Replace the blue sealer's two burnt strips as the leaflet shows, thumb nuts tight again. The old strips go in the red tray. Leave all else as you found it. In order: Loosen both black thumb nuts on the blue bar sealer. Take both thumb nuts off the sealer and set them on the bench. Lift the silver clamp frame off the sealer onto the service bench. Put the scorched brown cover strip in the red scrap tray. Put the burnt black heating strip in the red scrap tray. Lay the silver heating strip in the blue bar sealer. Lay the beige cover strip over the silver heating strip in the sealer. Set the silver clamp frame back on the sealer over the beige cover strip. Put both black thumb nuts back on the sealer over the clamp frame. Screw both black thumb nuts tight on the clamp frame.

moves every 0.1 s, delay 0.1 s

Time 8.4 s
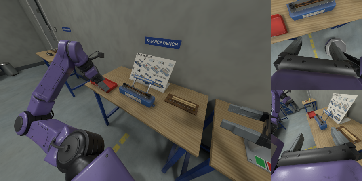C539 R581563296438526574577502564094e616549171 L458573355536591522547503412094e396582300 E545539

hold
R500497500 L500497500
R500490500e500491500 L500490500e500491500
R500481500e500482500 L500481500e500481500
R500473500e500474500 L500474500e500474500
R500472499e500473500 L500472499e500473501
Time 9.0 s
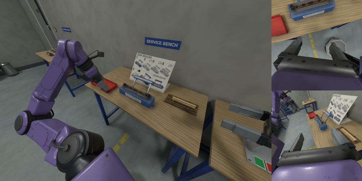C539 R581562296438526574577502564094e616547171 L458573355536591522547503412094e396581301 E545539

R500475499e500474500 L500475499e500475500
R500482500e500480500 L500482500e499480498
Re500488500
hold
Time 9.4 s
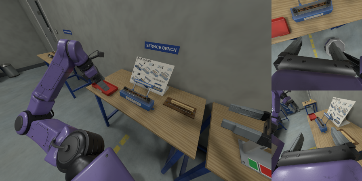C539 R582563296438526574577502564094e616548171 L458573355536591522547503412094e396582300 E545539

hold
hold
B500500501
B500500506
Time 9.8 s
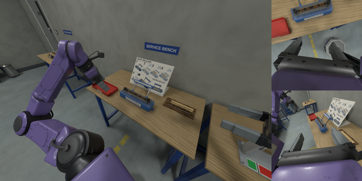C539 R581563296438526574577503564094e616548171 L458573355536591522547503412094e396582300 E545539

B500500515
R500500500 B500500525
R499500501 L499500500 B500500534
L498500500 B500500542
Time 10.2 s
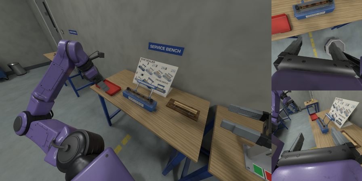C539 R581563296438526574577502564094e616548171 L458573355536591522547503412094e395582300 E545539

B500500549
B500500556
B500500563
R499500500 B500500570
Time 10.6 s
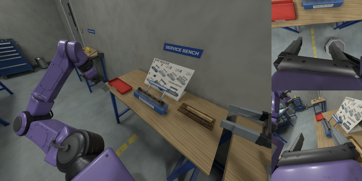C539 R581563296438526574577502564094e616548171 L458573355536591522547503412094e395582300 E545539

L499500500 B500500575
B500500579
B500500583
B500500586
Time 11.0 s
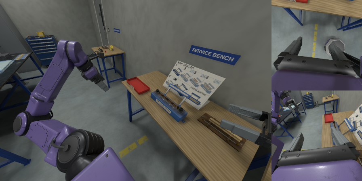C539 R581563296438526574577503564094e616548171 L458573355536591522547503412094e395582300 E545539

B500500587
B500500588
B500500588
L499499499 B500500587
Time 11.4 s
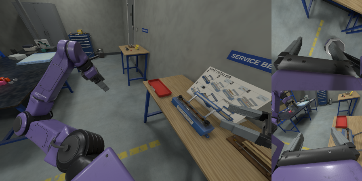C539 R581563296438526574577503564094e616548171 L458573355536591522547503412094e395582300 E545539

B500500584
B500500581
B500500577
L501500500 B500500572
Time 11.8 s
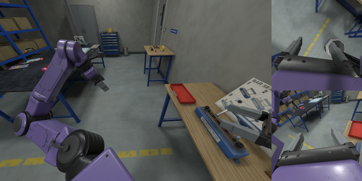C539 R581563296438526574577502564094e616548171 L457573355536591522547503412094e395582300 E545539

B500500566
B500500559
B500500552
B500500545
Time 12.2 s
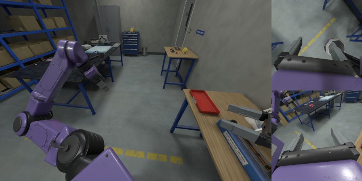C539 R581563296438526574577502564094e616548171 L458573355536591522547503412094e396582300 E545539

L501500500 B500500537
R501500499 B500500528
L502500500 B500500519
B500500510
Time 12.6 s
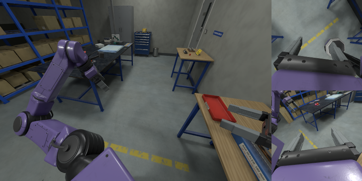C539 R581563296438526574577502564094e616548171 L458573355536591522547503412094e396582300 E545539

R501500499 B503500503
B510500499
B521500499
B532500500
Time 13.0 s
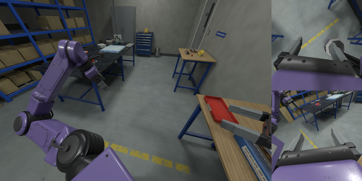C539 R582563296438525574577502564094e617548172 L458573355536590523547503412094e397582301 E545539

B542500500
L503501503 B550500500
B557500500
B563500500
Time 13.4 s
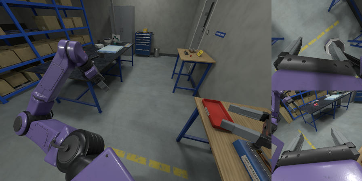C539 R582563296438526574577502564094e616548171 L458573355536591522547503412094e396582300 E545539

B568500500
B571500500
B573500500
B572500500
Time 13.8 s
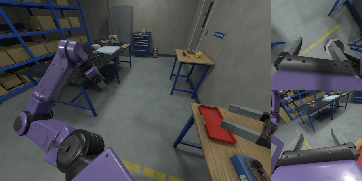C539 R581563296438526574577503564094e616548171 L458573355536591522547503412094e395582300 E545539

B570500500
B566500500
B560500500
B553500500
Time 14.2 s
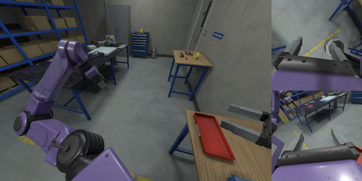C539 R581563296438526574577503564094e613548169 L458573355536591522547503412094e393582298 E545539

B545500499
B537500499
B526500500
B515500500
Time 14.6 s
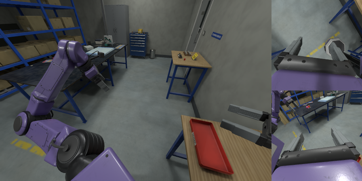C539 R581563296438526574577503564094e615548170 L458573355536591522547503412094e395582300 E545539

B505500499
B501500493
B499500484
B500500473
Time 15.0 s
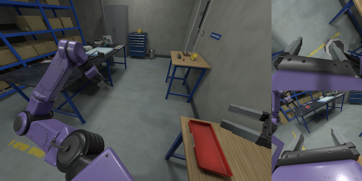C539 R582563296438526574577502564094e617548171 L458573355536590522547503412094e396582301 E545539

R503501500 L503500501 B500500463
B500500454
L502500500 B500500446
R500499498 B500500438
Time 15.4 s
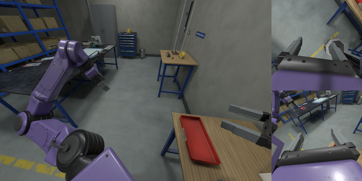C539 R582563296438526574577503564094e616548171 L458573355536591522547503412094e396582300 E545539

B500500431
L501500500 B500500426
B500500422
B500500418
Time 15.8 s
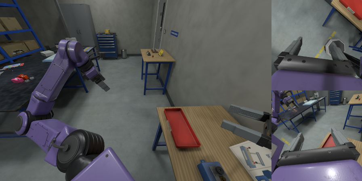C539 R582563295438526574577503564094e617548174 L458573355536591522547503412094e393582297 E545539

L501499500 B500500414
R500499499 B500500413
B500500413
B500500415
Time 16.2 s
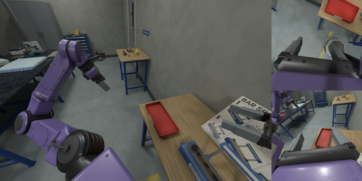C539 R582563295438526574577503564094e616548171 L459573355536591522547503412094e396582301 E545539

B500500417
L499500499 B500500421
B500500426
B500500432
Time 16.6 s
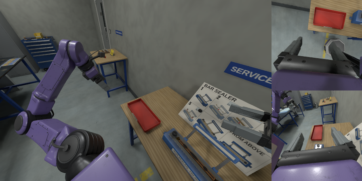C539 R582563295438525574577502564094e616548171 L459573355536591522547503412094e396582301 E545539

B500500438
B500500445
B500500454
R499500501 L499500500 B500500464
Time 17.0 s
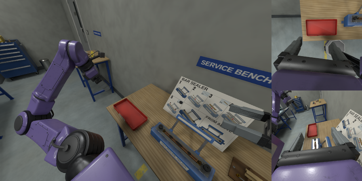C539 R582563295438525574577502564094e616548171 L459573355536591522547503412094e396582301 E545539

B500500473
L498500500 B500500483
R499500501 L498500500
hold
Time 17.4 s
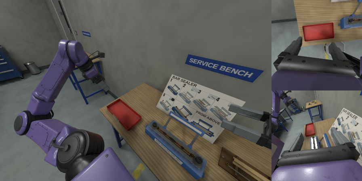C539 R582563296438526574577502564094e616548171 L458573355536591522547503412094e396582301 E545539

hold
hold
hold
hold
E492503
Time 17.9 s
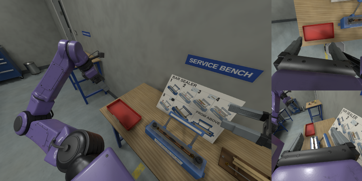C539 R582563296438526574577502564094e616548171 L458573355536591522547503412094e396582300 E545539

E468511
E435523
E403534
E384541
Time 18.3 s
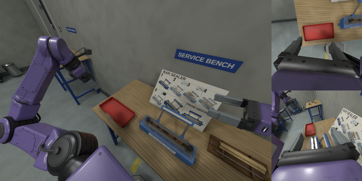C543 R566561311424526560563502578094e625547196 L433572344531591529564503423094e383580278 E533543

E382541
E401535
E434523
hold
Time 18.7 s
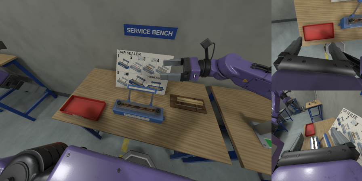C552 R522558333406526521522502598094e625543255 L388568304515591540591503459094e372577223 E507552

hold
hold
hold
hold
hold
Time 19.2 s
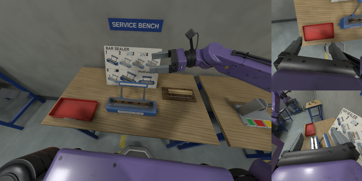C552 R519558334405526518519502598094e625543259 L386568301514591540592503462094e372577219 E506553

R500507496494503504460 L513505504500504502460
R500514493486506508460 L526509508500510505460
R500520491474512515460 L538514512500520510460
R501520493464518521476 L542514513499530514479
R502520494455525526500 L544516512499539517500
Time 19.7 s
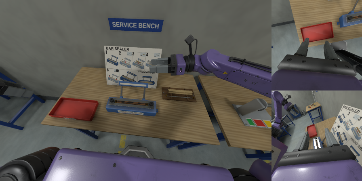C552 R519562331404518522527525593041e628548256 L395571304512592538585510448040e371576224 E506553

R502520494450529526500 L544516512498546518500
R503523494448530523500 L543517511498549518500
R503525494449529519500 L543516512498551518500
R504527494451528513500 L543516512498551517500
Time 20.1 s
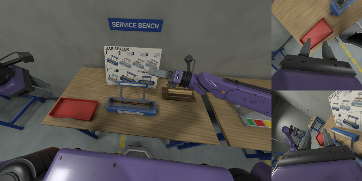C552 R520570330412511547536580548040e632553250 L411577309510595529540523411040e369571235 E506553

R503528493453527508500 L543516513497552516500
R504529492456527501500e486457500 L542516512496552514500
R504531491458527496500e477447505 L542516512496552512500
R506532491461528490500 L542516512496552511500
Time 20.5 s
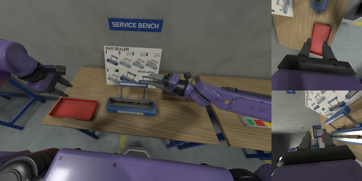C552 R521580327429536561533593484040e628542249 L426583313506598519474520406040e370566251 E506553

R507532490461529487500 L543516512496552510500
R508532490461531485500 L543515512495553509500
R508531489460533485500 L543515512495553508500e521494551
R507531488458535485500 L542516513494551506500
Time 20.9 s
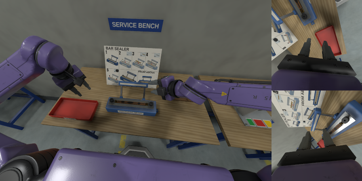C552 R524593323465577553526562426040e613522255 L444589318503600509415507448040e376562270 E506553

R506530486457536487500 L542518512494548505500
R504528486461533489500 L539522512495541503500
R503527488467528491500 L536527511496532502500
R503526491477518494500 L529535508498520501500
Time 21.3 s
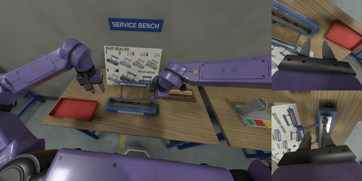C553 R526603318494598518496517402040e596518268 L458597322500600501400500498040e385561285 E506553

R502525494484510496500 L521540506499510500500
R502525496490505497500 L511541503
R501523497493502497500 L504537501
R500516498496501498500 L501524500
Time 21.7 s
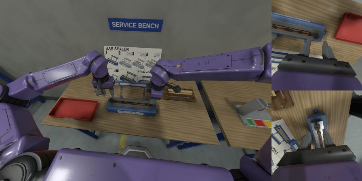C553 R526611317499600502486502401040e591521275 L463610324499600500400499507040e388566289 E506553

R500508499
L500502500
hold
hold
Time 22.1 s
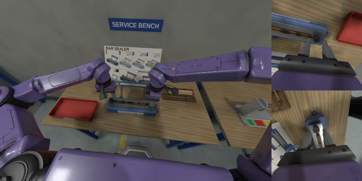C553 R527614316500600500486500401040e591522277 L464614324500600500400500507040e388567289 E506553

R500508501 L500508500e499507500
R500516502 L500517500
R500521502 L500521500
R500517501 L500518500
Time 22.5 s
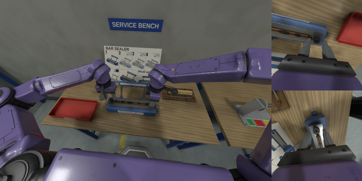C553 R527618317500600500486500401040e590524279 L464619324500600500400500507040e388570289 E506553

R500511500 L500511500
hold
hold
hold
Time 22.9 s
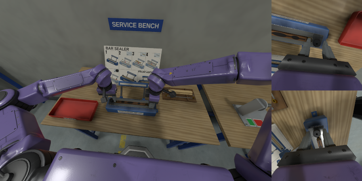C552 R527621317500600500486500401040e589525280 L464621324500600500400500507040e387571288 E506553

hold
R500500500500499500460 L500499500500500500460
hold
hold
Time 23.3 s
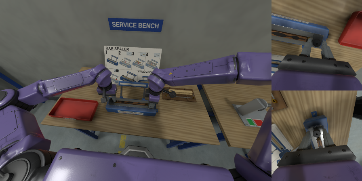C553 R527621317500600500487500401026e589525280 L463621324500600500400500507026e387570288 E506553

hold
R500499500500496500500 L500499500500496500500
R500499500500477500500 L500499500500477500500
R500499500500455500500 L500499500500454500500
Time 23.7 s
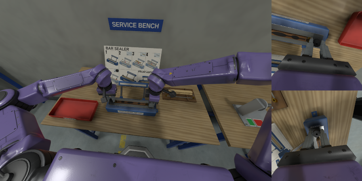C553 R527621317500600500502500400025e590525280 L463621324500600500400500492026e387571288 E506553

R500499500500439500500e504504502 L500499500500438500500e500510500
R500499500500434500500 L500499500500434500500
R500499500500433500500 L500499500500433500500
R500499500500433500500 L500499500500433500500e501510500
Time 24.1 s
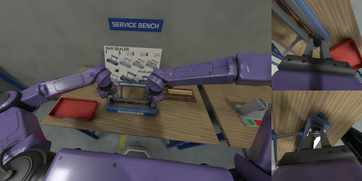C553 R527621317500600500566500425025e591527281 L463622324500600500429500429026e388574288 E506553

R500499500500433500500 L500499500500433500500
R500499500500433500500 L500499500500433500500
R500499500500433500500 L500499500500433500500e502512500
R500499500500433500500 L500499500500433500500
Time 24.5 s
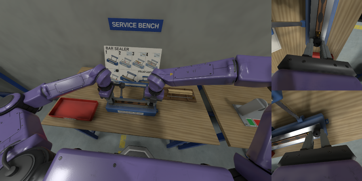C553 R526621317500600500600500508025e593529281 L463621324500600500515500401026e388578288 E506553

R500499500500433500500 L500499500500433500500
R500499500500433500500 L500499500500433500500e503513500
R500499500500433500500 L500499500500433500500
R501499500500433500500 L500499500500433500500
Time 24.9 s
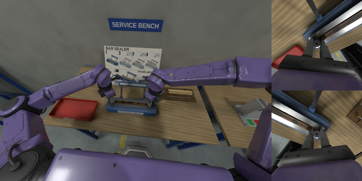C553 R526621317500600500569500572025e594531282 L463622324500600500577500436026e389583288 E506553

R501499500500433500500e502501499 L500499500500433500500
R501499500500433500500 L500499500500433500500
R501499500500433500500 L500499500500433500500
R501499500500433500500 L500499500500433500500
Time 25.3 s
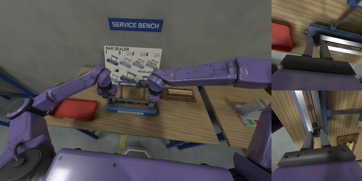C553 R526621317500600500493500600025e595532282 L464621324500600500599500514026e390587288 E506553

R501499500500433500500 L500499500500433500500e502505500
R501499500500433500500 L500499500500433500500
R501499500500433500500 L500499500500433500500e500500500
R501499500500433500500 L500499500500433500500e500499500
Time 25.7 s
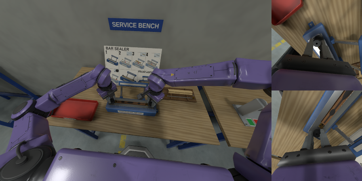C553 R526621317500600500422500563025e596533283 L464621324500600500557500582026e391589288 E506553

R501499500500433500500 L500499500500433500500e499497500
R501499500501437500500 L500499500500437500500
R501499500501456500500 L500499500500456500500
R501499500500478500500 L500499500500478500500
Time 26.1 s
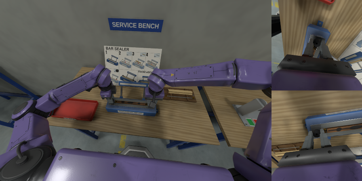C553 R527621317500600500400500492025e596534283 L464621324500600500485500599026e391590288 E506553

R501499500500494500500
hold
hold
R501500500500500500510 L500499500500501500510
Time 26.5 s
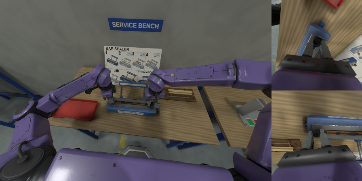C553 R527621317500600500401500487025e596534283 L464621324500600500480500598026e391590288 E506553

R500500500500500500509 L500499500500501500508
R500500500
R500500500
R500500500500513500500 L500501499500512500500
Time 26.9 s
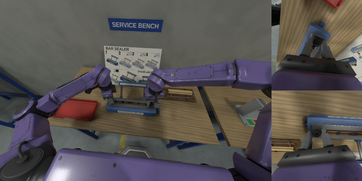C553 R527621317500600500401500487034e596534283 L463621324500600500481500598034e391590288 E506553

R500500500500535500500 L500500500500534500500
R500500500500555500500e498496498 L500500500500554500500
R500499500500564500500 L500500500500565500500
R500499500500567500500 L500500499500567500500
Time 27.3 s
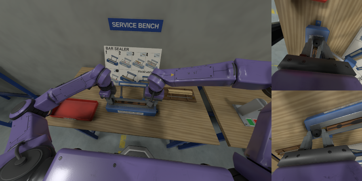C553 R527621317500600500408500540034e595533283 L463621324500600500533500594034e390586288 E506553

R500499499500567500500 L500500499500567500500
R500500499500567500500 L500499500500567500500
R500500500500567500500 L500499500500567500500
R500500500500567500500 L500499500500567500500
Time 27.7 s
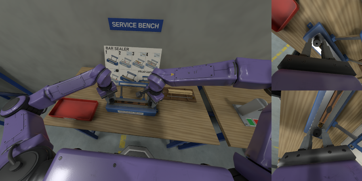C553 R527621317500600500468500595034e595532282 L463621324500600500592500539034e389580289 E506553

R500500500500567500500e497495499 L500500500500567500500
R500500500500567500500 L500500500500567500500e497491499
R500500500500567500500 L500500500500566500500
R500500500500567500500 L500500500500566500500
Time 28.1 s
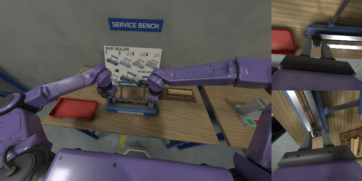C552 R527621317500600500548500588034e594531282 L463621324500600500591500458034e388576289 E506553

R500500500500567500500 L500500500500567500500
R500500500500567500500 L500500500500567500500e500491500
R500500500500567500500 L500500500500567500500
R500499500500567500500e496493497 L500499500499567500500
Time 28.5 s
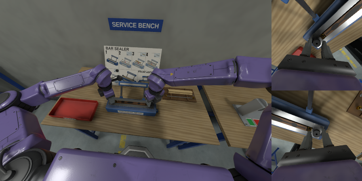C553 R526621317500600500599500514034e594530282 L463621324500600500521501402034e388572288 E506553

R500499500500567500500 L500499500499567500500
R500500500500567500500 L500499500500567500500
R500500499500567500500 L500500499500567499500e499493499
R500500499500567500500 L500500499500567500500
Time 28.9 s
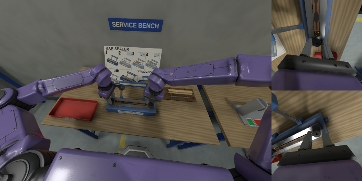C553 R526621317500600500577500436034e592528281 L463621324500600500442500419034e387569288 E506553

R500499500500567500500 L500500499500567500500
R500500500500567500500 L500500500500567500500
R500500500500567500500e493492497 L500500500500567500500e500494500
R500500500500555500500 L500500500500554500500
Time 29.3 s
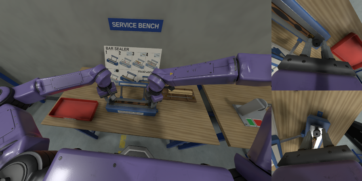C553 R526621317500600501515501401034e590526280 L463621324500600500402500478034e387566288 E506553

R500500500499533500500 L500500500500532500500
hold
hold
hold
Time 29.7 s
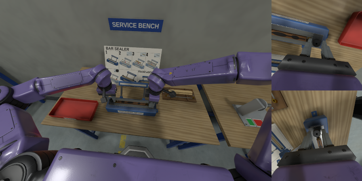C553 R527621317500600500486500401034e589525280 L463621324500600500400500506034e387566288 E506553

R500500500500499500465 L500500500500500500466
hold
R500499500
hold
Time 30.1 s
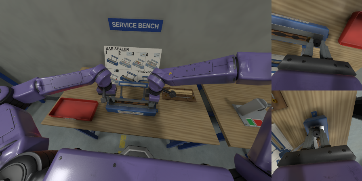C552 R526621317500600500487500401024e589525280 L463621324500600500400500506025e387566288 E506553

R500499500501496500500 L500500500500496500500
R500499500501477500500 L500499500500477500500
R500499500500455500500 L500499500500455500500
R500499500500439500500 L500499500500439500500
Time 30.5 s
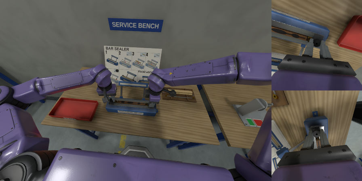C553 R527621317500600500511500401024e590526280 L463621324500600500402500482025e387566288 E506553

R500499500500434500500 L500499500500434500500e499509500
R500499500500433500500 L500499500500433500500
R500499500500433500500 L500499500500433500500
R500499500500433500500e503503501 L500499500500433500500
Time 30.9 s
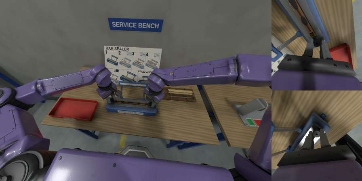C553 R527621317500600500580500440024e592528281 L463621324500600500446500416025e387569288 E506553

R500499500500433500500 L500499500500433500500e500510500
R500499500500433500500 L500499500500433500500
R500499499500433500500 L500499500500433500500
R500499499500433500500 L500499500500433500500
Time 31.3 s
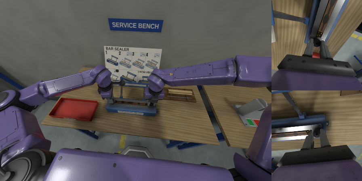C553 R527622317500600500598500519024e593530282 L463622324500600500525500403025e388573288 E506553

R500499499500433500500 L500499500500433500500e502511501
R501499499500433500500 L500499500500433500500
R501499500500433500500 L500499500500433500500
R501499500500433500500 L500499500500433500500
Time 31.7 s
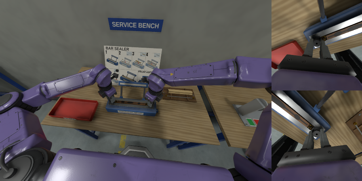C553 R527621317500600500553500585024e595531282 L464621323500600500588500453025e388576288 E506553

R501499500500433500500 L500499500500433500500e502512500
R501499500500433500500 L500499500500433500500
R501499500500433500500e501500500 L500499500500433500500
R501499500500433500500 L500499500500433500500
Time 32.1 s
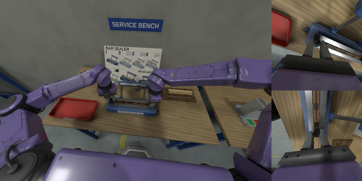C553 R526621317500600500473500596024e595532282 L464621324500600500594500534025e389580288 E506553

R501499500500433500500 L500499500500433500500
R501499500500433500500 L500499500500433500500e504514500
R501499500500433500500 L500499500500433501500
R501499500500433500500 L500499500500433501500
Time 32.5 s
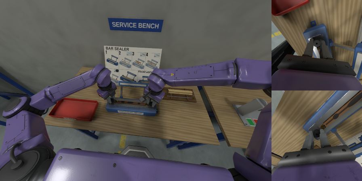C553 R526621317500600500407500536024e596533283 L463621324500600500529500596025e390585288 E506553

R501499500500437500500 L500499500500437500500
R501499500500456500500 L500499500500456500500
R501500500500478500500 L500500500500478500500
hold
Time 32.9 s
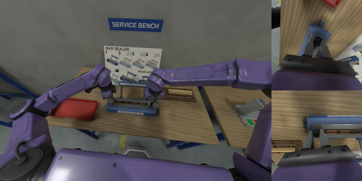C553 R527621317500600500401500488024e596534283 L464621324500600500481500598025e391588288 E506553

hold
hold
R500500501500500500510 L500500500500500500510
L500500500500500500509
R500500500
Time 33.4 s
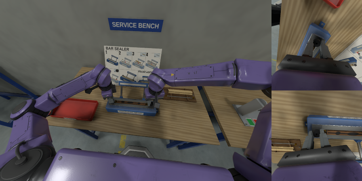C552 R527621317500600500401500486034e596534283 L463621324500600500480500598034e391588288 E506553

hold
R500499499500513500500 L500499499500513500500
R500499500500535500500e499496498 L500499500500535500500
R500499500500555500500 L500499500500555500500
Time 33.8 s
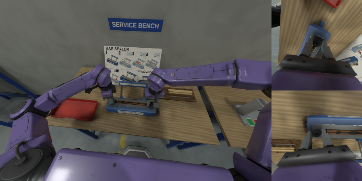C553 R527621317500600500401500511034e596533283 L463621324500600500504500600034e390587288 E506553

R500500500500564500500 L500500500500564500500e496488500
R500500500500566500500 L500500500500566500500
R500500500500567500500 L500500500500567500500
R500500500500567500500 L500499500500567500500
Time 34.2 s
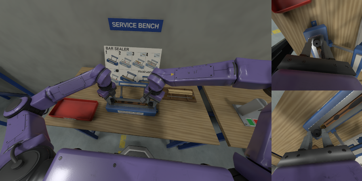C553 R527621317500600500432500573034e595533283 L463621324500600500569500573034e389582289 E506553

R500500500500567500500 L500499500500567500500e497488500
R500500500500567500500 L500499500500567500500
R500500500500567500500e497495498 L500500500500567500500
R500500500500567500500 L500500500500567499500
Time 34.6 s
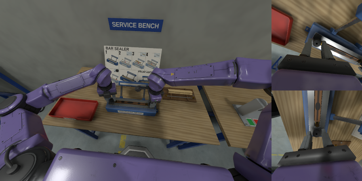C553 R527621317500600500508500600034e595532282 L463621324499600500600501498034e388577289 E506553

R500500499500567500500 L500500499500567499500
R500500499500567500500 L500500499500567500500e498493499
R500500500500567500500 L500499500500567500500
R500500500500567500500 L501500500500567500500
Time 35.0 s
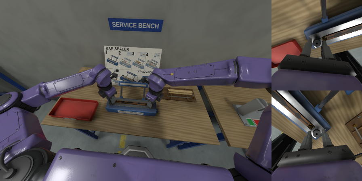C552 R527621317500600500585500553034e594530282 L463621324500600500558500418034e388574288 E506553

R500500500500567500500 L500500501500566500500
R500499500500567500500 L500500500500566500500
R500499500500567500500e495494498 L500499500500567500500e499492500
R500499500500567500500 L500499500500567500500
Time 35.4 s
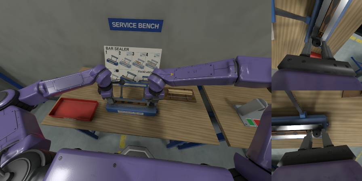C553 R526621317499600500599501483034e593529281 L463621324500600500490500401034e387570288 E506553

R501500500500567500500 L500500500500567500500
R500500499499567500500 L500500500500567500500
R500500500499567500500 L500500500500567500500e499493499
R500500500500567500500e493493497 L500499500500567500500
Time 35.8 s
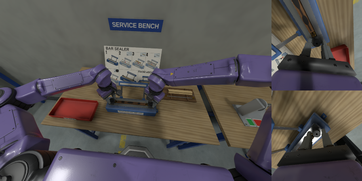C552 R527621317500600500554500416034e592527281 L463621324500600500420500441034e387567288 E506553

R500500500500567500500 L500500499500567500500
R500500500500555500500 L500499500500555500500
R500500499500533500500 L500500500500533500500
hold
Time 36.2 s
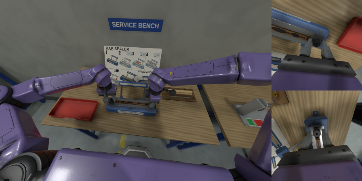C552 R527621317500600501488500401034e590525280 L463621324500600500400500505034e387565288 E506553

hold
hold
R500500500499500500466 L500500499500499500466
hold
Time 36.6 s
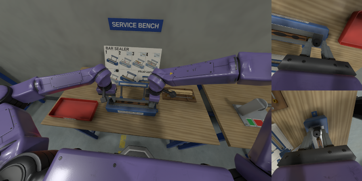C553 R527621317500600500486500401026e590525280 L463621324500600500400500507026e387565288 E506553

R500500500500500500500
hold
R500500500500496500500 L500500500500496500500
R500500500500477500500 L500500500500477500500
R500500500500455500500 L500499500499455500500e500508501
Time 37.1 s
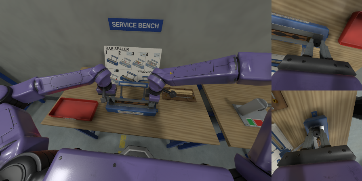C553 R527621317500600500494500400025e590525280 L463621324500600500400500499024e387565288 E506553

R500500500500439500500 L500499500499439500500
R500500500500434500500 L500499500500434500500
R500500500500433500500 L500499500500433500500
R500500500500433500500 L500499500500433500500
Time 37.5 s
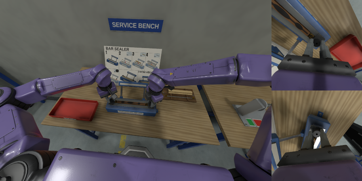C553 R527621317500600500557500418025e592528281 L463621324500600500423500437024e387568288 E506553

R500500500500433500500 L500499500500433500500e500510500
R500500500500433500500e502503500 L500499500500433501500
R500500500500433500500 L500500500500433501500
R500500500500433500500 L500500500500433500500
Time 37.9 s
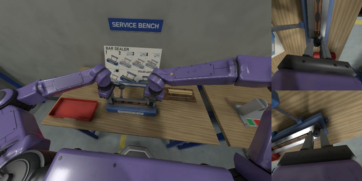C553 R527621317500600500600500497025e593529281 L463621324500600500505500400024e387571288 E506553

R500500499500433500500 L500500500500433500500
R501500500500433500500 L500500500500433500500e501511500
R501500500500433500500 L500500500500433500500
R501500500500433500500 L500500500500433500500
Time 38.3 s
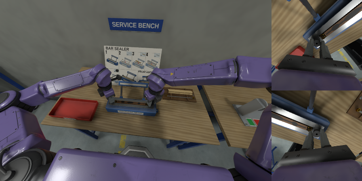C553 R526621317500600500577500564025e594531282 L463621324500600500570500428024e388575288 E506553

R501500500500432500500 L500500500500433500500
R501500500500433500500 L500500500500433500500e502512500
R501500500500433500500 L500500500500433500500
R501500500500433500500 L500500500500433500500
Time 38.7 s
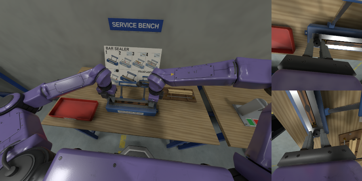C552 R526621317500600500504500600025e595532282 L464621324500600500600500503024e388579288 E506553

R501500500500433500500 L500500500500433500500
R501500500500433500500e500499500 L500500500500433500500e503514500
R501500500500433500500 L500500500500433500500
R501500500501433500500 L500500500500433500500
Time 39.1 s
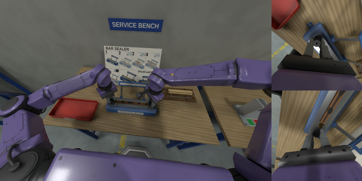C553 R526621317500600500422500563025e596533283 L464621324500600500557500582024e389583288 E506553

R501500500501433500500 L500500500500433500500
R501500500501437500500 L500500500500437500500
R501500500500456500500 L500500500500456500500
R501500500500478500500 L500500500500478500500
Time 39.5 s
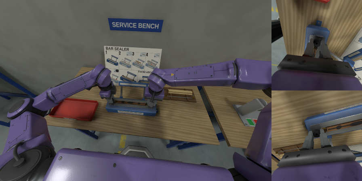C553 R527621317500600500400500492025e596534283 L464621324500600500485500599024e390587288 E506553

hold
hold
hold
R500500501500500500510 L500500500500500500510
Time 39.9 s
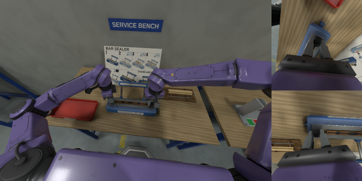C553 R527621317500600500401500487025e596534283 L464621324500600500480500598024e391588288 E506553

R500500501500500500509
R500500500
hold
R500499500500513500500 L500499500500513500500e499499500
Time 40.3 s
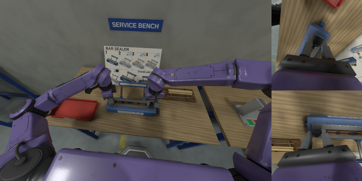C553 R527621317500600500401500487034e596534283 L464621324500600500480500598034e391588288 E506553

R500499500500535500500 L500499500500535500500
R500500500500555500500 L500500500500555500500
R500500500500564500500 L500500500500564500500
R500500500500566500500e498496498 L500500499500566500500e497488500
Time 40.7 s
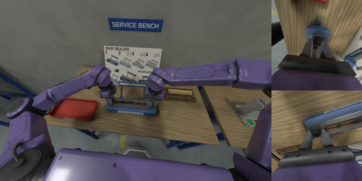C553 R527621317500600500413500549034e596533283 L464621324500600500543500590034e390584288 E506553

R500500500500567500500 L500499499500567500500
R500500500500567500500 L500500499500567500500
R500500499500567500500 L500499500500567500500
R500500500500567500500 L500500500500567500500
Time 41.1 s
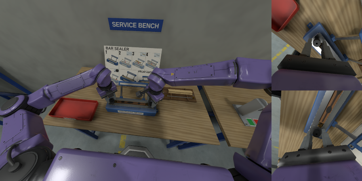C552 R527621317500600500468500595034e595532282 L464621324500600500592500539034e389579289 E506553

R500500500500567500500 L500499500500567500500e497490499
R500500500500567500500 L500500500500567500500
R500499500500567500500e497494498 L500500500500567500500
R500500499500567500500 L500500500500567500500
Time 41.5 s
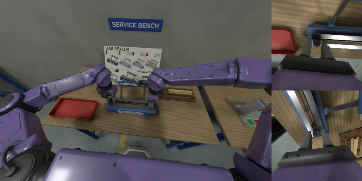C553 R527621317500600500548500588034e595531282 L463621324500600500591500458034e388575288 E506553

R500500500500567500500 L500499500500567500500
R500500499500567500500 L500499500500567500500e500492500
R500499500500567500500 L500500500500567500500
R500500500500567500500 L500500500499567500500
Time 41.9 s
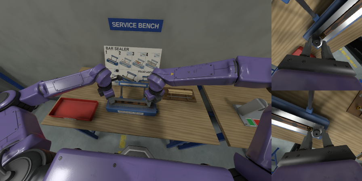C553 R526621317500600500599500514034e594530281 L463621324500600500520500402034e387572288 E506553

R500500500500567500500 L500500500500567500500
R500500500500567500500e495494498 L500499500500566500500
R501500500500567500500 L500500500500567500500
R500500500500567500500 L500500500500567500500e500495500
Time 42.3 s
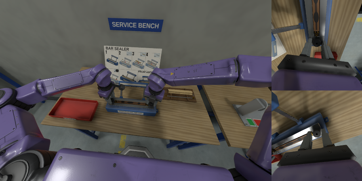C553 R527621317500600500583500444034e593528281 L463621324500600500450500413034e387568288 E506553

R500500500500567500500 L500500500500567500500
R500500500500567500500 L500500500500567500500
R500500499499567500500 L500500500500567500500
R500500499499555500500e494493497 L500499500500554500500
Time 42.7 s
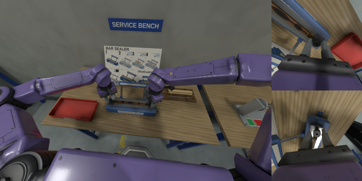C553 R527621317500600500515500401034e591526280 L463621324500600500402500478034e387566288 E506553

R500499500500533500500 L500499500500532500500
hold
hold
hold
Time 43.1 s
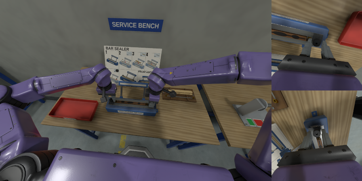C552 R527621317500600500486500401034e590525280 L463621324500600500400500506034e387564288 E506553

R500500500500499500466 L501500499500500500466
hold
R500500500500500500500
R500500500
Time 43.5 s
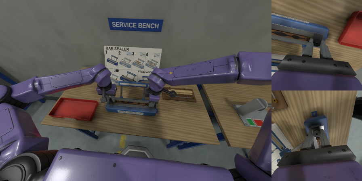C553 R527621317500600500487500401025e590525280 L463621324500600501400500507025e387564288 E506553

R500500500500496500500 L500500500499496500500
R500500500500477500500 L500500500499477500500
R500500500500455500500 L500500500500455500500e499508500
R500500500500439500500 L500500500500439500500
R500500500500434500500 L500500500500434500500
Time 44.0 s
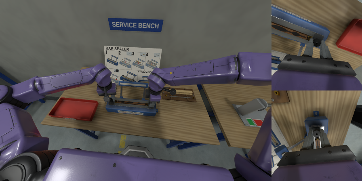C553 R527620317500600500530500405025e591526280 L463620324500600500407500463025e387566288 E506553

R500500500500433500500 L500500500500433500500
R500500500500433500500 L500500500500433500500e500509501
R500500500500433500500 L500500500500433500500
R500500500500433500500 L500500500500433500500
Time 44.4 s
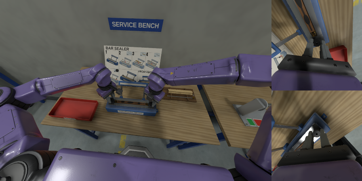C553 R527621317500600500591500458025e593529281 L463621324500600500464500407025e387569288 E506553

R500500500500433500500 L500500500500433500500
R500500500500433500500 L500500500500433500500e502511501
R501500500500433500500 L500500500500433500500
R501500500500433500500e501501500 L500500500500433500500
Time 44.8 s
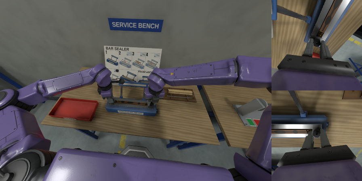C552 R526620317500600500592500538025e594530282 L463621324500600500544500410025e388572288 E506553

R501500500500433500500 L500500500500433500500
R501500500500433500500 L500500500500433500500
R501500500500433500500 L500500500500433500500e500512499
R501500500500433500500 L500500500500433500500
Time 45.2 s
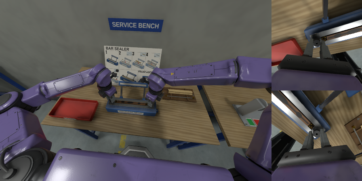C552 R526621317500600500534500594025e595531282 L463621324500600500596500472025e388576288 E506553

R501500500500433500500 L500500500500433500500
R501500500500433500500 L500500500500433500500
R501500500500433500500 L500500500500433500500e503514500
R501500500501433500500 L500500500500433500500
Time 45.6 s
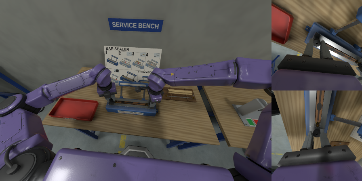C552 R526621317500600500454500589025e596533283 L463621324500600500585500552025e389580288 E506553

R501500500501433500500 L500500500500433500500
R500500500500433500500 L500500500500433500500
R500500500500433499500 L500500500500433500500
R500500500500436500500 L500500500500437500500
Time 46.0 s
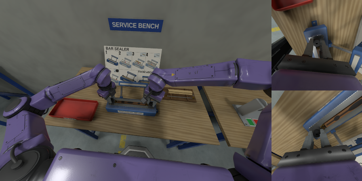C552 R527621317500600500407500536025e596534283 L463621324500600500529500596025e390585288 E506553

R500499500500456500500 L500499500500456500500
R500497500500478500500 L500498500500478500500
L500497500
L500498500
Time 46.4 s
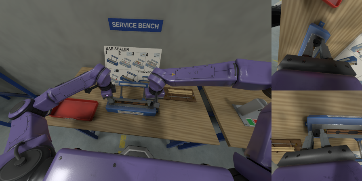C553 R527620317500600500401500487025e597534283 L463620324500600500480500598025e390587288 E506553

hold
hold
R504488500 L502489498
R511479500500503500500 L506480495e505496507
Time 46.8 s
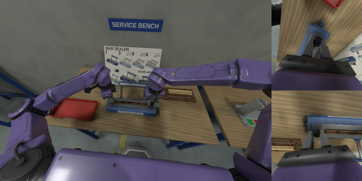C553 R527618317499600500401499487025e597533282 L464618323500600500480500598025e391586288 E506553

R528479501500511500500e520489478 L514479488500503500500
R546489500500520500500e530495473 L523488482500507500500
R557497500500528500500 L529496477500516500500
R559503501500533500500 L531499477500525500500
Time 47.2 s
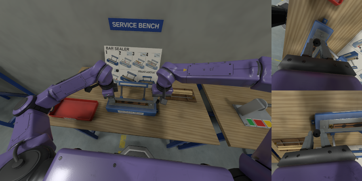C552 R543614317499600501401499512026e607531273 L471614317500600501492499600026e394586293 E506553

R552516501499535499500 L530500477499533500500
R541530501499536499500 L529500477499537500500
R524545500499535499500 L528500477500540500500
R511552500500532499500 L528500477500540500500
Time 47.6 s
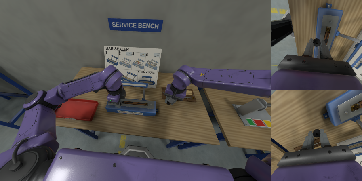C552 R556623318499600500413500549025e616537268 L481614310500600500531500595025e401584299 E506553

R503551499500523499500 L529500477500540500500
R500543500501514500500 L529500476500540500500
R499530500 L529501476500540499500
R500519500 L528503477500540499500
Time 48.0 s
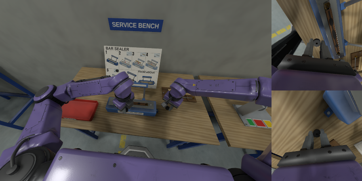C553 R556639318500600500426500567025e615543273 L491614301500600501573500568025e411581304 E506553

R500509499 L525511479499540500500
R500504499500500500500 L521519483499539500500
L514528489500535500500
L507533495500529499500
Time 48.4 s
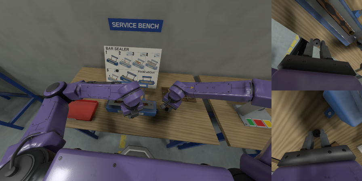C552 R556641318500600501426500567025e614544274 L499621295499600500598501521025e418581308 E506553

L502536498500519499500
L500537500500510499500e496519494
L500536500e497522493
L500534500
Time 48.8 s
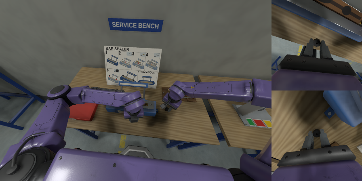C552 R556641318500600501426500567025e615544274 L500633295500600500600500508025e417587306 E506553

L500527500500500500500
L500519500
L500510500
hold
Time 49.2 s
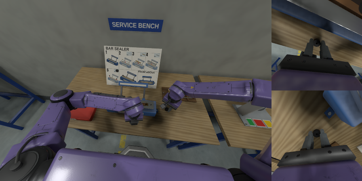C552 R556641318500600500426500567025e614544274 L500641295500600500600500508025e417592305 E506553

hold
R500502500499500500540 L500501500500500500510
R500502500499500500540 L500501500500500500509
R500500500500500500528
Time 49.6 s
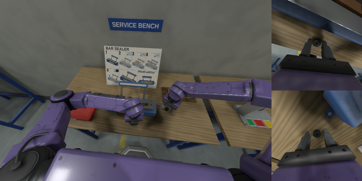C553 R556641318500600500426500567074e614544274 L500641295500600500600500508034e417592304 E506553

hold
R500497500 L500497500
R500486500 L500486500
R500472501 L500472500
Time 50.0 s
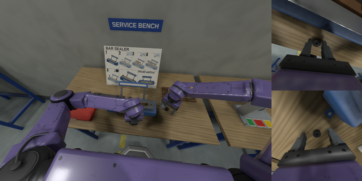C552 R556640318500600500426500567074e615543274 L500640295500600500600500508034e417591305 E506553

R498460500500502502500 L500461500
R496455499500505505500 L499457500500501500500
R488455500500512512500 L497456501500505498500
R478458501499520518500 L493457504499511495500
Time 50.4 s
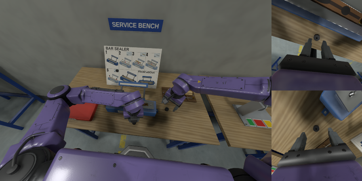C552 R554623318491600501433493574074e618539267 L499623295502600500600498505034e417583307 E506553

R465466502498525524500 L485463509500519490500
R456475502496528527500 L478470513501527486500
R449486503494528528500 L470480516503532483500
R446493503491527529500 L466489518504535482500
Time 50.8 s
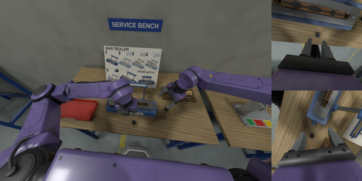C552 R541615318465593504461482590074e622544264 L493613299516599499596484477034e402580300 E506553

R445497503489526529500 L464495519506535481500
R446497502487525529500 L464499520508535480500e445502440
R447497502486523528500 L464499520511534480500
R447497502486520526500 L464499520513534480500
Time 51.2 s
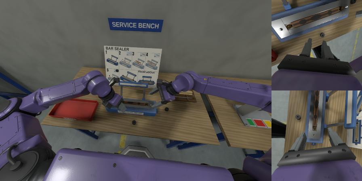C553 R522613319437577506496489599074e623552268 L480612306539592496571467438034e382580280 E506553

R448498502489514520500 L464499520516533480500
R450500502493508513500 L464499520517532480500
R452503502 L463499520519530479500
R454507502e467491531 L463498519520529479500
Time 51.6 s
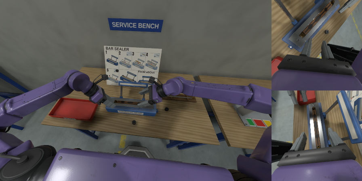C552 R504613320424565508510500599074e616555277 L467612313559581494532470410034e372573261 E506553

R463516501 L463498519522527479500
R474524501 L463497520522525480500
R487527500 L462498520519520483500
R495522500 L463499520515515488500
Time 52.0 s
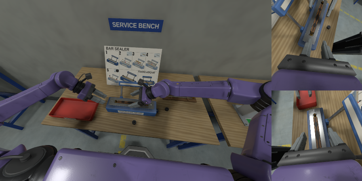C553 R493621321424564508510500599074e607555285 L452611321576565492495494400034e370568252 E506553

R499514500 L465500518509509493500
L468500516
L479500510502502499500
L490500505
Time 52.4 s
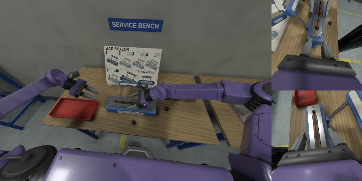C553 R493623321424564508510500599074e606556286 L442611326578561492490500401034e370568252 E506553

hold
hold
hold
R500500500500500500460
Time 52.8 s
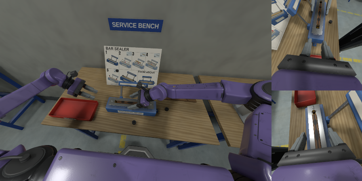C553 R493623321424564508510500599074e606556286 L441611326578562492489500401034e370568252 E506553

R500500500500500500460
R500500500500500500460
R500499500500500500490
R500498500500500500490
R500492500500500500490
R500484499
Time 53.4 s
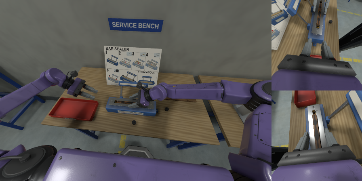C553 R493623321424564508510500599053e606556286 L441611326578562492489500401034e370568252 E506553

R502477499
R507475497
R522481492
R537489486
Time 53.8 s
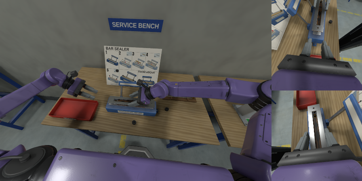C553 R494616320424565508510500599053e610553282 L441611326578562492489500401034e370568252 E506553

R550497481
R556500479
R559501478
R558501478
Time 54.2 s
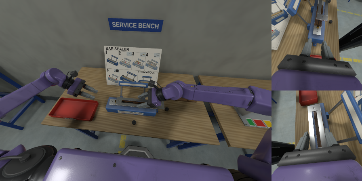C553 R514614313424564508511500599053e625557266 L441611326578562492489500401034e370568252 E506553

R558502478
R558502478
R558502477
R558502477 L502500499
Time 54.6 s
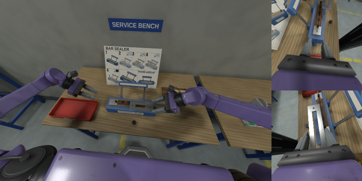C553 R533614306424564508511500599053e636565242 L441611326578562492489500401034e370568252 E506553

R558502478 L513500498
R558502478 L526501497500500501500
R559503479 L541502496
R558506479 L550502495500500502500
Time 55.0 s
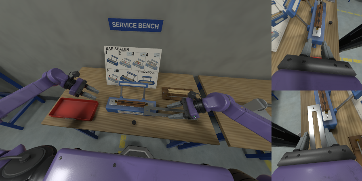C552 R553615299424564508511499599053e636575219 L447611326578562492489500401034e371570254 E506553

R553517481 L555502494
R545530484 L556502493500499502500
R531545489 L557502494
R519552494 L557502494500499501500
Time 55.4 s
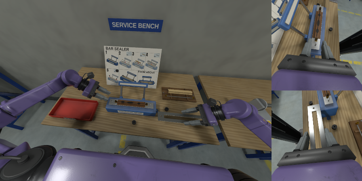C552 R571622292424564508510500599053e633580206 L466612323576564492489500401034e373575263 E506553

R510550497 L556502494500500501500
R506541499 L553502494e519520534
R503528499 L546501495501500501500e520519531
R501517500 L537501496501500501500
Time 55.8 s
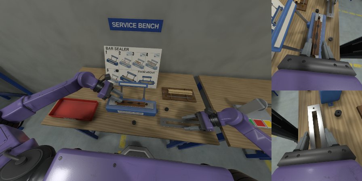C553 R575638291424564508510500599053e634579208 L486613321576565492489500401034e379582275 E506553

R500507500 L522500497
hold
hold
hold
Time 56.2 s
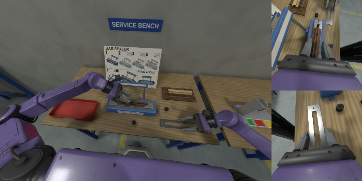C553 R575641291424564508510500599053e634579209 L494613320575566492489500401034e382584279 E506553

hold
R500500500
R500500500500500500521
hold
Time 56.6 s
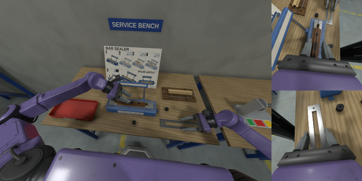C553 R575641291424564508510500599055e634579209 L494613320575566492489500401034e382584279 E506553

hold
hold
R500492500
R500477500
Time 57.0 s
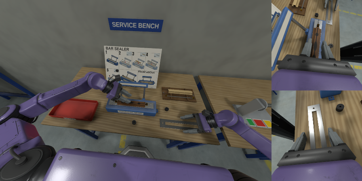C553 R575641291424564508510500599074e634579209 L494613320575566492489500401034e382584279 E506553

R505464507
R514459519
R525466533
R534480545500500501500
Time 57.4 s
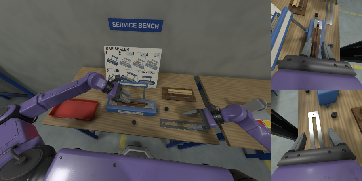C552 R581627299424565508510500599074e635578211 L494613321575566492489500401034e382584280 E506553

R538492551 L503504501
R540497553 L506511500
R540498552 L509518499
R540499552 L509521499
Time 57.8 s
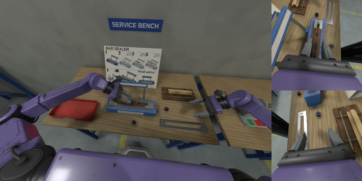C553 R593625315423564508510500599074e637571229 L495616320575566492489500401034e383585280 E506553

R540500552 L507520499
R540500553 L504517500
R536502547 L502512500
R528507537
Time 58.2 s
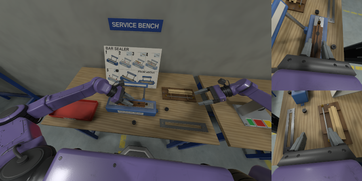C553 R607625333423564508510500599074e633564251 L497622320575566492489500401034e384587281 E506553

R518509523
R509508511
hold
hold
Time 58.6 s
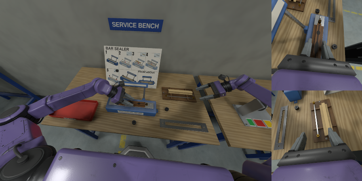C553 R612627340423564508510500599074e630565259 L497623320575566492489500401034e384588281 E506553

hold
hold
L500500500500499500479
hold
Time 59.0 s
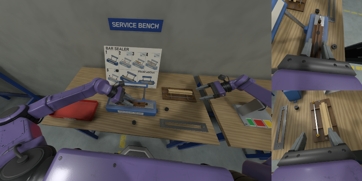C553 R612627340424564508510500599074e630565259 L497623320575566492490500401020e384588281 E506553

hold
hold
L500496500
L500488500
L498480500
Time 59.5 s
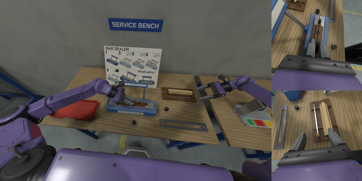C553 R612627340424564508510500599074e630565259 L497622320575566493490500400016e384587281 E506553

L495475500
L482478500
L465486500
L448495500
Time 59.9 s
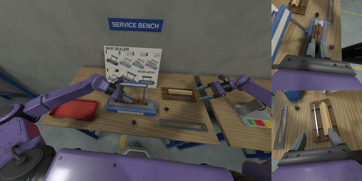C553 R612627340423564508510500599074e630565259 L494614320575566493490500400016e381583277 E506553

L438500500
L435501500
L435501501
L435501501
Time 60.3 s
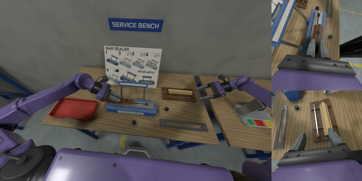C552 R612627340424564508510500599074e630565259 L470614320575566493490501400016e373574262 E506553

L434501501
L434501501
L434501501
L435502501e499484478
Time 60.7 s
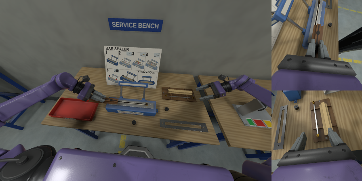C552 R612627340424564508510500599074e630565259 L449614321575565493490501400016e370567249 E506553

L434502501
L435504501
L435507501
L438515502
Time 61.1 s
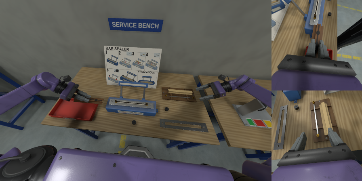C552 R612627340424564508510500599074e630565259 L426615321575565493490501400016e369563243 E506553

L441524502
L450531503
L461532503499499501500
L474526502
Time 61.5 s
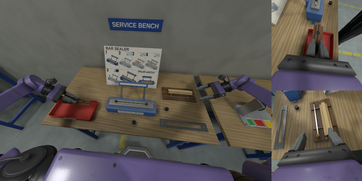C553 R612627340424564508510500599074e630565259 L405624322575565493491500400016e369565245 E506553

L487515501
hold
hold
hold
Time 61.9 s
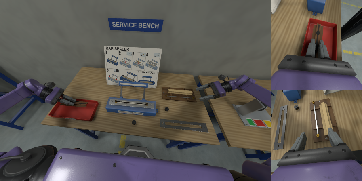C552 R612627340424564508510500599074e630565259 L401628322575566493491500400016e369566247 E506553

L499511500501501500500
L498521501
L498529501500501500500
L498527502
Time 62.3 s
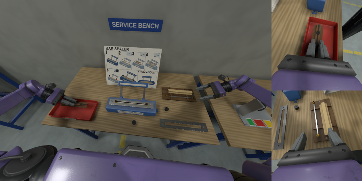C552 R612627340424564508510500599074e630565259 L401632323575566493490500400016e369568249 E506553

L499521501
L499514500
hold
hold
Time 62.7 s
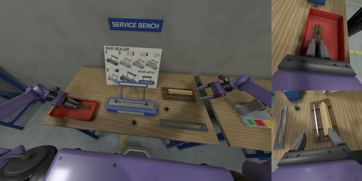C553 R612627340424564508510500599074e630565259 L400640323575566492490500400016e370570251 E506553

hold
L500500500500500500514
hold
hold
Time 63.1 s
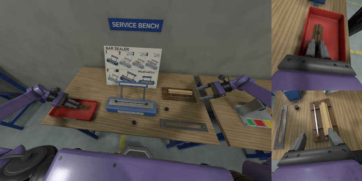C553 R612627340424564508510500599074e630565259 L400640323575566493490500400030e370570251 E506553

hold
L500498500
L504486499
L508471499
L513454499
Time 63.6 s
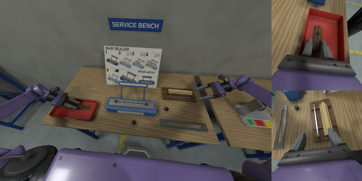C553 R612627339424564508510500599074e630565259 L402636323575566493490500400030e370569249 E506553

L518445498e500483485
L527445498
L537452497
L549466498
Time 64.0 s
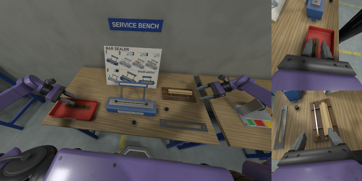C552 R612627340424564508510500599074e630565259 L412615322575566493490500400030e369564244 E506553

L557479497
L562491497
L564496497
L565500498
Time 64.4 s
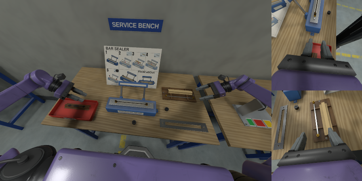C552 R612627340424564508510500599074e630565259 L431612321575566492490500401030e369565245 E506553

L565501498
L565501498500500499500
L565501497
L565501497
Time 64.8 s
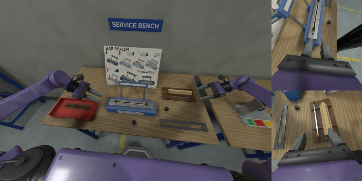C552 R612627340424564508510500599074e630565259 L455612320575566492490500401030e370569253 E506553

L565501497500500499500e510522536
L565501498e514526540
L566501498
L566501498
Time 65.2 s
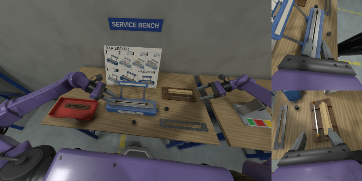C553 R612627340424564508510500599074e630565259 L478612319575565491489499401030e375578267 E506553

L566501498501500499500
L565501498
L565501498
L565502498
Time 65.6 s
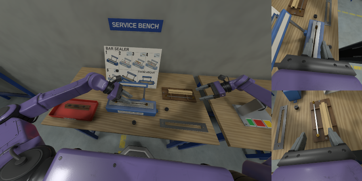C553 R612627340424564508510500599074e630565259 L501612318575565492489500401030e386585284 E506553

L563503498e544517540
L551512498
L536521498
L519525499
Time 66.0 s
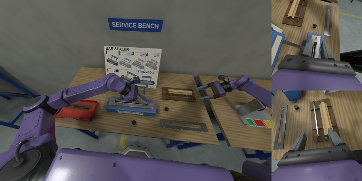C553 R612628340424564508510500599074e629565259 L520616318575565492489500401030e399590295 E506553

L509522500
L502514500
hold
L500502500
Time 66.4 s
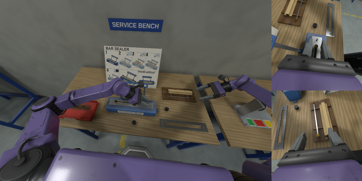C553 R612627340424564508510500599074e630565259 L522621317576565492489500401030e401593296 E506553

hold
hold
R500499500500500500460 L500500500500500500478
R500499500500500500460
R500500500500500500460
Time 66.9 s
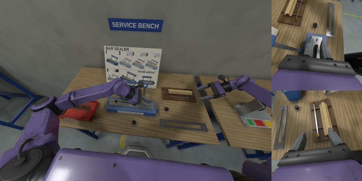C553 R612627340424564508510500599056e630565259 L522622318576565492489500401011e401593296 E506553

R500500500500500500489
hold
hold
L499498500
L500492500
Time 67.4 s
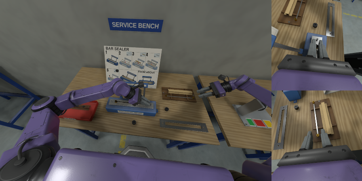C553 R612627340424564508510500599030e630565259 L522621318576565492489500401011e401593296 E506553

L498485500
L490481498
L477481497
L461488495
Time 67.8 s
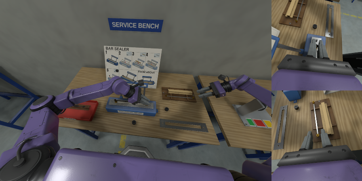C553 R612627340423564508510500599030e630565259 L520617317576565492490500401011e398590294 E506553

L447494494
L439500493
L436501492
L436502492
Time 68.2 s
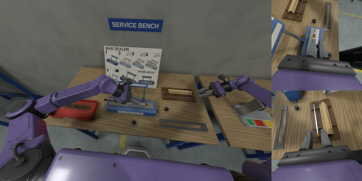C553 R612627340424564508510500599030e630565259 L502614315576565493490501401011e383584280 E506553

L436501492
L436501492
L436501492
L436501492
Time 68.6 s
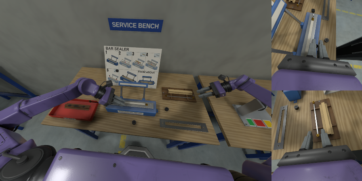C553 R612627340423564508510500599030e630565259 L479615313576565493490501401011e372574260 E506553

L436501493
L436501493
R499501500 L436502493e499472460
R495507500 L436506494e501475466
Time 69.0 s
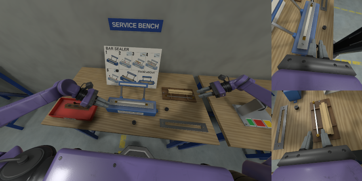C552 R612627340423564508510500599030e630565259 L457615310576565493490501401011e369564243 E506553

R491514501 L437511495e502480473
R490520501 L441520497e502488483
R490522501 L446528500e501495494
R493519501 L456532501
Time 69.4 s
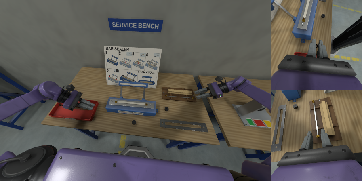C552 R609632340424564508510500599030e629567261 L435619308576565492490501401011e370558236 E506553

R496515501 L467529502
R499508500 L481519501
hold
hold
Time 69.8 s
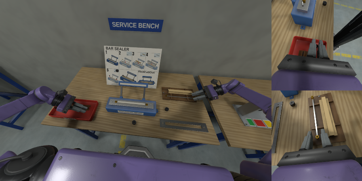C553 R608637340423564508510500599030e629568261 L424628309576565492489500401011e370559237 E506553

R501500500
hold
R500500500500500500478 L500502500
L501511500
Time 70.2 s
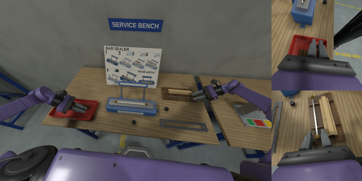C553 R608637340424564508510500599030e629568261 L424628309576565492489500401011e370559237 E506553

L502521499
L503527499
L502527499
R500500500500500500497 L501521499
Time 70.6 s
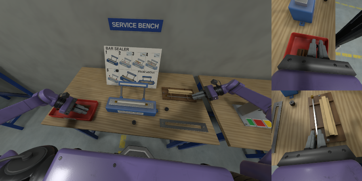C553 R608637340424564508510500599011e629568261 L425636308576565492489500401011e369562240 E506553

R500500500 L500515499
hold
L501503500
hold
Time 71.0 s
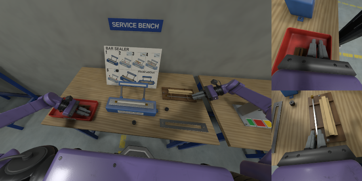C552 R608637340424564508510500599011e629568261 L425640308576565492489500401011e369563241 E506553

hold
hold
L500500500500500500529
hold
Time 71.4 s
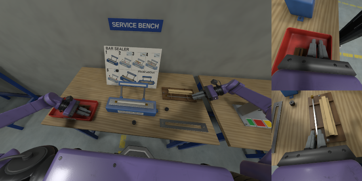C553 R608637340424564508510500599011e629568261 L425640308576565492489500401016e369563241 E506553

hold
hold
R500498500 L500497500
R499490499 L500487500
R497479497 L500473500e501490491
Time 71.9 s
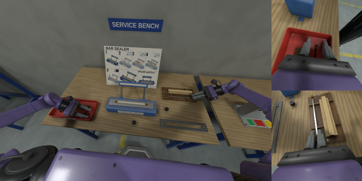C553 R608637340424564508510500599011e629568261 L425640308576565492489500401040e369563241 E506553

R489470488 L502459502e502486490
R480467477 L506452506
R471468466 L515453515500500499500
R466470461 L523458524500500498500
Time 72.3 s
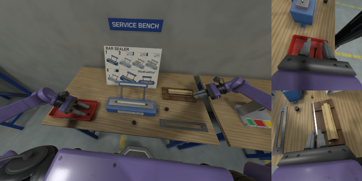C553 R603627335424564508511500599011e634564249 L426626310575565492490500401040e370559238 E506553

R461472460 L530467532499500497500
R458474462 L532474535499500497500
R453478468 L529480532500500497500
R448481474 L524485525
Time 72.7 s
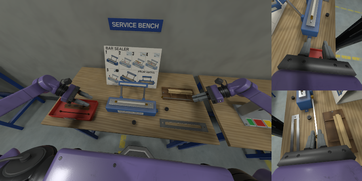C553 R590617321424564509511499599011e637568232 L436614321577563491489499401040e369566248 E506553

R443486482 L514491515
R440491489 L507496507
R438495497
R437498501
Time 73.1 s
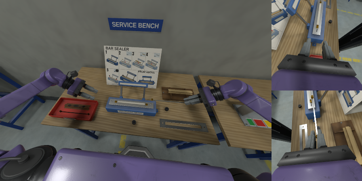C552 R567612315424564508511500599011e637568232 L441611326578562492489500401040e370569252 E506553

R437499503
R438500503
R438499504e490484541
R438500504
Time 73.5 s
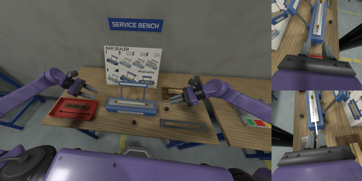C553 R547612316424564508510500599011e635561245 L441611326578562492489500401040e370568252 E506553

R438499504
R440501503
R449504503
R461510502
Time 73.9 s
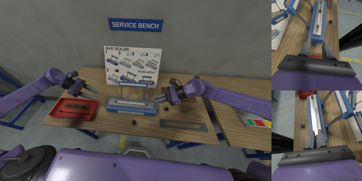C553 R526612317424564508510500599011e628556261 L441611326578562492489500401040e370569252 E506553

R477513502
R490515501
R498511501
hold
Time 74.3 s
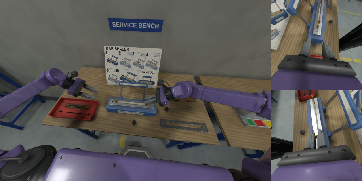C553 R518616318424564508510500599011e625556267 L441611326578562492489500401040e370569252 E506553

hold
hold
R500502500
R500503500
R500504500
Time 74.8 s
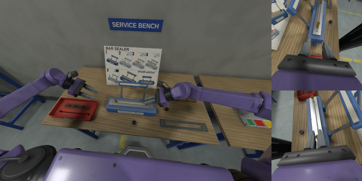C552 R518618318424564508510500599011e625556267 L441611326578562492489500401040e370569252 E506553

R500504500
R500504500
R500505500
R500505500
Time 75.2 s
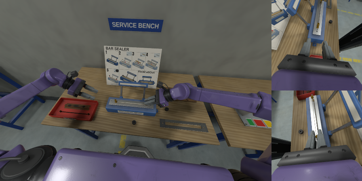C553 R517619318424564508510500599011e624557267 L441611326578562492489500401040e370569252 E506553

R501505500
R501504500
R501504500
R500503500
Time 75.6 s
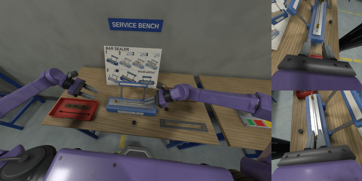C553 R518621318424564508510500599011e624558268 L441611326578562492489500401040e370569252 E506553

hold
hold
R500500500500500500523
hold
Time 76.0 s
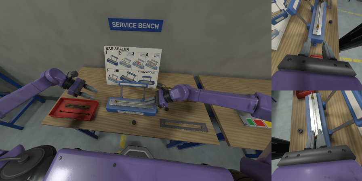C552 R518621318424564508510500599022e624558268 L441611326578562492489500401040e370569252 E506553

hold
R500500500
R500498500
R501486500
R505473503
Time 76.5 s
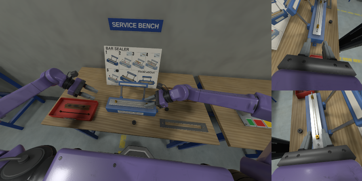C553 R518620318424564508510500599034e624558267 L441611326578562492489500401040e370569252 E506553

R521473510
R539484519
R553496525
R558503528
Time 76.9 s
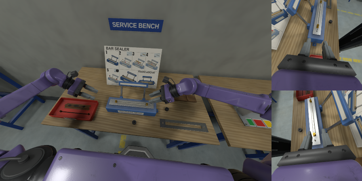C552 R531613325424564508511500599034e628558261 L441611326578562492489500401040e370569252 E506553

R558506528
R558507528
R557506528
R558506528500500500500
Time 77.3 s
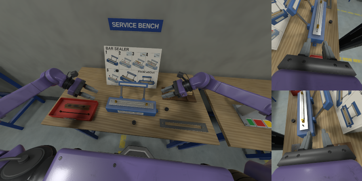C552 R552615335423564508510500599034e631562257 L441611326578562492489500401040e370569252 E506553

R558506529
R558506529 L500500500
R558506528500500500500
R557507528
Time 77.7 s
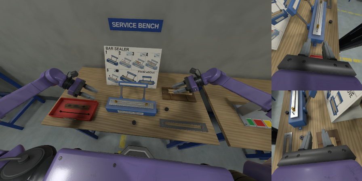C553 R573617345423563508510500599034e630563259 L441611326578562492490500401040e370568252 E506553

R556509527
R552513526
R538521519
R522527511
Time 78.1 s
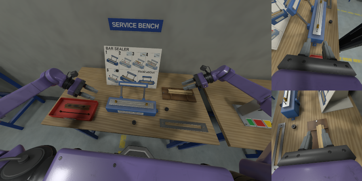C553 R590623353423563508510500599034e625566267 L441611326578562492490500401040e370568252 E506553

R508522504
hold
hold
hold
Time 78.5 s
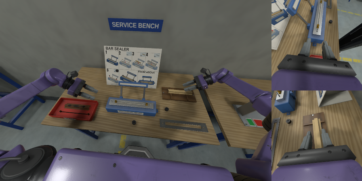C552 R591627354423563508510500599034e624568270 L441611326578562492489500401040e370569252 E506553

hold
R496508501
R492515501
R489521501
R490521501
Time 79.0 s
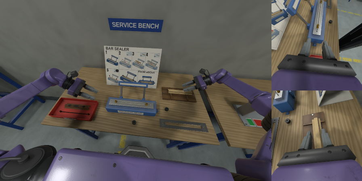C553 R589631354423563508510500599034e623570271 L441611326578562492489500401040e370569252 E506553

R492519501
R496515501
R499509500
hold
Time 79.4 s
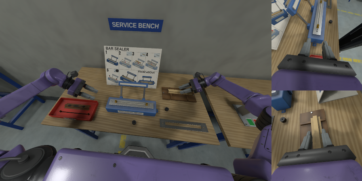C553 R587637354423563508510500599034e622572272 L441611326578562492489500401040e370569252 E506553

hold
hold
R500500500500500500479
hold
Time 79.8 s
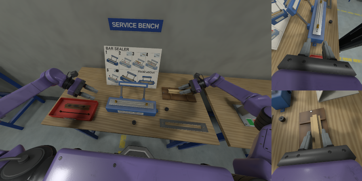C552 R587637354423563508510500599019e622572272 L441611326578562492489500401040e370569252 E506553

hold
hold
R499494499
R499484499
R495475491e509484487 Le500500499
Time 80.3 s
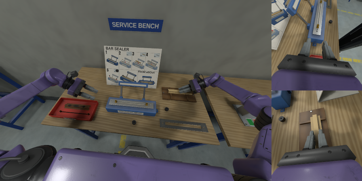C553 R587636354423563508510500599016e623571271 L441611326578562492489500401040e370569252 E506553

R487470479
R478471465
R472473456
R470476451
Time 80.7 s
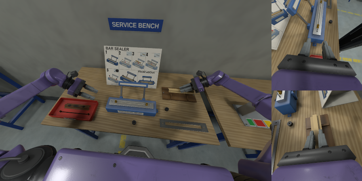C553 R581625344423564508511500599016e630565260 L441611326578562492489500401040e370569252 E506553

R468477450
R466478451
R463479453
R457482459
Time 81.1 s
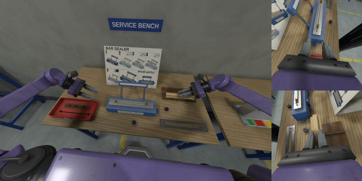C552 R569617327423564509511499599016e635565244 L441611326578562492489500401040e370569252 E506553

R451485467
R445489478
R441493488
R438496496
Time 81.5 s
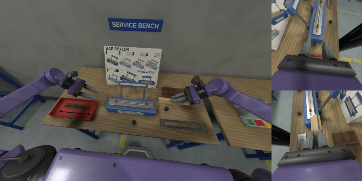C552 R553613318423564508511500599016e635564243 L441611326578562492489500401040e370569252 E506553

R438498501
R438498503
R438499504
R437499504
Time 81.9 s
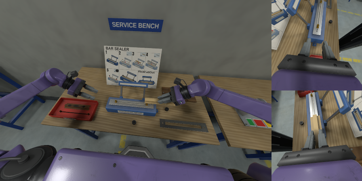C553 R531612318423564508510500599016e630559258 L441611326578562492489500401040e370569252 E506553

R437500504
R437499505
R438499505
R444502504
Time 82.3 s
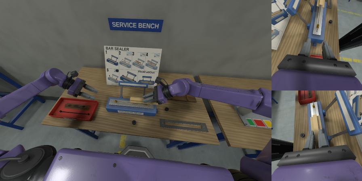C553 R509612319423564507510500600016e618553275 L441611326578562492489500401040e370569252 E506553

R454507503
R469511502
R485515502e484500513
R495513501e491502507
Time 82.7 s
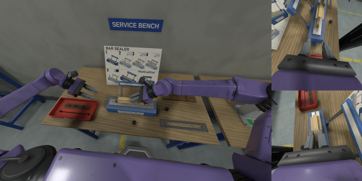C553 R493615320423564508510500600016e607551284 L441611326578562492489500401040e370568252 E506553

R500509501e496501503
hold
hold
hold
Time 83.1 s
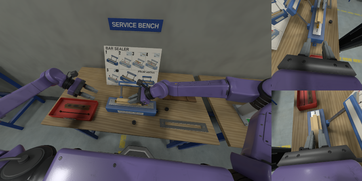C553 R493618320423563508510500599016e606551285 L441611326578562492489500401040e370568252 E506553

hold
R501500500
R501501500
R501502500
R501504500
R500506500
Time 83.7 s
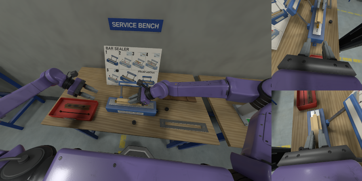C553 R493618321423563508510500599016e607552285 L441611326578562492489500401040e370568252 E506553

R500508500
R500509500
R500509500
R500508500
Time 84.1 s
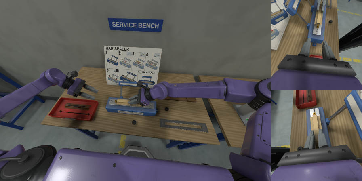C553 R493621321423563508510500599016e606553285 L441611326578562492489500401040e370568252 E506553

R500507500
hold
hold
hold
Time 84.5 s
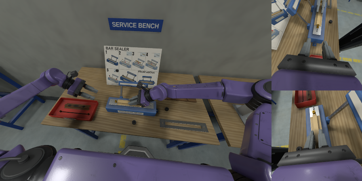C552 R493623321423563508510500599016e606554286 L441611326578562492489500401040e370569252 E506553

R500500500500500500540
R500500500500500500540
R500500500500500500540
R500500500500500500528
hold
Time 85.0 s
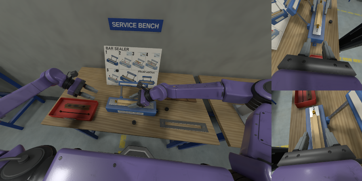C553 R493623321423563508510500599061e606554286 L441611326578562492489500401040e370569252 E506553

hold
hold
hold
R501492499
R502479499
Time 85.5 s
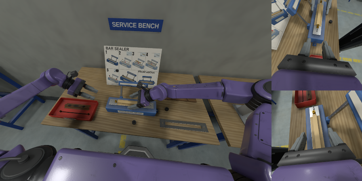C553 R493623321423563508510500599074e606554286 L441611326578562492489500401040e370568252 E506553

R513472495
R530476489
R547487483
R556495479
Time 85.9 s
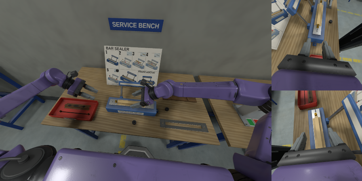C553 R502614318423563508511500599074e615552277 L441611326578562492489500401040e370569252 E506553

R559499478e543511447
R559501478499500499500e540514442
R558501478499500498500
R558501478
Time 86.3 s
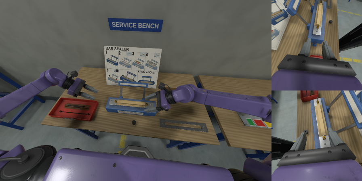C553 R525614309424564509511500599074e630558257 L441611326578562492489500401040e370569252 E506553

R559501478500499498500
R559502478500499498500
R559505478499499497500
R558509478
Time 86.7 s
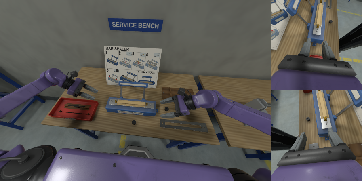C552 R543615302425565509511499599074e637568233 L441611326578562492489500401040e370569252 E506553

R557514480499500497500
R556520481
R554526482
R552531484499499498500
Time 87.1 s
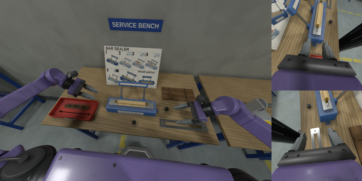C552 R563620296426567509511499599074e635579213 L441611326578562492489500401040e370569252 E506553

R546532486
R538529489
R526521491
R514512495
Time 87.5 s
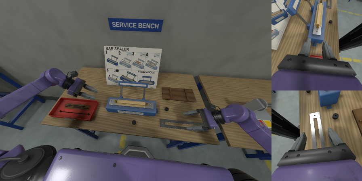C553 R577630291427568508510500599074e632582205 L441611326578562492489500401040e370569252 E506553

hold
hold
hold
R496507501
R493514501
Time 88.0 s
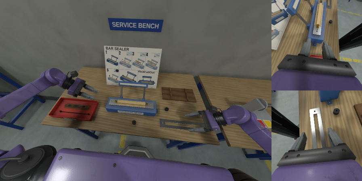C552 R579632291427568507510500599074e632582205 L441611326578562492489500401040e370569252 E506553

R491520501
R491521501
R494519501
R497515500
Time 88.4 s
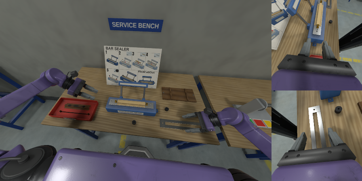C553 R576638291427568507510500599074e633581208 L441611326578562492489500401040e370569252 E506553

hold
R500504500
hold
hold
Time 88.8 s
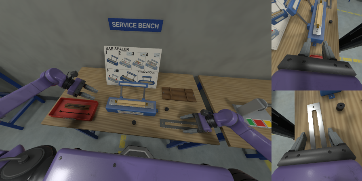C552 R575642291427568507510500599074e633581209 L441611326578562492489500401040e370569252 E506553

hold
R500499500500500500460
R500499500500500500460
R500500500500500500460
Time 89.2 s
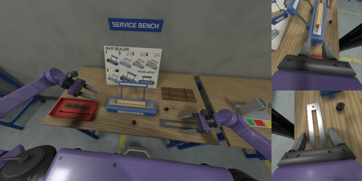C553 R575642291427568507510500599053e633581209 L441611326578562492489500401040e370569252 E506553

R500500500500500500490
R500498500500500500490
R500489500500500500490
R499478500
R498463500
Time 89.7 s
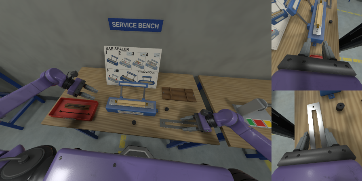C553 R575638291427568508511500599053e633582207 L441611326578562492489500401040e370568252 E506553

R495452500
R488446503
R479449507
R465461512
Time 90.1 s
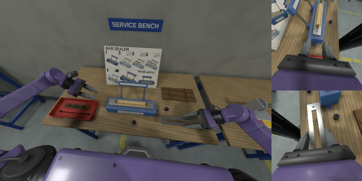C552 R572621293428568508511500599053e633582207 L441611326578562492489500401040e370569252 E506553

R453475517
R445488519
R443494521
R442497520
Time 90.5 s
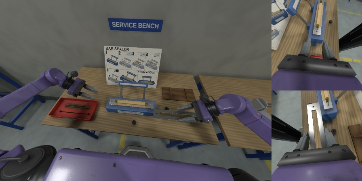C553 R556614298428569507510501599053e637574223 L441611326578562492489500401040e370569252 E506553

R442498521e498462564
R442498520
R442498521
R442498521
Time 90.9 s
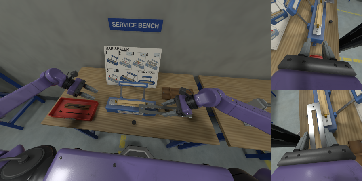C553 R536614305428569507510501600053e634560247 L441611326578562492489500401040e370568252 E506553

R442498521
R442498521
R442497521
R443497521
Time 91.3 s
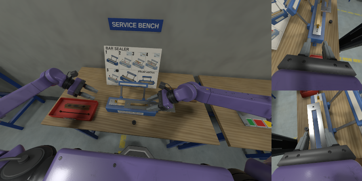C553 R515613312428569507510501600053e622552269 L441611326578562492489500401040e370568252 E506553

R445498520
R453503518
R464508514
R480513508
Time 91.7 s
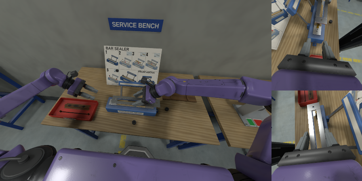C553 R496613319427569507510501600053e608549283 L441611326578562492489500401040e370568252 E506553

R492514504e489502509
R500511501
hold
R501501500
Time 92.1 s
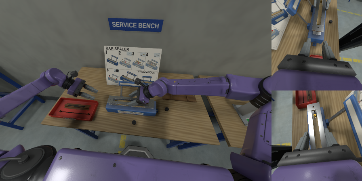C553 R493618320427568507510500599053e605550285 L441611326578562492489500401040e370568252 E506553

hold
hold
R500501500
R501503500500500501500
R501504500
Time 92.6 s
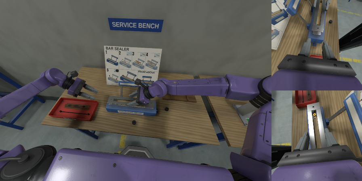C553 R493618321427568507510500599053e605550285 L441611326578562492489500401040e370568252 E506553

R501504500
R500505500
R500508500
R499508500
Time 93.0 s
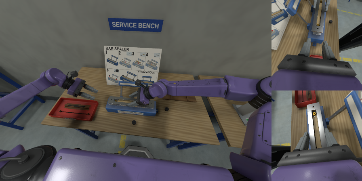C553 R493620321427568507510500599053e605551286 L441611326578562492489500401040e370568252 E506553

R499507499
R500504499
R502502499
R502501500
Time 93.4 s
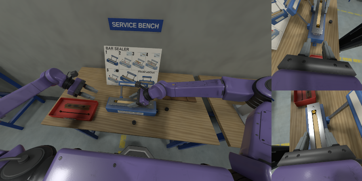C553 R493622320427568507510500599053e604552286 L441611326578562492489500401040e370569252 E506553

R501501501
R500500502
R499500501
R499502500
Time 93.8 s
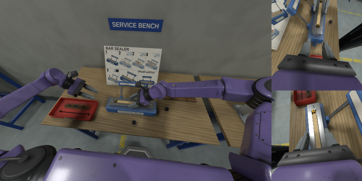C553 R493623321427568507510500599053e604553286 L441611326578562492489500401040e370569252 E506553

R500504500
hold
hold
R500501500500500500521
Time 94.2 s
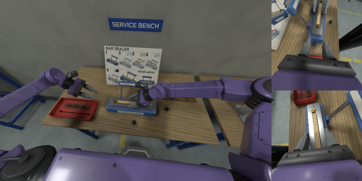C552 R493623321427567507510500599053e604553287 L441611326578562492489500401040e370569252 E506553

hold
R500501500
hold
R500498499 L502500499499499500500
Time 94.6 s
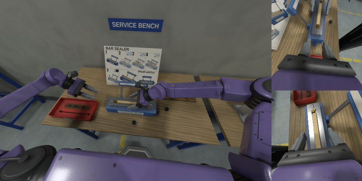C553 R493624321427567507510500599074e604553287 L441611326578562492489500401040e370569252 E506553

R501486499 L511500494497498501500
R504474500 L522501489495495504500
R517471499501499498500 L530502484490491509500
R533478498503497495500 L534503482486486513500
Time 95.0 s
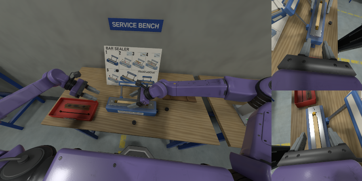C553 R495617321427568507510500599074e607551284 L448612323576565492495494400040e370568252 E506553

R547490497507491488500e523487475 L534504482482481516500
R554498497511485482500e518483476 L534504482480477518500
R557503497513479476500 L532504483480473519500
R557505497513476473500 L532504483481472520500
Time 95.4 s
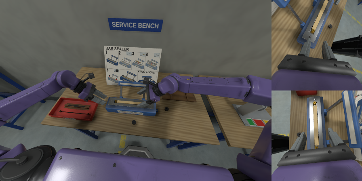C552 R512615320440579506494488599074e614545275 L459613317562578493524473407040e371570256 E506553

R558505497512474471500 L532504483482471520500
R559504497510473471500 L532503482484470519500e517521541
R561503498508471472500 L532503483486468519500e522522546
R561504498506471472500 L532503483488467519500e527519550
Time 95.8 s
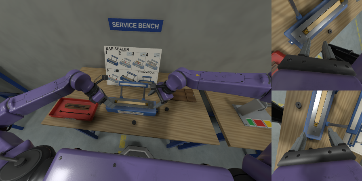C552 R533616319468595503457483589074e615538270 L471615310544590495562466429040e376577270 E506553

R559507497503472474500 L532503483489467519500e535514555
R555512497501474476500 L531502483491467519500
R544525498500481482500 L531502482493466519500
R532536499499489489500 L532502483495466518500
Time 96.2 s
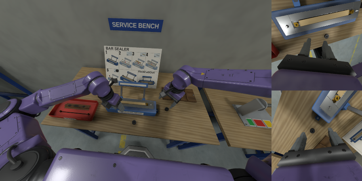C552 R552620318495600501429496570074e614534267 L482616304522597498591478465040e390581289 E506553

R517541499499495495500 L532503483497468517500
R508536499 L532505483498471515500
R502523499 L530510483499477512500
R500511499 L528517484500484508500
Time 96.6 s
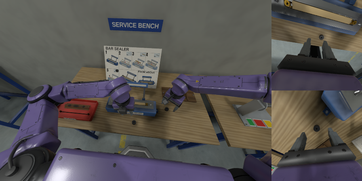C553 R557633318499600499426500567074e613537271 L493617298503600500600497501040e409580304 E506553

L521526488500491504500
L514532492
L506535496
L502533498
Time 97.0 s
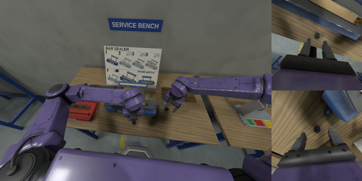C552 R556634318500600500426500567074e613538271 L500628295499600500600501509040e418585307 E506553

L500522500
L500510500
L500502500
hold
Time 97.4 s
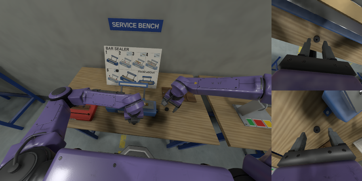C552 R557634318500600500426500567074e613538271 L500634295500600500600500509040e417588306 E506553

hold
R500509500500500499466 L500509500
R499517500 L500517500
R499521500 L500521500
R499518500 L500518501
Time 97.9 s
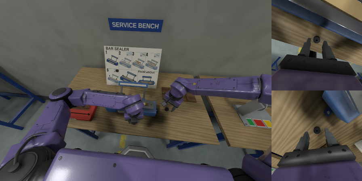C552 R556637318500600500426501567040e612539274 L500637295500600500600500509040e417590305 E506553

R500511500 L500511500
hold
hold
hold
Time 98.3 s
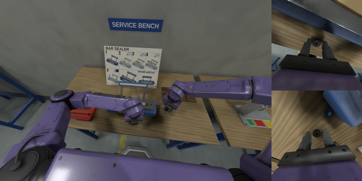C553 R556641318500600500426501567040e612541275 L500641295500600500600500509040e417591305 E506553

hold
R500500500500500500460 L499500500500500500460
hold
hold
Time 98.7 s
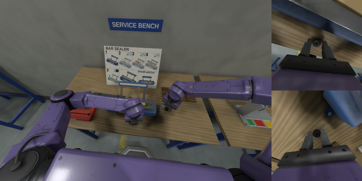C553 R556641318500600500426501567026e612540275 L500641295500600500600500509026e416591305 E506553

hold
R500498500 L500498500e500503499
R500487500 L500488500
R500473501501499500500 L500477500
R500460500501494500500 L501468500
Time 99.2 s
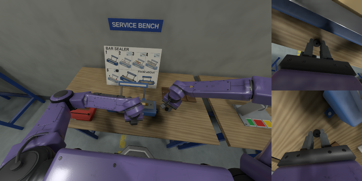C553 R556639318500600500426500567025e613539273 L500639294500600500600500509026e417591305 E506553

R499453500500488500500 L500466500500499500500
R496451499499478500500 L500465500500494500500
R490453500499471500500 L499466500500488500500
R477464500499466500500 L498467502500478500500
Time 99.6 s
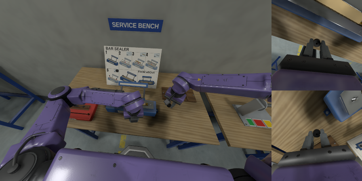C552 R556622318500600500415500553025e613533267 L500627295500600500599500513026e417585307 E506553

R464476499500465500500 L494468505500471500500
R454489499500464500500e471489520 L488474510500465500500
R450496499500465500500 L481481515500462500500
R450500499500467500500 L476489519500461500500
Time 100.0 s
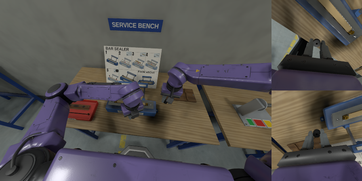C552 R543614318500600500401500512025e604528273 L497616297500600500588500547026e415582307 E506553

R454501499500472501500 L473495521500461500500
R466506499500482501500 L473499521500461501500
R479510500500491501500 L473500521500461501500
R491510500 L474500521500461501500
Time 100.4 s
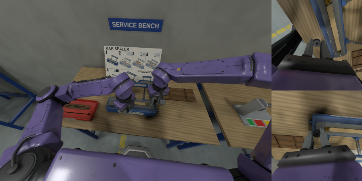C553 R528615317500600500402500481025e596529280 L488614304500600500556500583026e407584302 E506553

R497505500 L474500522500461500500
L474500521500461500500
L473500521500462500500
L472500521500465501500
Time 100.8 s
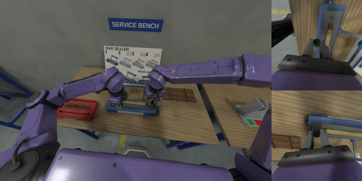C553 R527617317500600500402500479025e595529280 L477614313501600500504500600026e399586296 E506553

L473500522500470501500
L473500522500479501500
L474501521500488500500
L479506516500495500500
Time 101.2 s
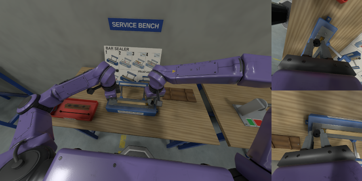C553 R527617317500600500402500479025e595529280 L468614320500600500476500597026e393585292 E506553

L485510511
L493510506
hold
hold
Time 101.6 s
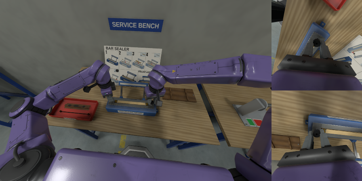C553 R527617317500600500402500480025e595529280 L463617324500600499473501596026e391586289 E506553

hold
L500499499
hold
R500502500 L500501499
R500504500 L500503500
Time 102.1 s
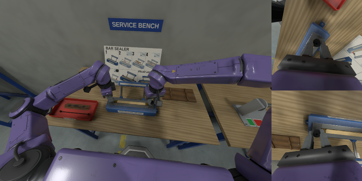C553 R527617317500600500402500480025e595529281 L463617324500600500473500596026e391586289 E506553

R500505500 L500505500
R500505500 L500505500
R500506499 L500506499
R500506499 L500506499
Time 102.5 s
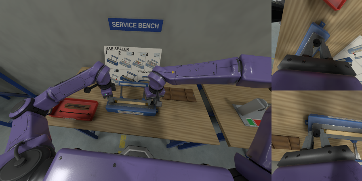C553 R526619317500600500402500480025e595530281 L463619324500600500473500596026e391587289 E506553

R500506500 L500506500
R500505500500504500500 L500505500500504500500
R500503500500523500500 L500503500500523500500
R500501500500545500500 L500501500501545500500
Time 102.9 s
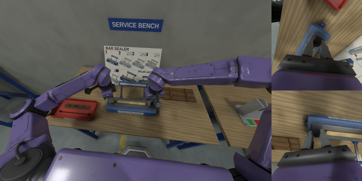C553 R526621317500600500401500487025e594531282 L463621324500600500481500598026e390587288 E506553

R500500500500561500500e497495498 L500500500500561500500
R500500500500566500500 L500500500500566500500
R500500500500567500500 L500500499500567500500
R500500500500567500500 L500500499500566500500
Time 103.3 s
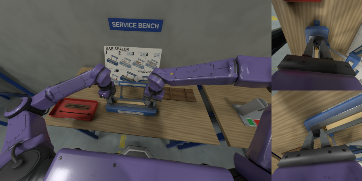C552 R527621317500600500414500552025e593529281 L463621324500600500546500589026e389582289 E506553

R500500500500567500500 L500500499500566500500
R501500500500567500500e495494498 L500500499500567500500
R501500500500567500500 L500500499500567500500
R501500500500567500500 L500500499500567500500e499491500
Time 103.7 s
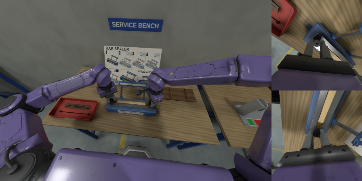C553 R526621317500600500480500598025e592527281 L463621324500600500596500526026e388577289 E506553

R501500500500567499500 L500500499500567500500
R501500500500567499500e492492497 L500500499500567500500
R501500500500567499500 L500500499500567500500
R501500500500568500500 L500500499500567500500
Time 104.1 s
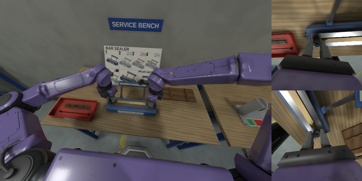C553 R526621317500600500559500581025e590525280 L463621324500600500585500447026e388573288 E506553

R501500500500568500500 L500500499500567500500e499492499
R501500500500567500500e491491496 L500500499500567500500
R500500500500567500500 L500500499500567500500
R500500499500567500500 L500500499500567500500
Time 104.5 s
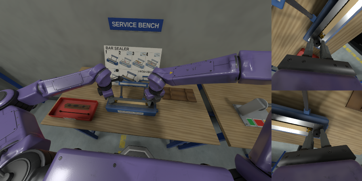C553 R526620317500600500599500511025e587522278 L463620324500600501518501402026e387569288 E506553

R500500499500567500500e488490496 L500500499500567500500e500494500
R500500499499567500500 L500500499500567501500
R500500499500567500500 L500500499500567500500
R500500499500567500500e485489494 L500500500500567500500
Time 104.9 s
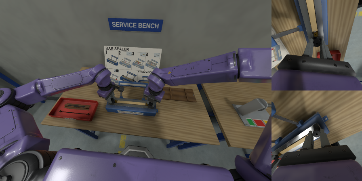C553 R527621317500600500575500434025e583519277 L463621324500600500440500420026e387567288 E506553

R500500499500567500500 L500500500500567500500
R500500500500563500500 L500500500500564500500
R500500500500544500500 L500500500500544500500
R500500500500522500500 L500500500500522500500
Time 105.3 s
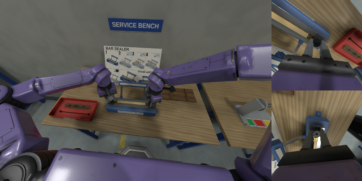C552 R527621317500600500505500400025e578515275 L463621324500600500401500488026e387564288 E506553

hold
hold
hold
R500500500500500500510 L500500499500500500510
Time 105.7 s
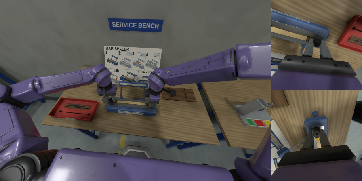C553 R527621317500600500494500400025e578515274 L463621324500600500400500499026e387564288 E506553

R500500500500500500509 L500500499500500500508e500503500
Le500503500
L500500500
R500500500500487500500e501500501 L500500500500488500500
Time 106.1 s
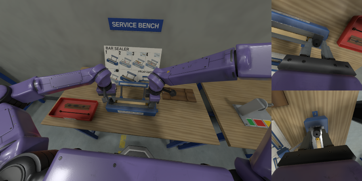C553 R527621317500600500493500400034e578515274 L463621323500600500400500499034e387564288 E506553

R500500500500465500500 L500500500500466500500
R500500499500446500500 L500500500500446500500
R500500500500436500500 L500500500500436500500e499510500
R501500500500434500500 L500500500500433500500
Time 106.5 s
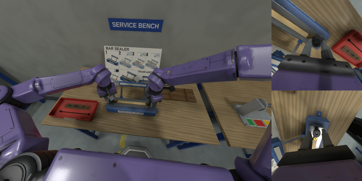C553 R527621317500600500546500411034e582518276 L463621324500600500415500448034e387566288 E506553

R500500500500433500500e512510506 L500500500500433500500
R500500500500433500500 L500500500500433500500
R500501499500433500500 L500500500500433500500
R500500500500433500500 L500500500500433500500e500510500
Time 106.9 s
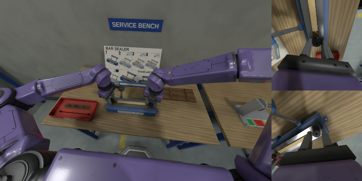C552 R527621317500600500597500474034e586522278 L463621324500600500481500402034e387569288 E506553

R500500500500433500500 L500500500500433500500
R500500500500433500500 L501500500500433500500
R500500500500433500500e507507502 L500500500500433500500
R500500500500433500500 L500500500500433500500
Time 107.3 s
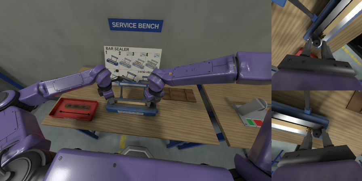C553 R527621317500600500584500554034e589525280 L463621324500600500560500420034e387572288 E506553

R500500500500433500500 L500500500500433500500
R500500500500433500500 L500500499500433500500e501511500
R500500500500433500500 L500500500500433500500
R500500500500433500500e504504501 L500500500500433500500
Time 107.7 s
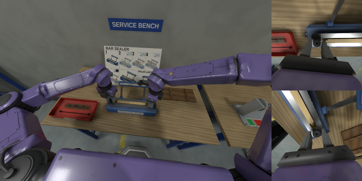C553 R526621317500600500507500600034e592527281 L463621324500600500600500500034e388576288 E506553

R500500499500433500500 L500500500500433500500
R500500500500433500500 L500500500500433500500e504513501
R500500500500433500500 L500500500500433500500
R500500500499433500500 L500500500500433500500
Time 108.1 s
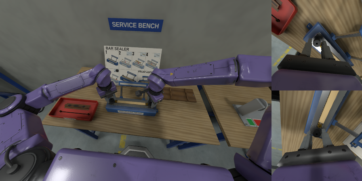C552 R526621317500600501431500572034e593529281 L463621324500600500567500574034e388580288 E506553

R500500500499433500500 L500500500500433500500
R500500500500433500500 L501500499500433500500
R500499500500433500500e502502500 L501500499500433500500e505516500
R500500499500446500500 L500500499500446500500
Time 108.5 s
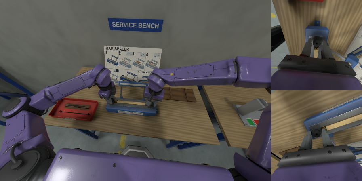C553 R526621317500600500400500508034e594531282 L464621324500600500501500600034e389585288 E506553

R500500500500468500500 L500500500500468500500
R500500500
R500500500500497500500
L500500500499500500500
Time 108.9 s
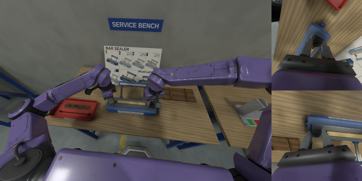C553 R527621317500600500402500480034e595531282 L464621324500600500473500596034e390587288 E506553

hold
L500500500500500500500
R500500500500501500466 L500500500500500500466
hold
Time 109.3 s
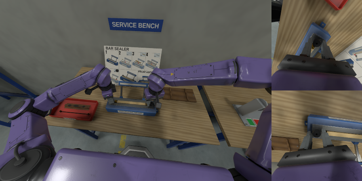C553 R526621317500600500402500480025e594531282 L464621324500600500473500596024e390587288 E506553

hold
hold
R500500500500512500500 L500500499500513500500
R500500500500534500500 L500500499500535500500
R500500500500554500500 L500500499500554500500
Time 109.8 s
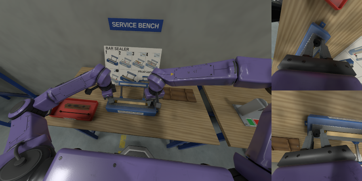C553 R526621317500600500401500488025e594531282 L463621324500600500480500598024e390586288 E506553

R500500500500564500500e497495498 L500500499500564500500
R500500500500567500500 L500500500500567500500
R500500500500567500500 L500500500500568500500
R501500500500567500500 L500500500500568500500e498490500
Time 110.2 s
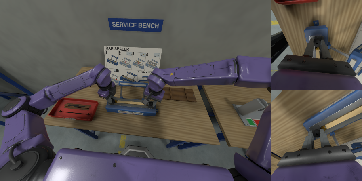C552 R526621317500600500421500561025e593529281 L464621324500600500554500584024e389580289 E506553

R501500500500567500500 L500500500500567500500
R500500500500567500500 L500500500500567500500
R500500500500567500500e494493497 L500500500500567500500
R500500500500567500500 L500500500500567500500
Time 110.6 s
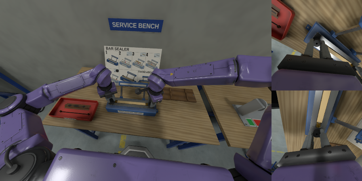C552 R526621317500600500501500600025e592528281 L463621324500600500600500506024e388577289 E506553

R500500500500567500500 L500500500500567500500
R500500500499567500500 L500500500500567500500
R500500500499567500500e493492497 L500500500500567500500e498492499
R500500500499567500500 L500500500500567500500
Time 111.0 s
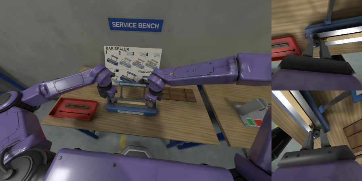C552 R526621317500600500567500574025e590525280 L463621324500600500579500438024e388572289 E506553

R500500500500567500500 L500500500500567500500
R500500500500567500500 L500500500500567500500
R500500500500567500500 L500500500500567500500e498492499
R500500500500567500500e490490495 L500500500500567500500
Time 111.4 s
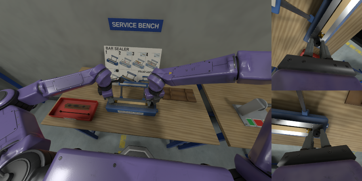C552 R526621317500600500600500500025e587523279 L463621324500600500507500400024e387569288 E506553

R500500500500567500500 L500500499500567500500
R500500500500567500500 L500500499500567500500
R500500500500567500500 L500500499500567500500
R500500500500567500500e485488493 L500500499500567500500e500494500
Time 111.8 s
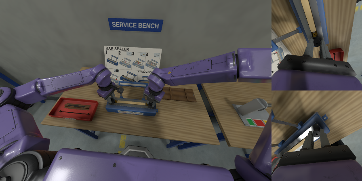C553 R526621317500600500568500427025e584519277 L463621324500600500432500427024e387566288 E506553

R500500500500567500500 L500500499500567500500
R500500500500555500500 L500500499500555500500
R500500500500533499500 L500500499500533500500
hold
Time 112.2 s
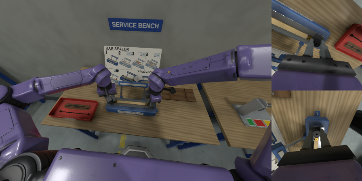C553 R526621317499600500499500400025e579515275 L463621324500600500400500494024e387564288 E506553

hold
R500500500500500500500
hold
R500500500500500500510 L500500499500499500510
R500500500500500500509
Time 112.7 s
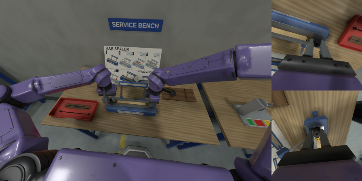C553 R527621317500600500494500400025e578515275 L463621324501600501400501500024e387564288 E506553

hold
L500499500500500501500
R500500499500488500500 L500500500500488501500
R500500500500466500500 L500500500500466500500
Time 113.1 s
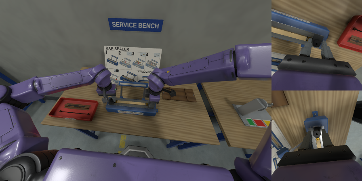C552 R527621317500600500494500400034e579516275 L463621323500600500400500499034e387564288 E506553

R500500500500446500500 L500500500500445500500e500510501
R501500500500435500500 L500500500500435500500
R500499500500433500500 L500500500500433500500
R500500500500433500500e512511504 L500500500500433500500
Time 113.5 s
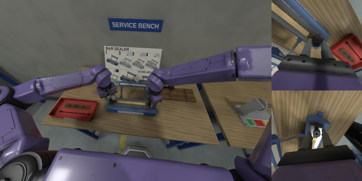C553 R527622317500600500555500417034e584520277 L463622323500600500421500439034e387568288 E506553

R500500500500433500500 L500499500500433499500
R500500500500433500500 L500500500500433500500
R500500500500433500500 L500500500500433500500
R500500500500433500500e508507504 L501500500500433500500
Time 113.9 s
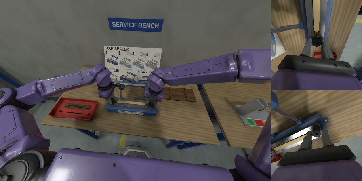C552 R527621317500600500600500495034e588523279 L463621324500600500502500400034e387570288 E506553

R500500500500433500500 L500500500500433500500
R500500499500433500500 L500500500500433500500e500510500
R500500499500433500500 L500500500500433500500
R500500500500433500500e506506502 L500500500500433500500
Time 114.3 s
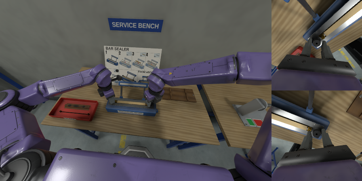C552 R526621317500600500578500562034e590526280 L463621324500600500568500427034e387573288 E506553

R501499500500433500500 L500500500500433500500e500512499
R500500500500433500500 L500500499500433500500
R500500500500433500500 L500500500500433500500
R500500500500433500500 L500500500500433500500
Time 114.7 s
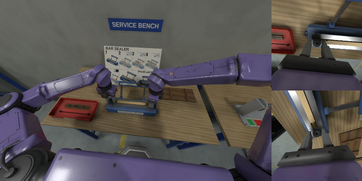C552 R527621317500600500496500600034e592528281 L463621324500600500599500511034e388577288 E506553

R500500500500433500500 L500500500500433500500e504513501
R500500500500433500500 L500500500500433501500
R500500500500433500500e501503501 L500500500500434500500
R500500500500433500500 L500500500500434500500
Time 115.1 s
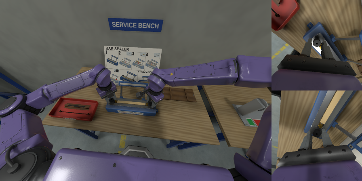C553 R527621317500600500424500565034e594530281 L463621324500600500559500581034e389581288 E506553

R500500500500433500500 L500500500500433500500
R500500500500433500500 L500500499500433500500
R500500500500446500500 L500500500500445500500
R500500500500468499500 L501500500500468500500
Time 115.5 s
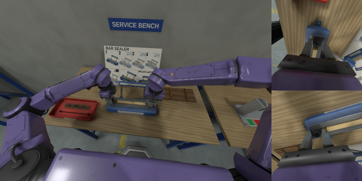C553 R527621317499600500400499491034e595531282 L463621324500600500483500599034e389585288 E506553

hold
R500500500500497500500 L500500500500498500500
hold
hold
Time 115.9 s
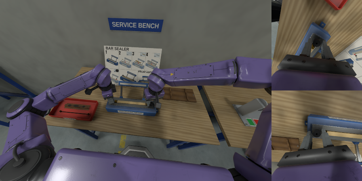C553 R527621317500600500402500480034e595531282 L463621324500600500473500596034e390586288 E506553

hold
R500500499500501500466 L500500499500500500466
hold
hold
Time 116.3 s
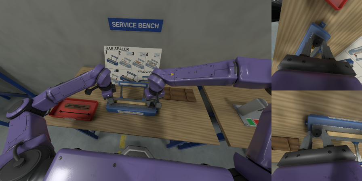C553 R526621317500600500402500480024e595531282 L463621324500600501473500596026e390586288 E506553

hold
R500499500500512500500 L500500499499512500500e500500500
R500499500500534500500 L500500499499534500500
R500499500500554500500e496495499 L500500499500555500500
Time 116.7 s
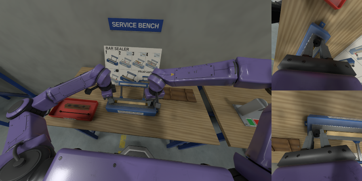C553 R526621317500600500400500495024e595531282 L463621324500600500487500599025e390585288 E506553

R500499500500564500500 L500500499500565500500
R500499500500567500500 L500500499500567500500
R500499500500567500500 L500500499500567501500e498488501
R500499500500567500500 L500500499500567501500
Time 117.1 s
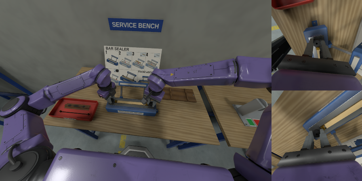C553 R526621317500600500427500568024e594530282 L463621324500600500563500578025e388580288 E506553

R501499500500567500500e495494498 L500500499500567500500
R501499500500567500500 L500500499500567500500
R501499500500567500500 L500500499500567500500
R500499500500567500500 L500500499500567500500e499490500
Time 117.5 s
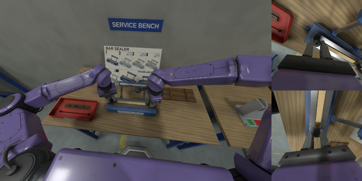C553 R527621317500600500501500600024e592528281 L464621324500600500600500506025e388576288 E506553

R500499500500567500500e494493497 L500500499500567500500
R500499500500567500500 L500500499500567500500
R500499500500567500500 L500500499500567500500
R500499500500567500500e493492497 L500500499500567500500e500492500
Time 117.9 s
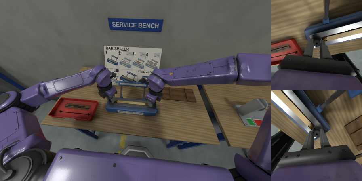C553 R526621317500600500581500559024e590526280 L463621324500600500564500424025e387572288 E506553

R500499500500568500500 L500500499500567500500
R500499500500568500500 L500500499500567500500
R500499500500567500500e491491496 L500500500500567501500
R500499500500567500500 L500500500500567501500
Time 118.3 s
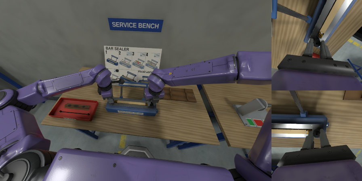C553 R526621317500600500598500480024e588523279 L463621324500600500487500401025e387569288 E506553

R500499500500567500500 L500500500500568500500e500492500
R500499500500567500500e489490494 L500500500500567500500
R500499500500567500500 L500500500500567500500
R500499500500567500500 L500500500500567500500
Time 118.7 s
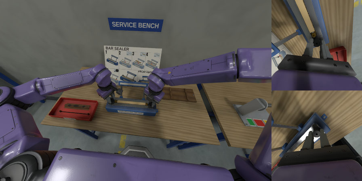C553 R527621317500600500560500420024e584519277 L463621324500600500424500434025e387566288 E506553

R500499500500567500500e486488493 L500500500500567500500e500494499
R500499500500555500500 L500500500500555500500
R500499500500533500500 L500500500500533500500
hold
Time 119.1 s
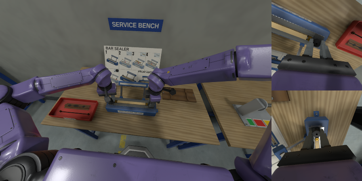C553 R527621317500600500494500400024e579516275 L463621324500600500400500498025e387564288 E506553

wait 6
R500498500
hold
hold
R500498500500500500510 L500500500500500500510
L500500500500500500509
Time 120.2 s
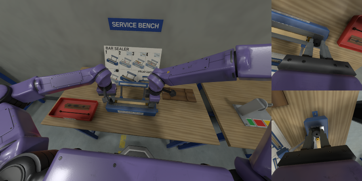C553 R526621317500600500493500400034e579516275 L463621324500600500400500499036e387564288 E506553

hold
hold
R501501499500487500500 L500500499500488500500
R501501499500465500500 L500500499500466500500
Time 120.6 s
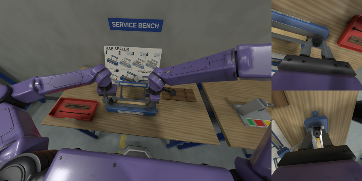C553 R527621317500600500502500400034e580516275 L463621324500600500400500492034e387564288 E506553

R500500499500445500500 L500500500500445500500
R500500500500436500500e513510506 L500500500500435500500e500509500
R500500500500434500500 L500500500500433500500
R500500500500433500500 L500500500500433500500
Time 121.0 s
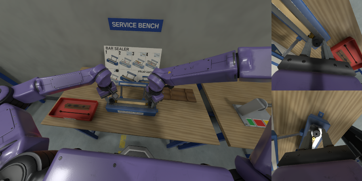C553 R527621317500600500563500423034e584520277 L463621324500600500428500431034e387567288 E506553

R500500500500433500500 L500500500500433500500
R500500500500433500500e509508504 L500499500500433500500e500510500
R500500500500433500500 L500499500500433500500
R500499500500433500500 L500500500500433500500
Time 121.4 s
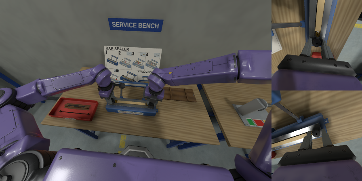C553 R526621317500600500600500505034e588523279 L463621324500600500512500401034e387570288 E506553

R500500500500433500500 L500500500500433500500
R500500500500433500500 L500500500500433500500
R500500500500433500500e505506502 L500500500500433500500e501511500
R500500500500433500500 L500500500500433500500
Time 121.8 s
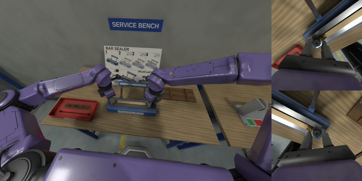C553 R527621317500600500571500570034e591526280 L463621324500600500575500434034e387572288 E506553

R500500500500433500500 L500500499500433500500
R500500500500433500500 L500500499500433500500
R500500500500433500500e504504502 L501500500500433500500e502512501
R500500500500433500500 L501500500500433500500
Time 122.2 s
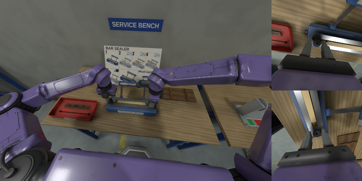C553 R527621317500600500496500600034e593528281 L463621324501600500599499511034e388576288 E506553

R500499499500433500500 L500500500500433500500
R500500499499433500500 L499500500500433500500
R500500500499433500500 L500500500500434500500e504512501
R500500500500433500500 L500500500499434500500
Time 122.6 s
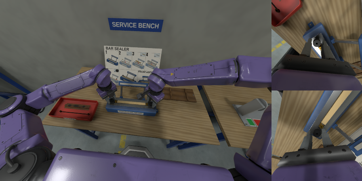C552 R527621317500600500424500565034e594530282 L463621324500600501559499581034e388580288 E506553

R500500500500433500500 L500500500499433500500
R500500500500433500500e501501500 L500500500499433500500e504515500
R500500500500446500500 L500500499500445500500
R500500500500468500500 L500500499500468500500
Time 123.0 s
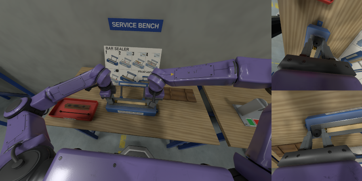C553 R527621317500600500400500491034e594531282 L463621324501600500483500599034e390585288 E506553

hold
L500500500500498501500
R500500500500500500500 L500500500
L500500500500500500500
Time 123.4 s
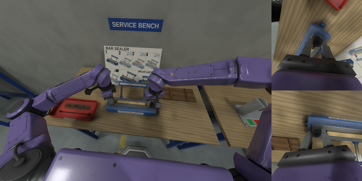C553 R527621317500600500402500480034e594531282 L463621324500600500473500596034e390586288 E506553

hold
hold
hold
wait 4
R501500500500500500466 L500500500500500500466
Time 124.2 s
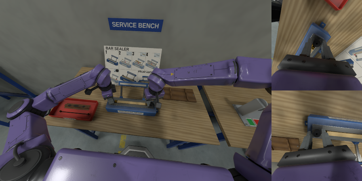C553 R527621317500600500402500480034e595531282 L463621324500600500473500596034e390586288 E506553

hold
hold
hold
R501500500500512500500 L501500500500512500500
R501500500500534500500 L501500500500534500500
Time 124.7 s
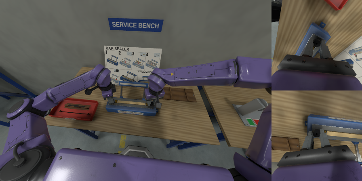C553 R527621317500600500402500480025e595531282 L463621324500600500473500596025e390586288 E506553

R501500500500554500500 L501500500500555500500
R501500500500565500500 L501500499500565500500
R501500500500567500500 L501500499500567500500
R501500500500567500500e495494498 L500500499500567500500e498489500
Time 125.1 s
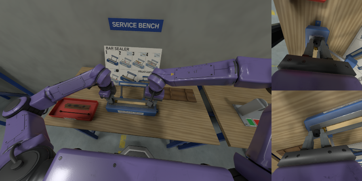C553 R527621317500600500415500552025e595530282 L464621324500600500546500589025e389581288 E506553

R501500500500567500500 L500500499500567500500
R501500500500567500500 L500500499500567500500
R501500500500567500500 L500500499500567500500
R501500500500567500500 L500500499500567500500
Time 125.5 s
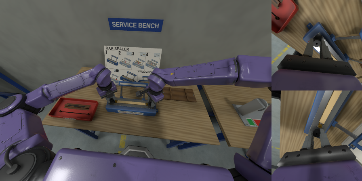C553 R527621317500600500470500596025e593529281 L464621324500600500593500536025e388577288 E506553

R501500500500567499500e494493498 L500500499500567500500e499491499
R501500500500567499500 L500500499500567500500
R501500500500567499500 L500500499500567500500
R501500499500568500500 L500500499500567500500
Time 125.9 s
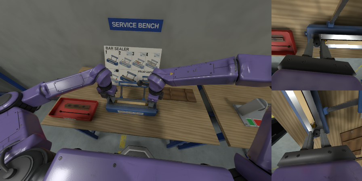C553 R526621317500600500550500586025e591527280 L464621324500600500590500455025e388573288 E506553

R501500499500568500500e493492497 L500500499500567500500e499492499
R501500499500567500500 L500500499500567500500
R501500499499567500500 L499500499500567500500
R501500499499567500500e491492496 L499500499500567500500
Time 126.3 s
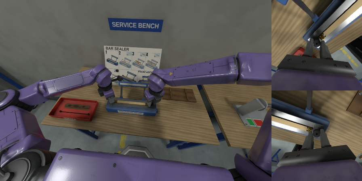C553 R527621317500600501599500511025e589524279 L464621324500600500517500402025e388570288 E506553

R501500499499567500500 L499500499500567500500
R501500499500567500500 L499500500500567500500
R501500499500568500500 L499500500500567500500e500494500
R501500500500568500500 L499500500501568500500
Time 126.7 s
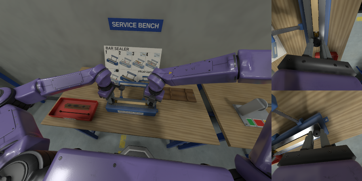C553 R526621317500600500582500443025e586521278 L464621324501600500449500414025e387567288 E506553

R501500500499568500500 L499500500501568500500
R501500499499568500500e485489493 L500500499500569500500
R500500499499556499500 L500500499500556501500
R500500499500534499500 L500500499500533501500
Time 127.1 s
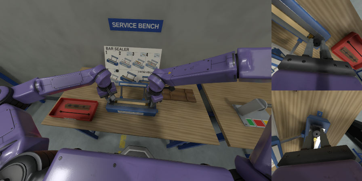C553 R526621317499600500514500401024e581518276 L463622324501600500402501480025e387565288 E506553

hold
L500500500500504500500
hold
hold
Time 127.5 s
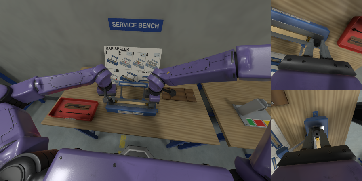C553 R527621317500600500496500400024e580517275 L463621324500600500400500497024e387564288 E506553

R501500500500502500525 L500500500500502500526
hold
R500500500
hold
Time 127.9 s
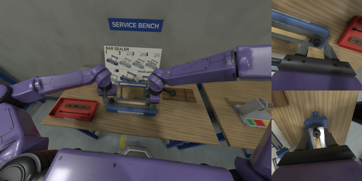C553 R527621317500600500494500400049e580517276 L463622324500600500400500499050e387564288 E506553

R500494500 L500493500
R500483500 L500482499
R501471499501498502500 L499470499500498499500
R503464498502495504500 L497464499501495496500
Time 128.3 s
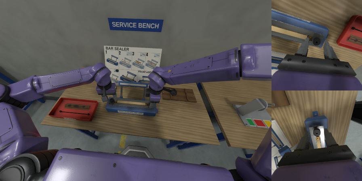C553 R527616317500600500494500400049e582515273 L463616323500600500400500499050e387562287 E506553

R507462497504489508500 L493462498501488491500
R511463496507482513500 L489463497501481485500
R515465494510476516500 L484466497500476481500
R519468491512474517500 L480468496499475479500
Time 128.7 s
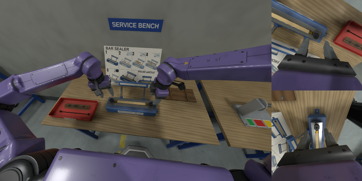C553 R530603316485599507513509401049e598515263 L460603323516599503404516479050e380562278 E506553

R521472490513476516500 L478472496498476480500
R520476491512480513500 L479476496497480482500
R515483494509486509500 L483483497497486487500
R508491497505492504500 L490491499498493493500
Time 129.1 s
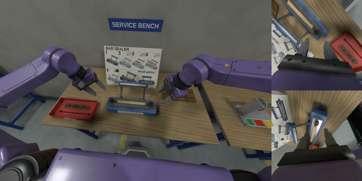C552 R537593313465592515536528411049e617524250 L452593322538592507419537454050e373565263 E506553

hold
hold
hold
hold
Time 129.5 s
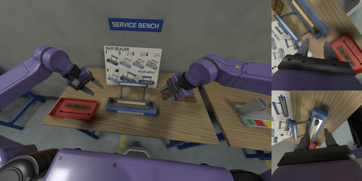C553 R538593312464592515537529412049e619525249 L451593321538592507420537453050e372565261 E506553

hold
hold
L500500500
hold
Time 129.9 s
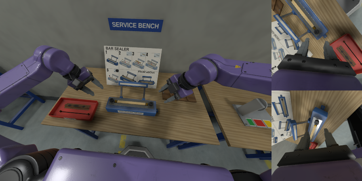C553 R538593312464592515537529412049e619525249 L451593321538592507420537453050e372565261 E506553

hold
hold
hold
hold
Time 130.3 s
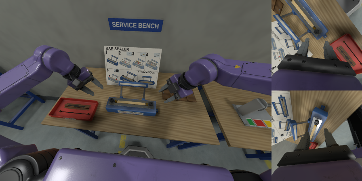C552 R538593312464592515537529412049e618525249 L451593321538592507420537453050e372565261 E506553

hold
hold
hold
hold
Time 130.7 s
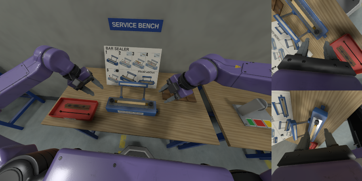C552 R538593312464592515537529412049e618525249 L451593321538592507420537453050e372565261 E506553

done
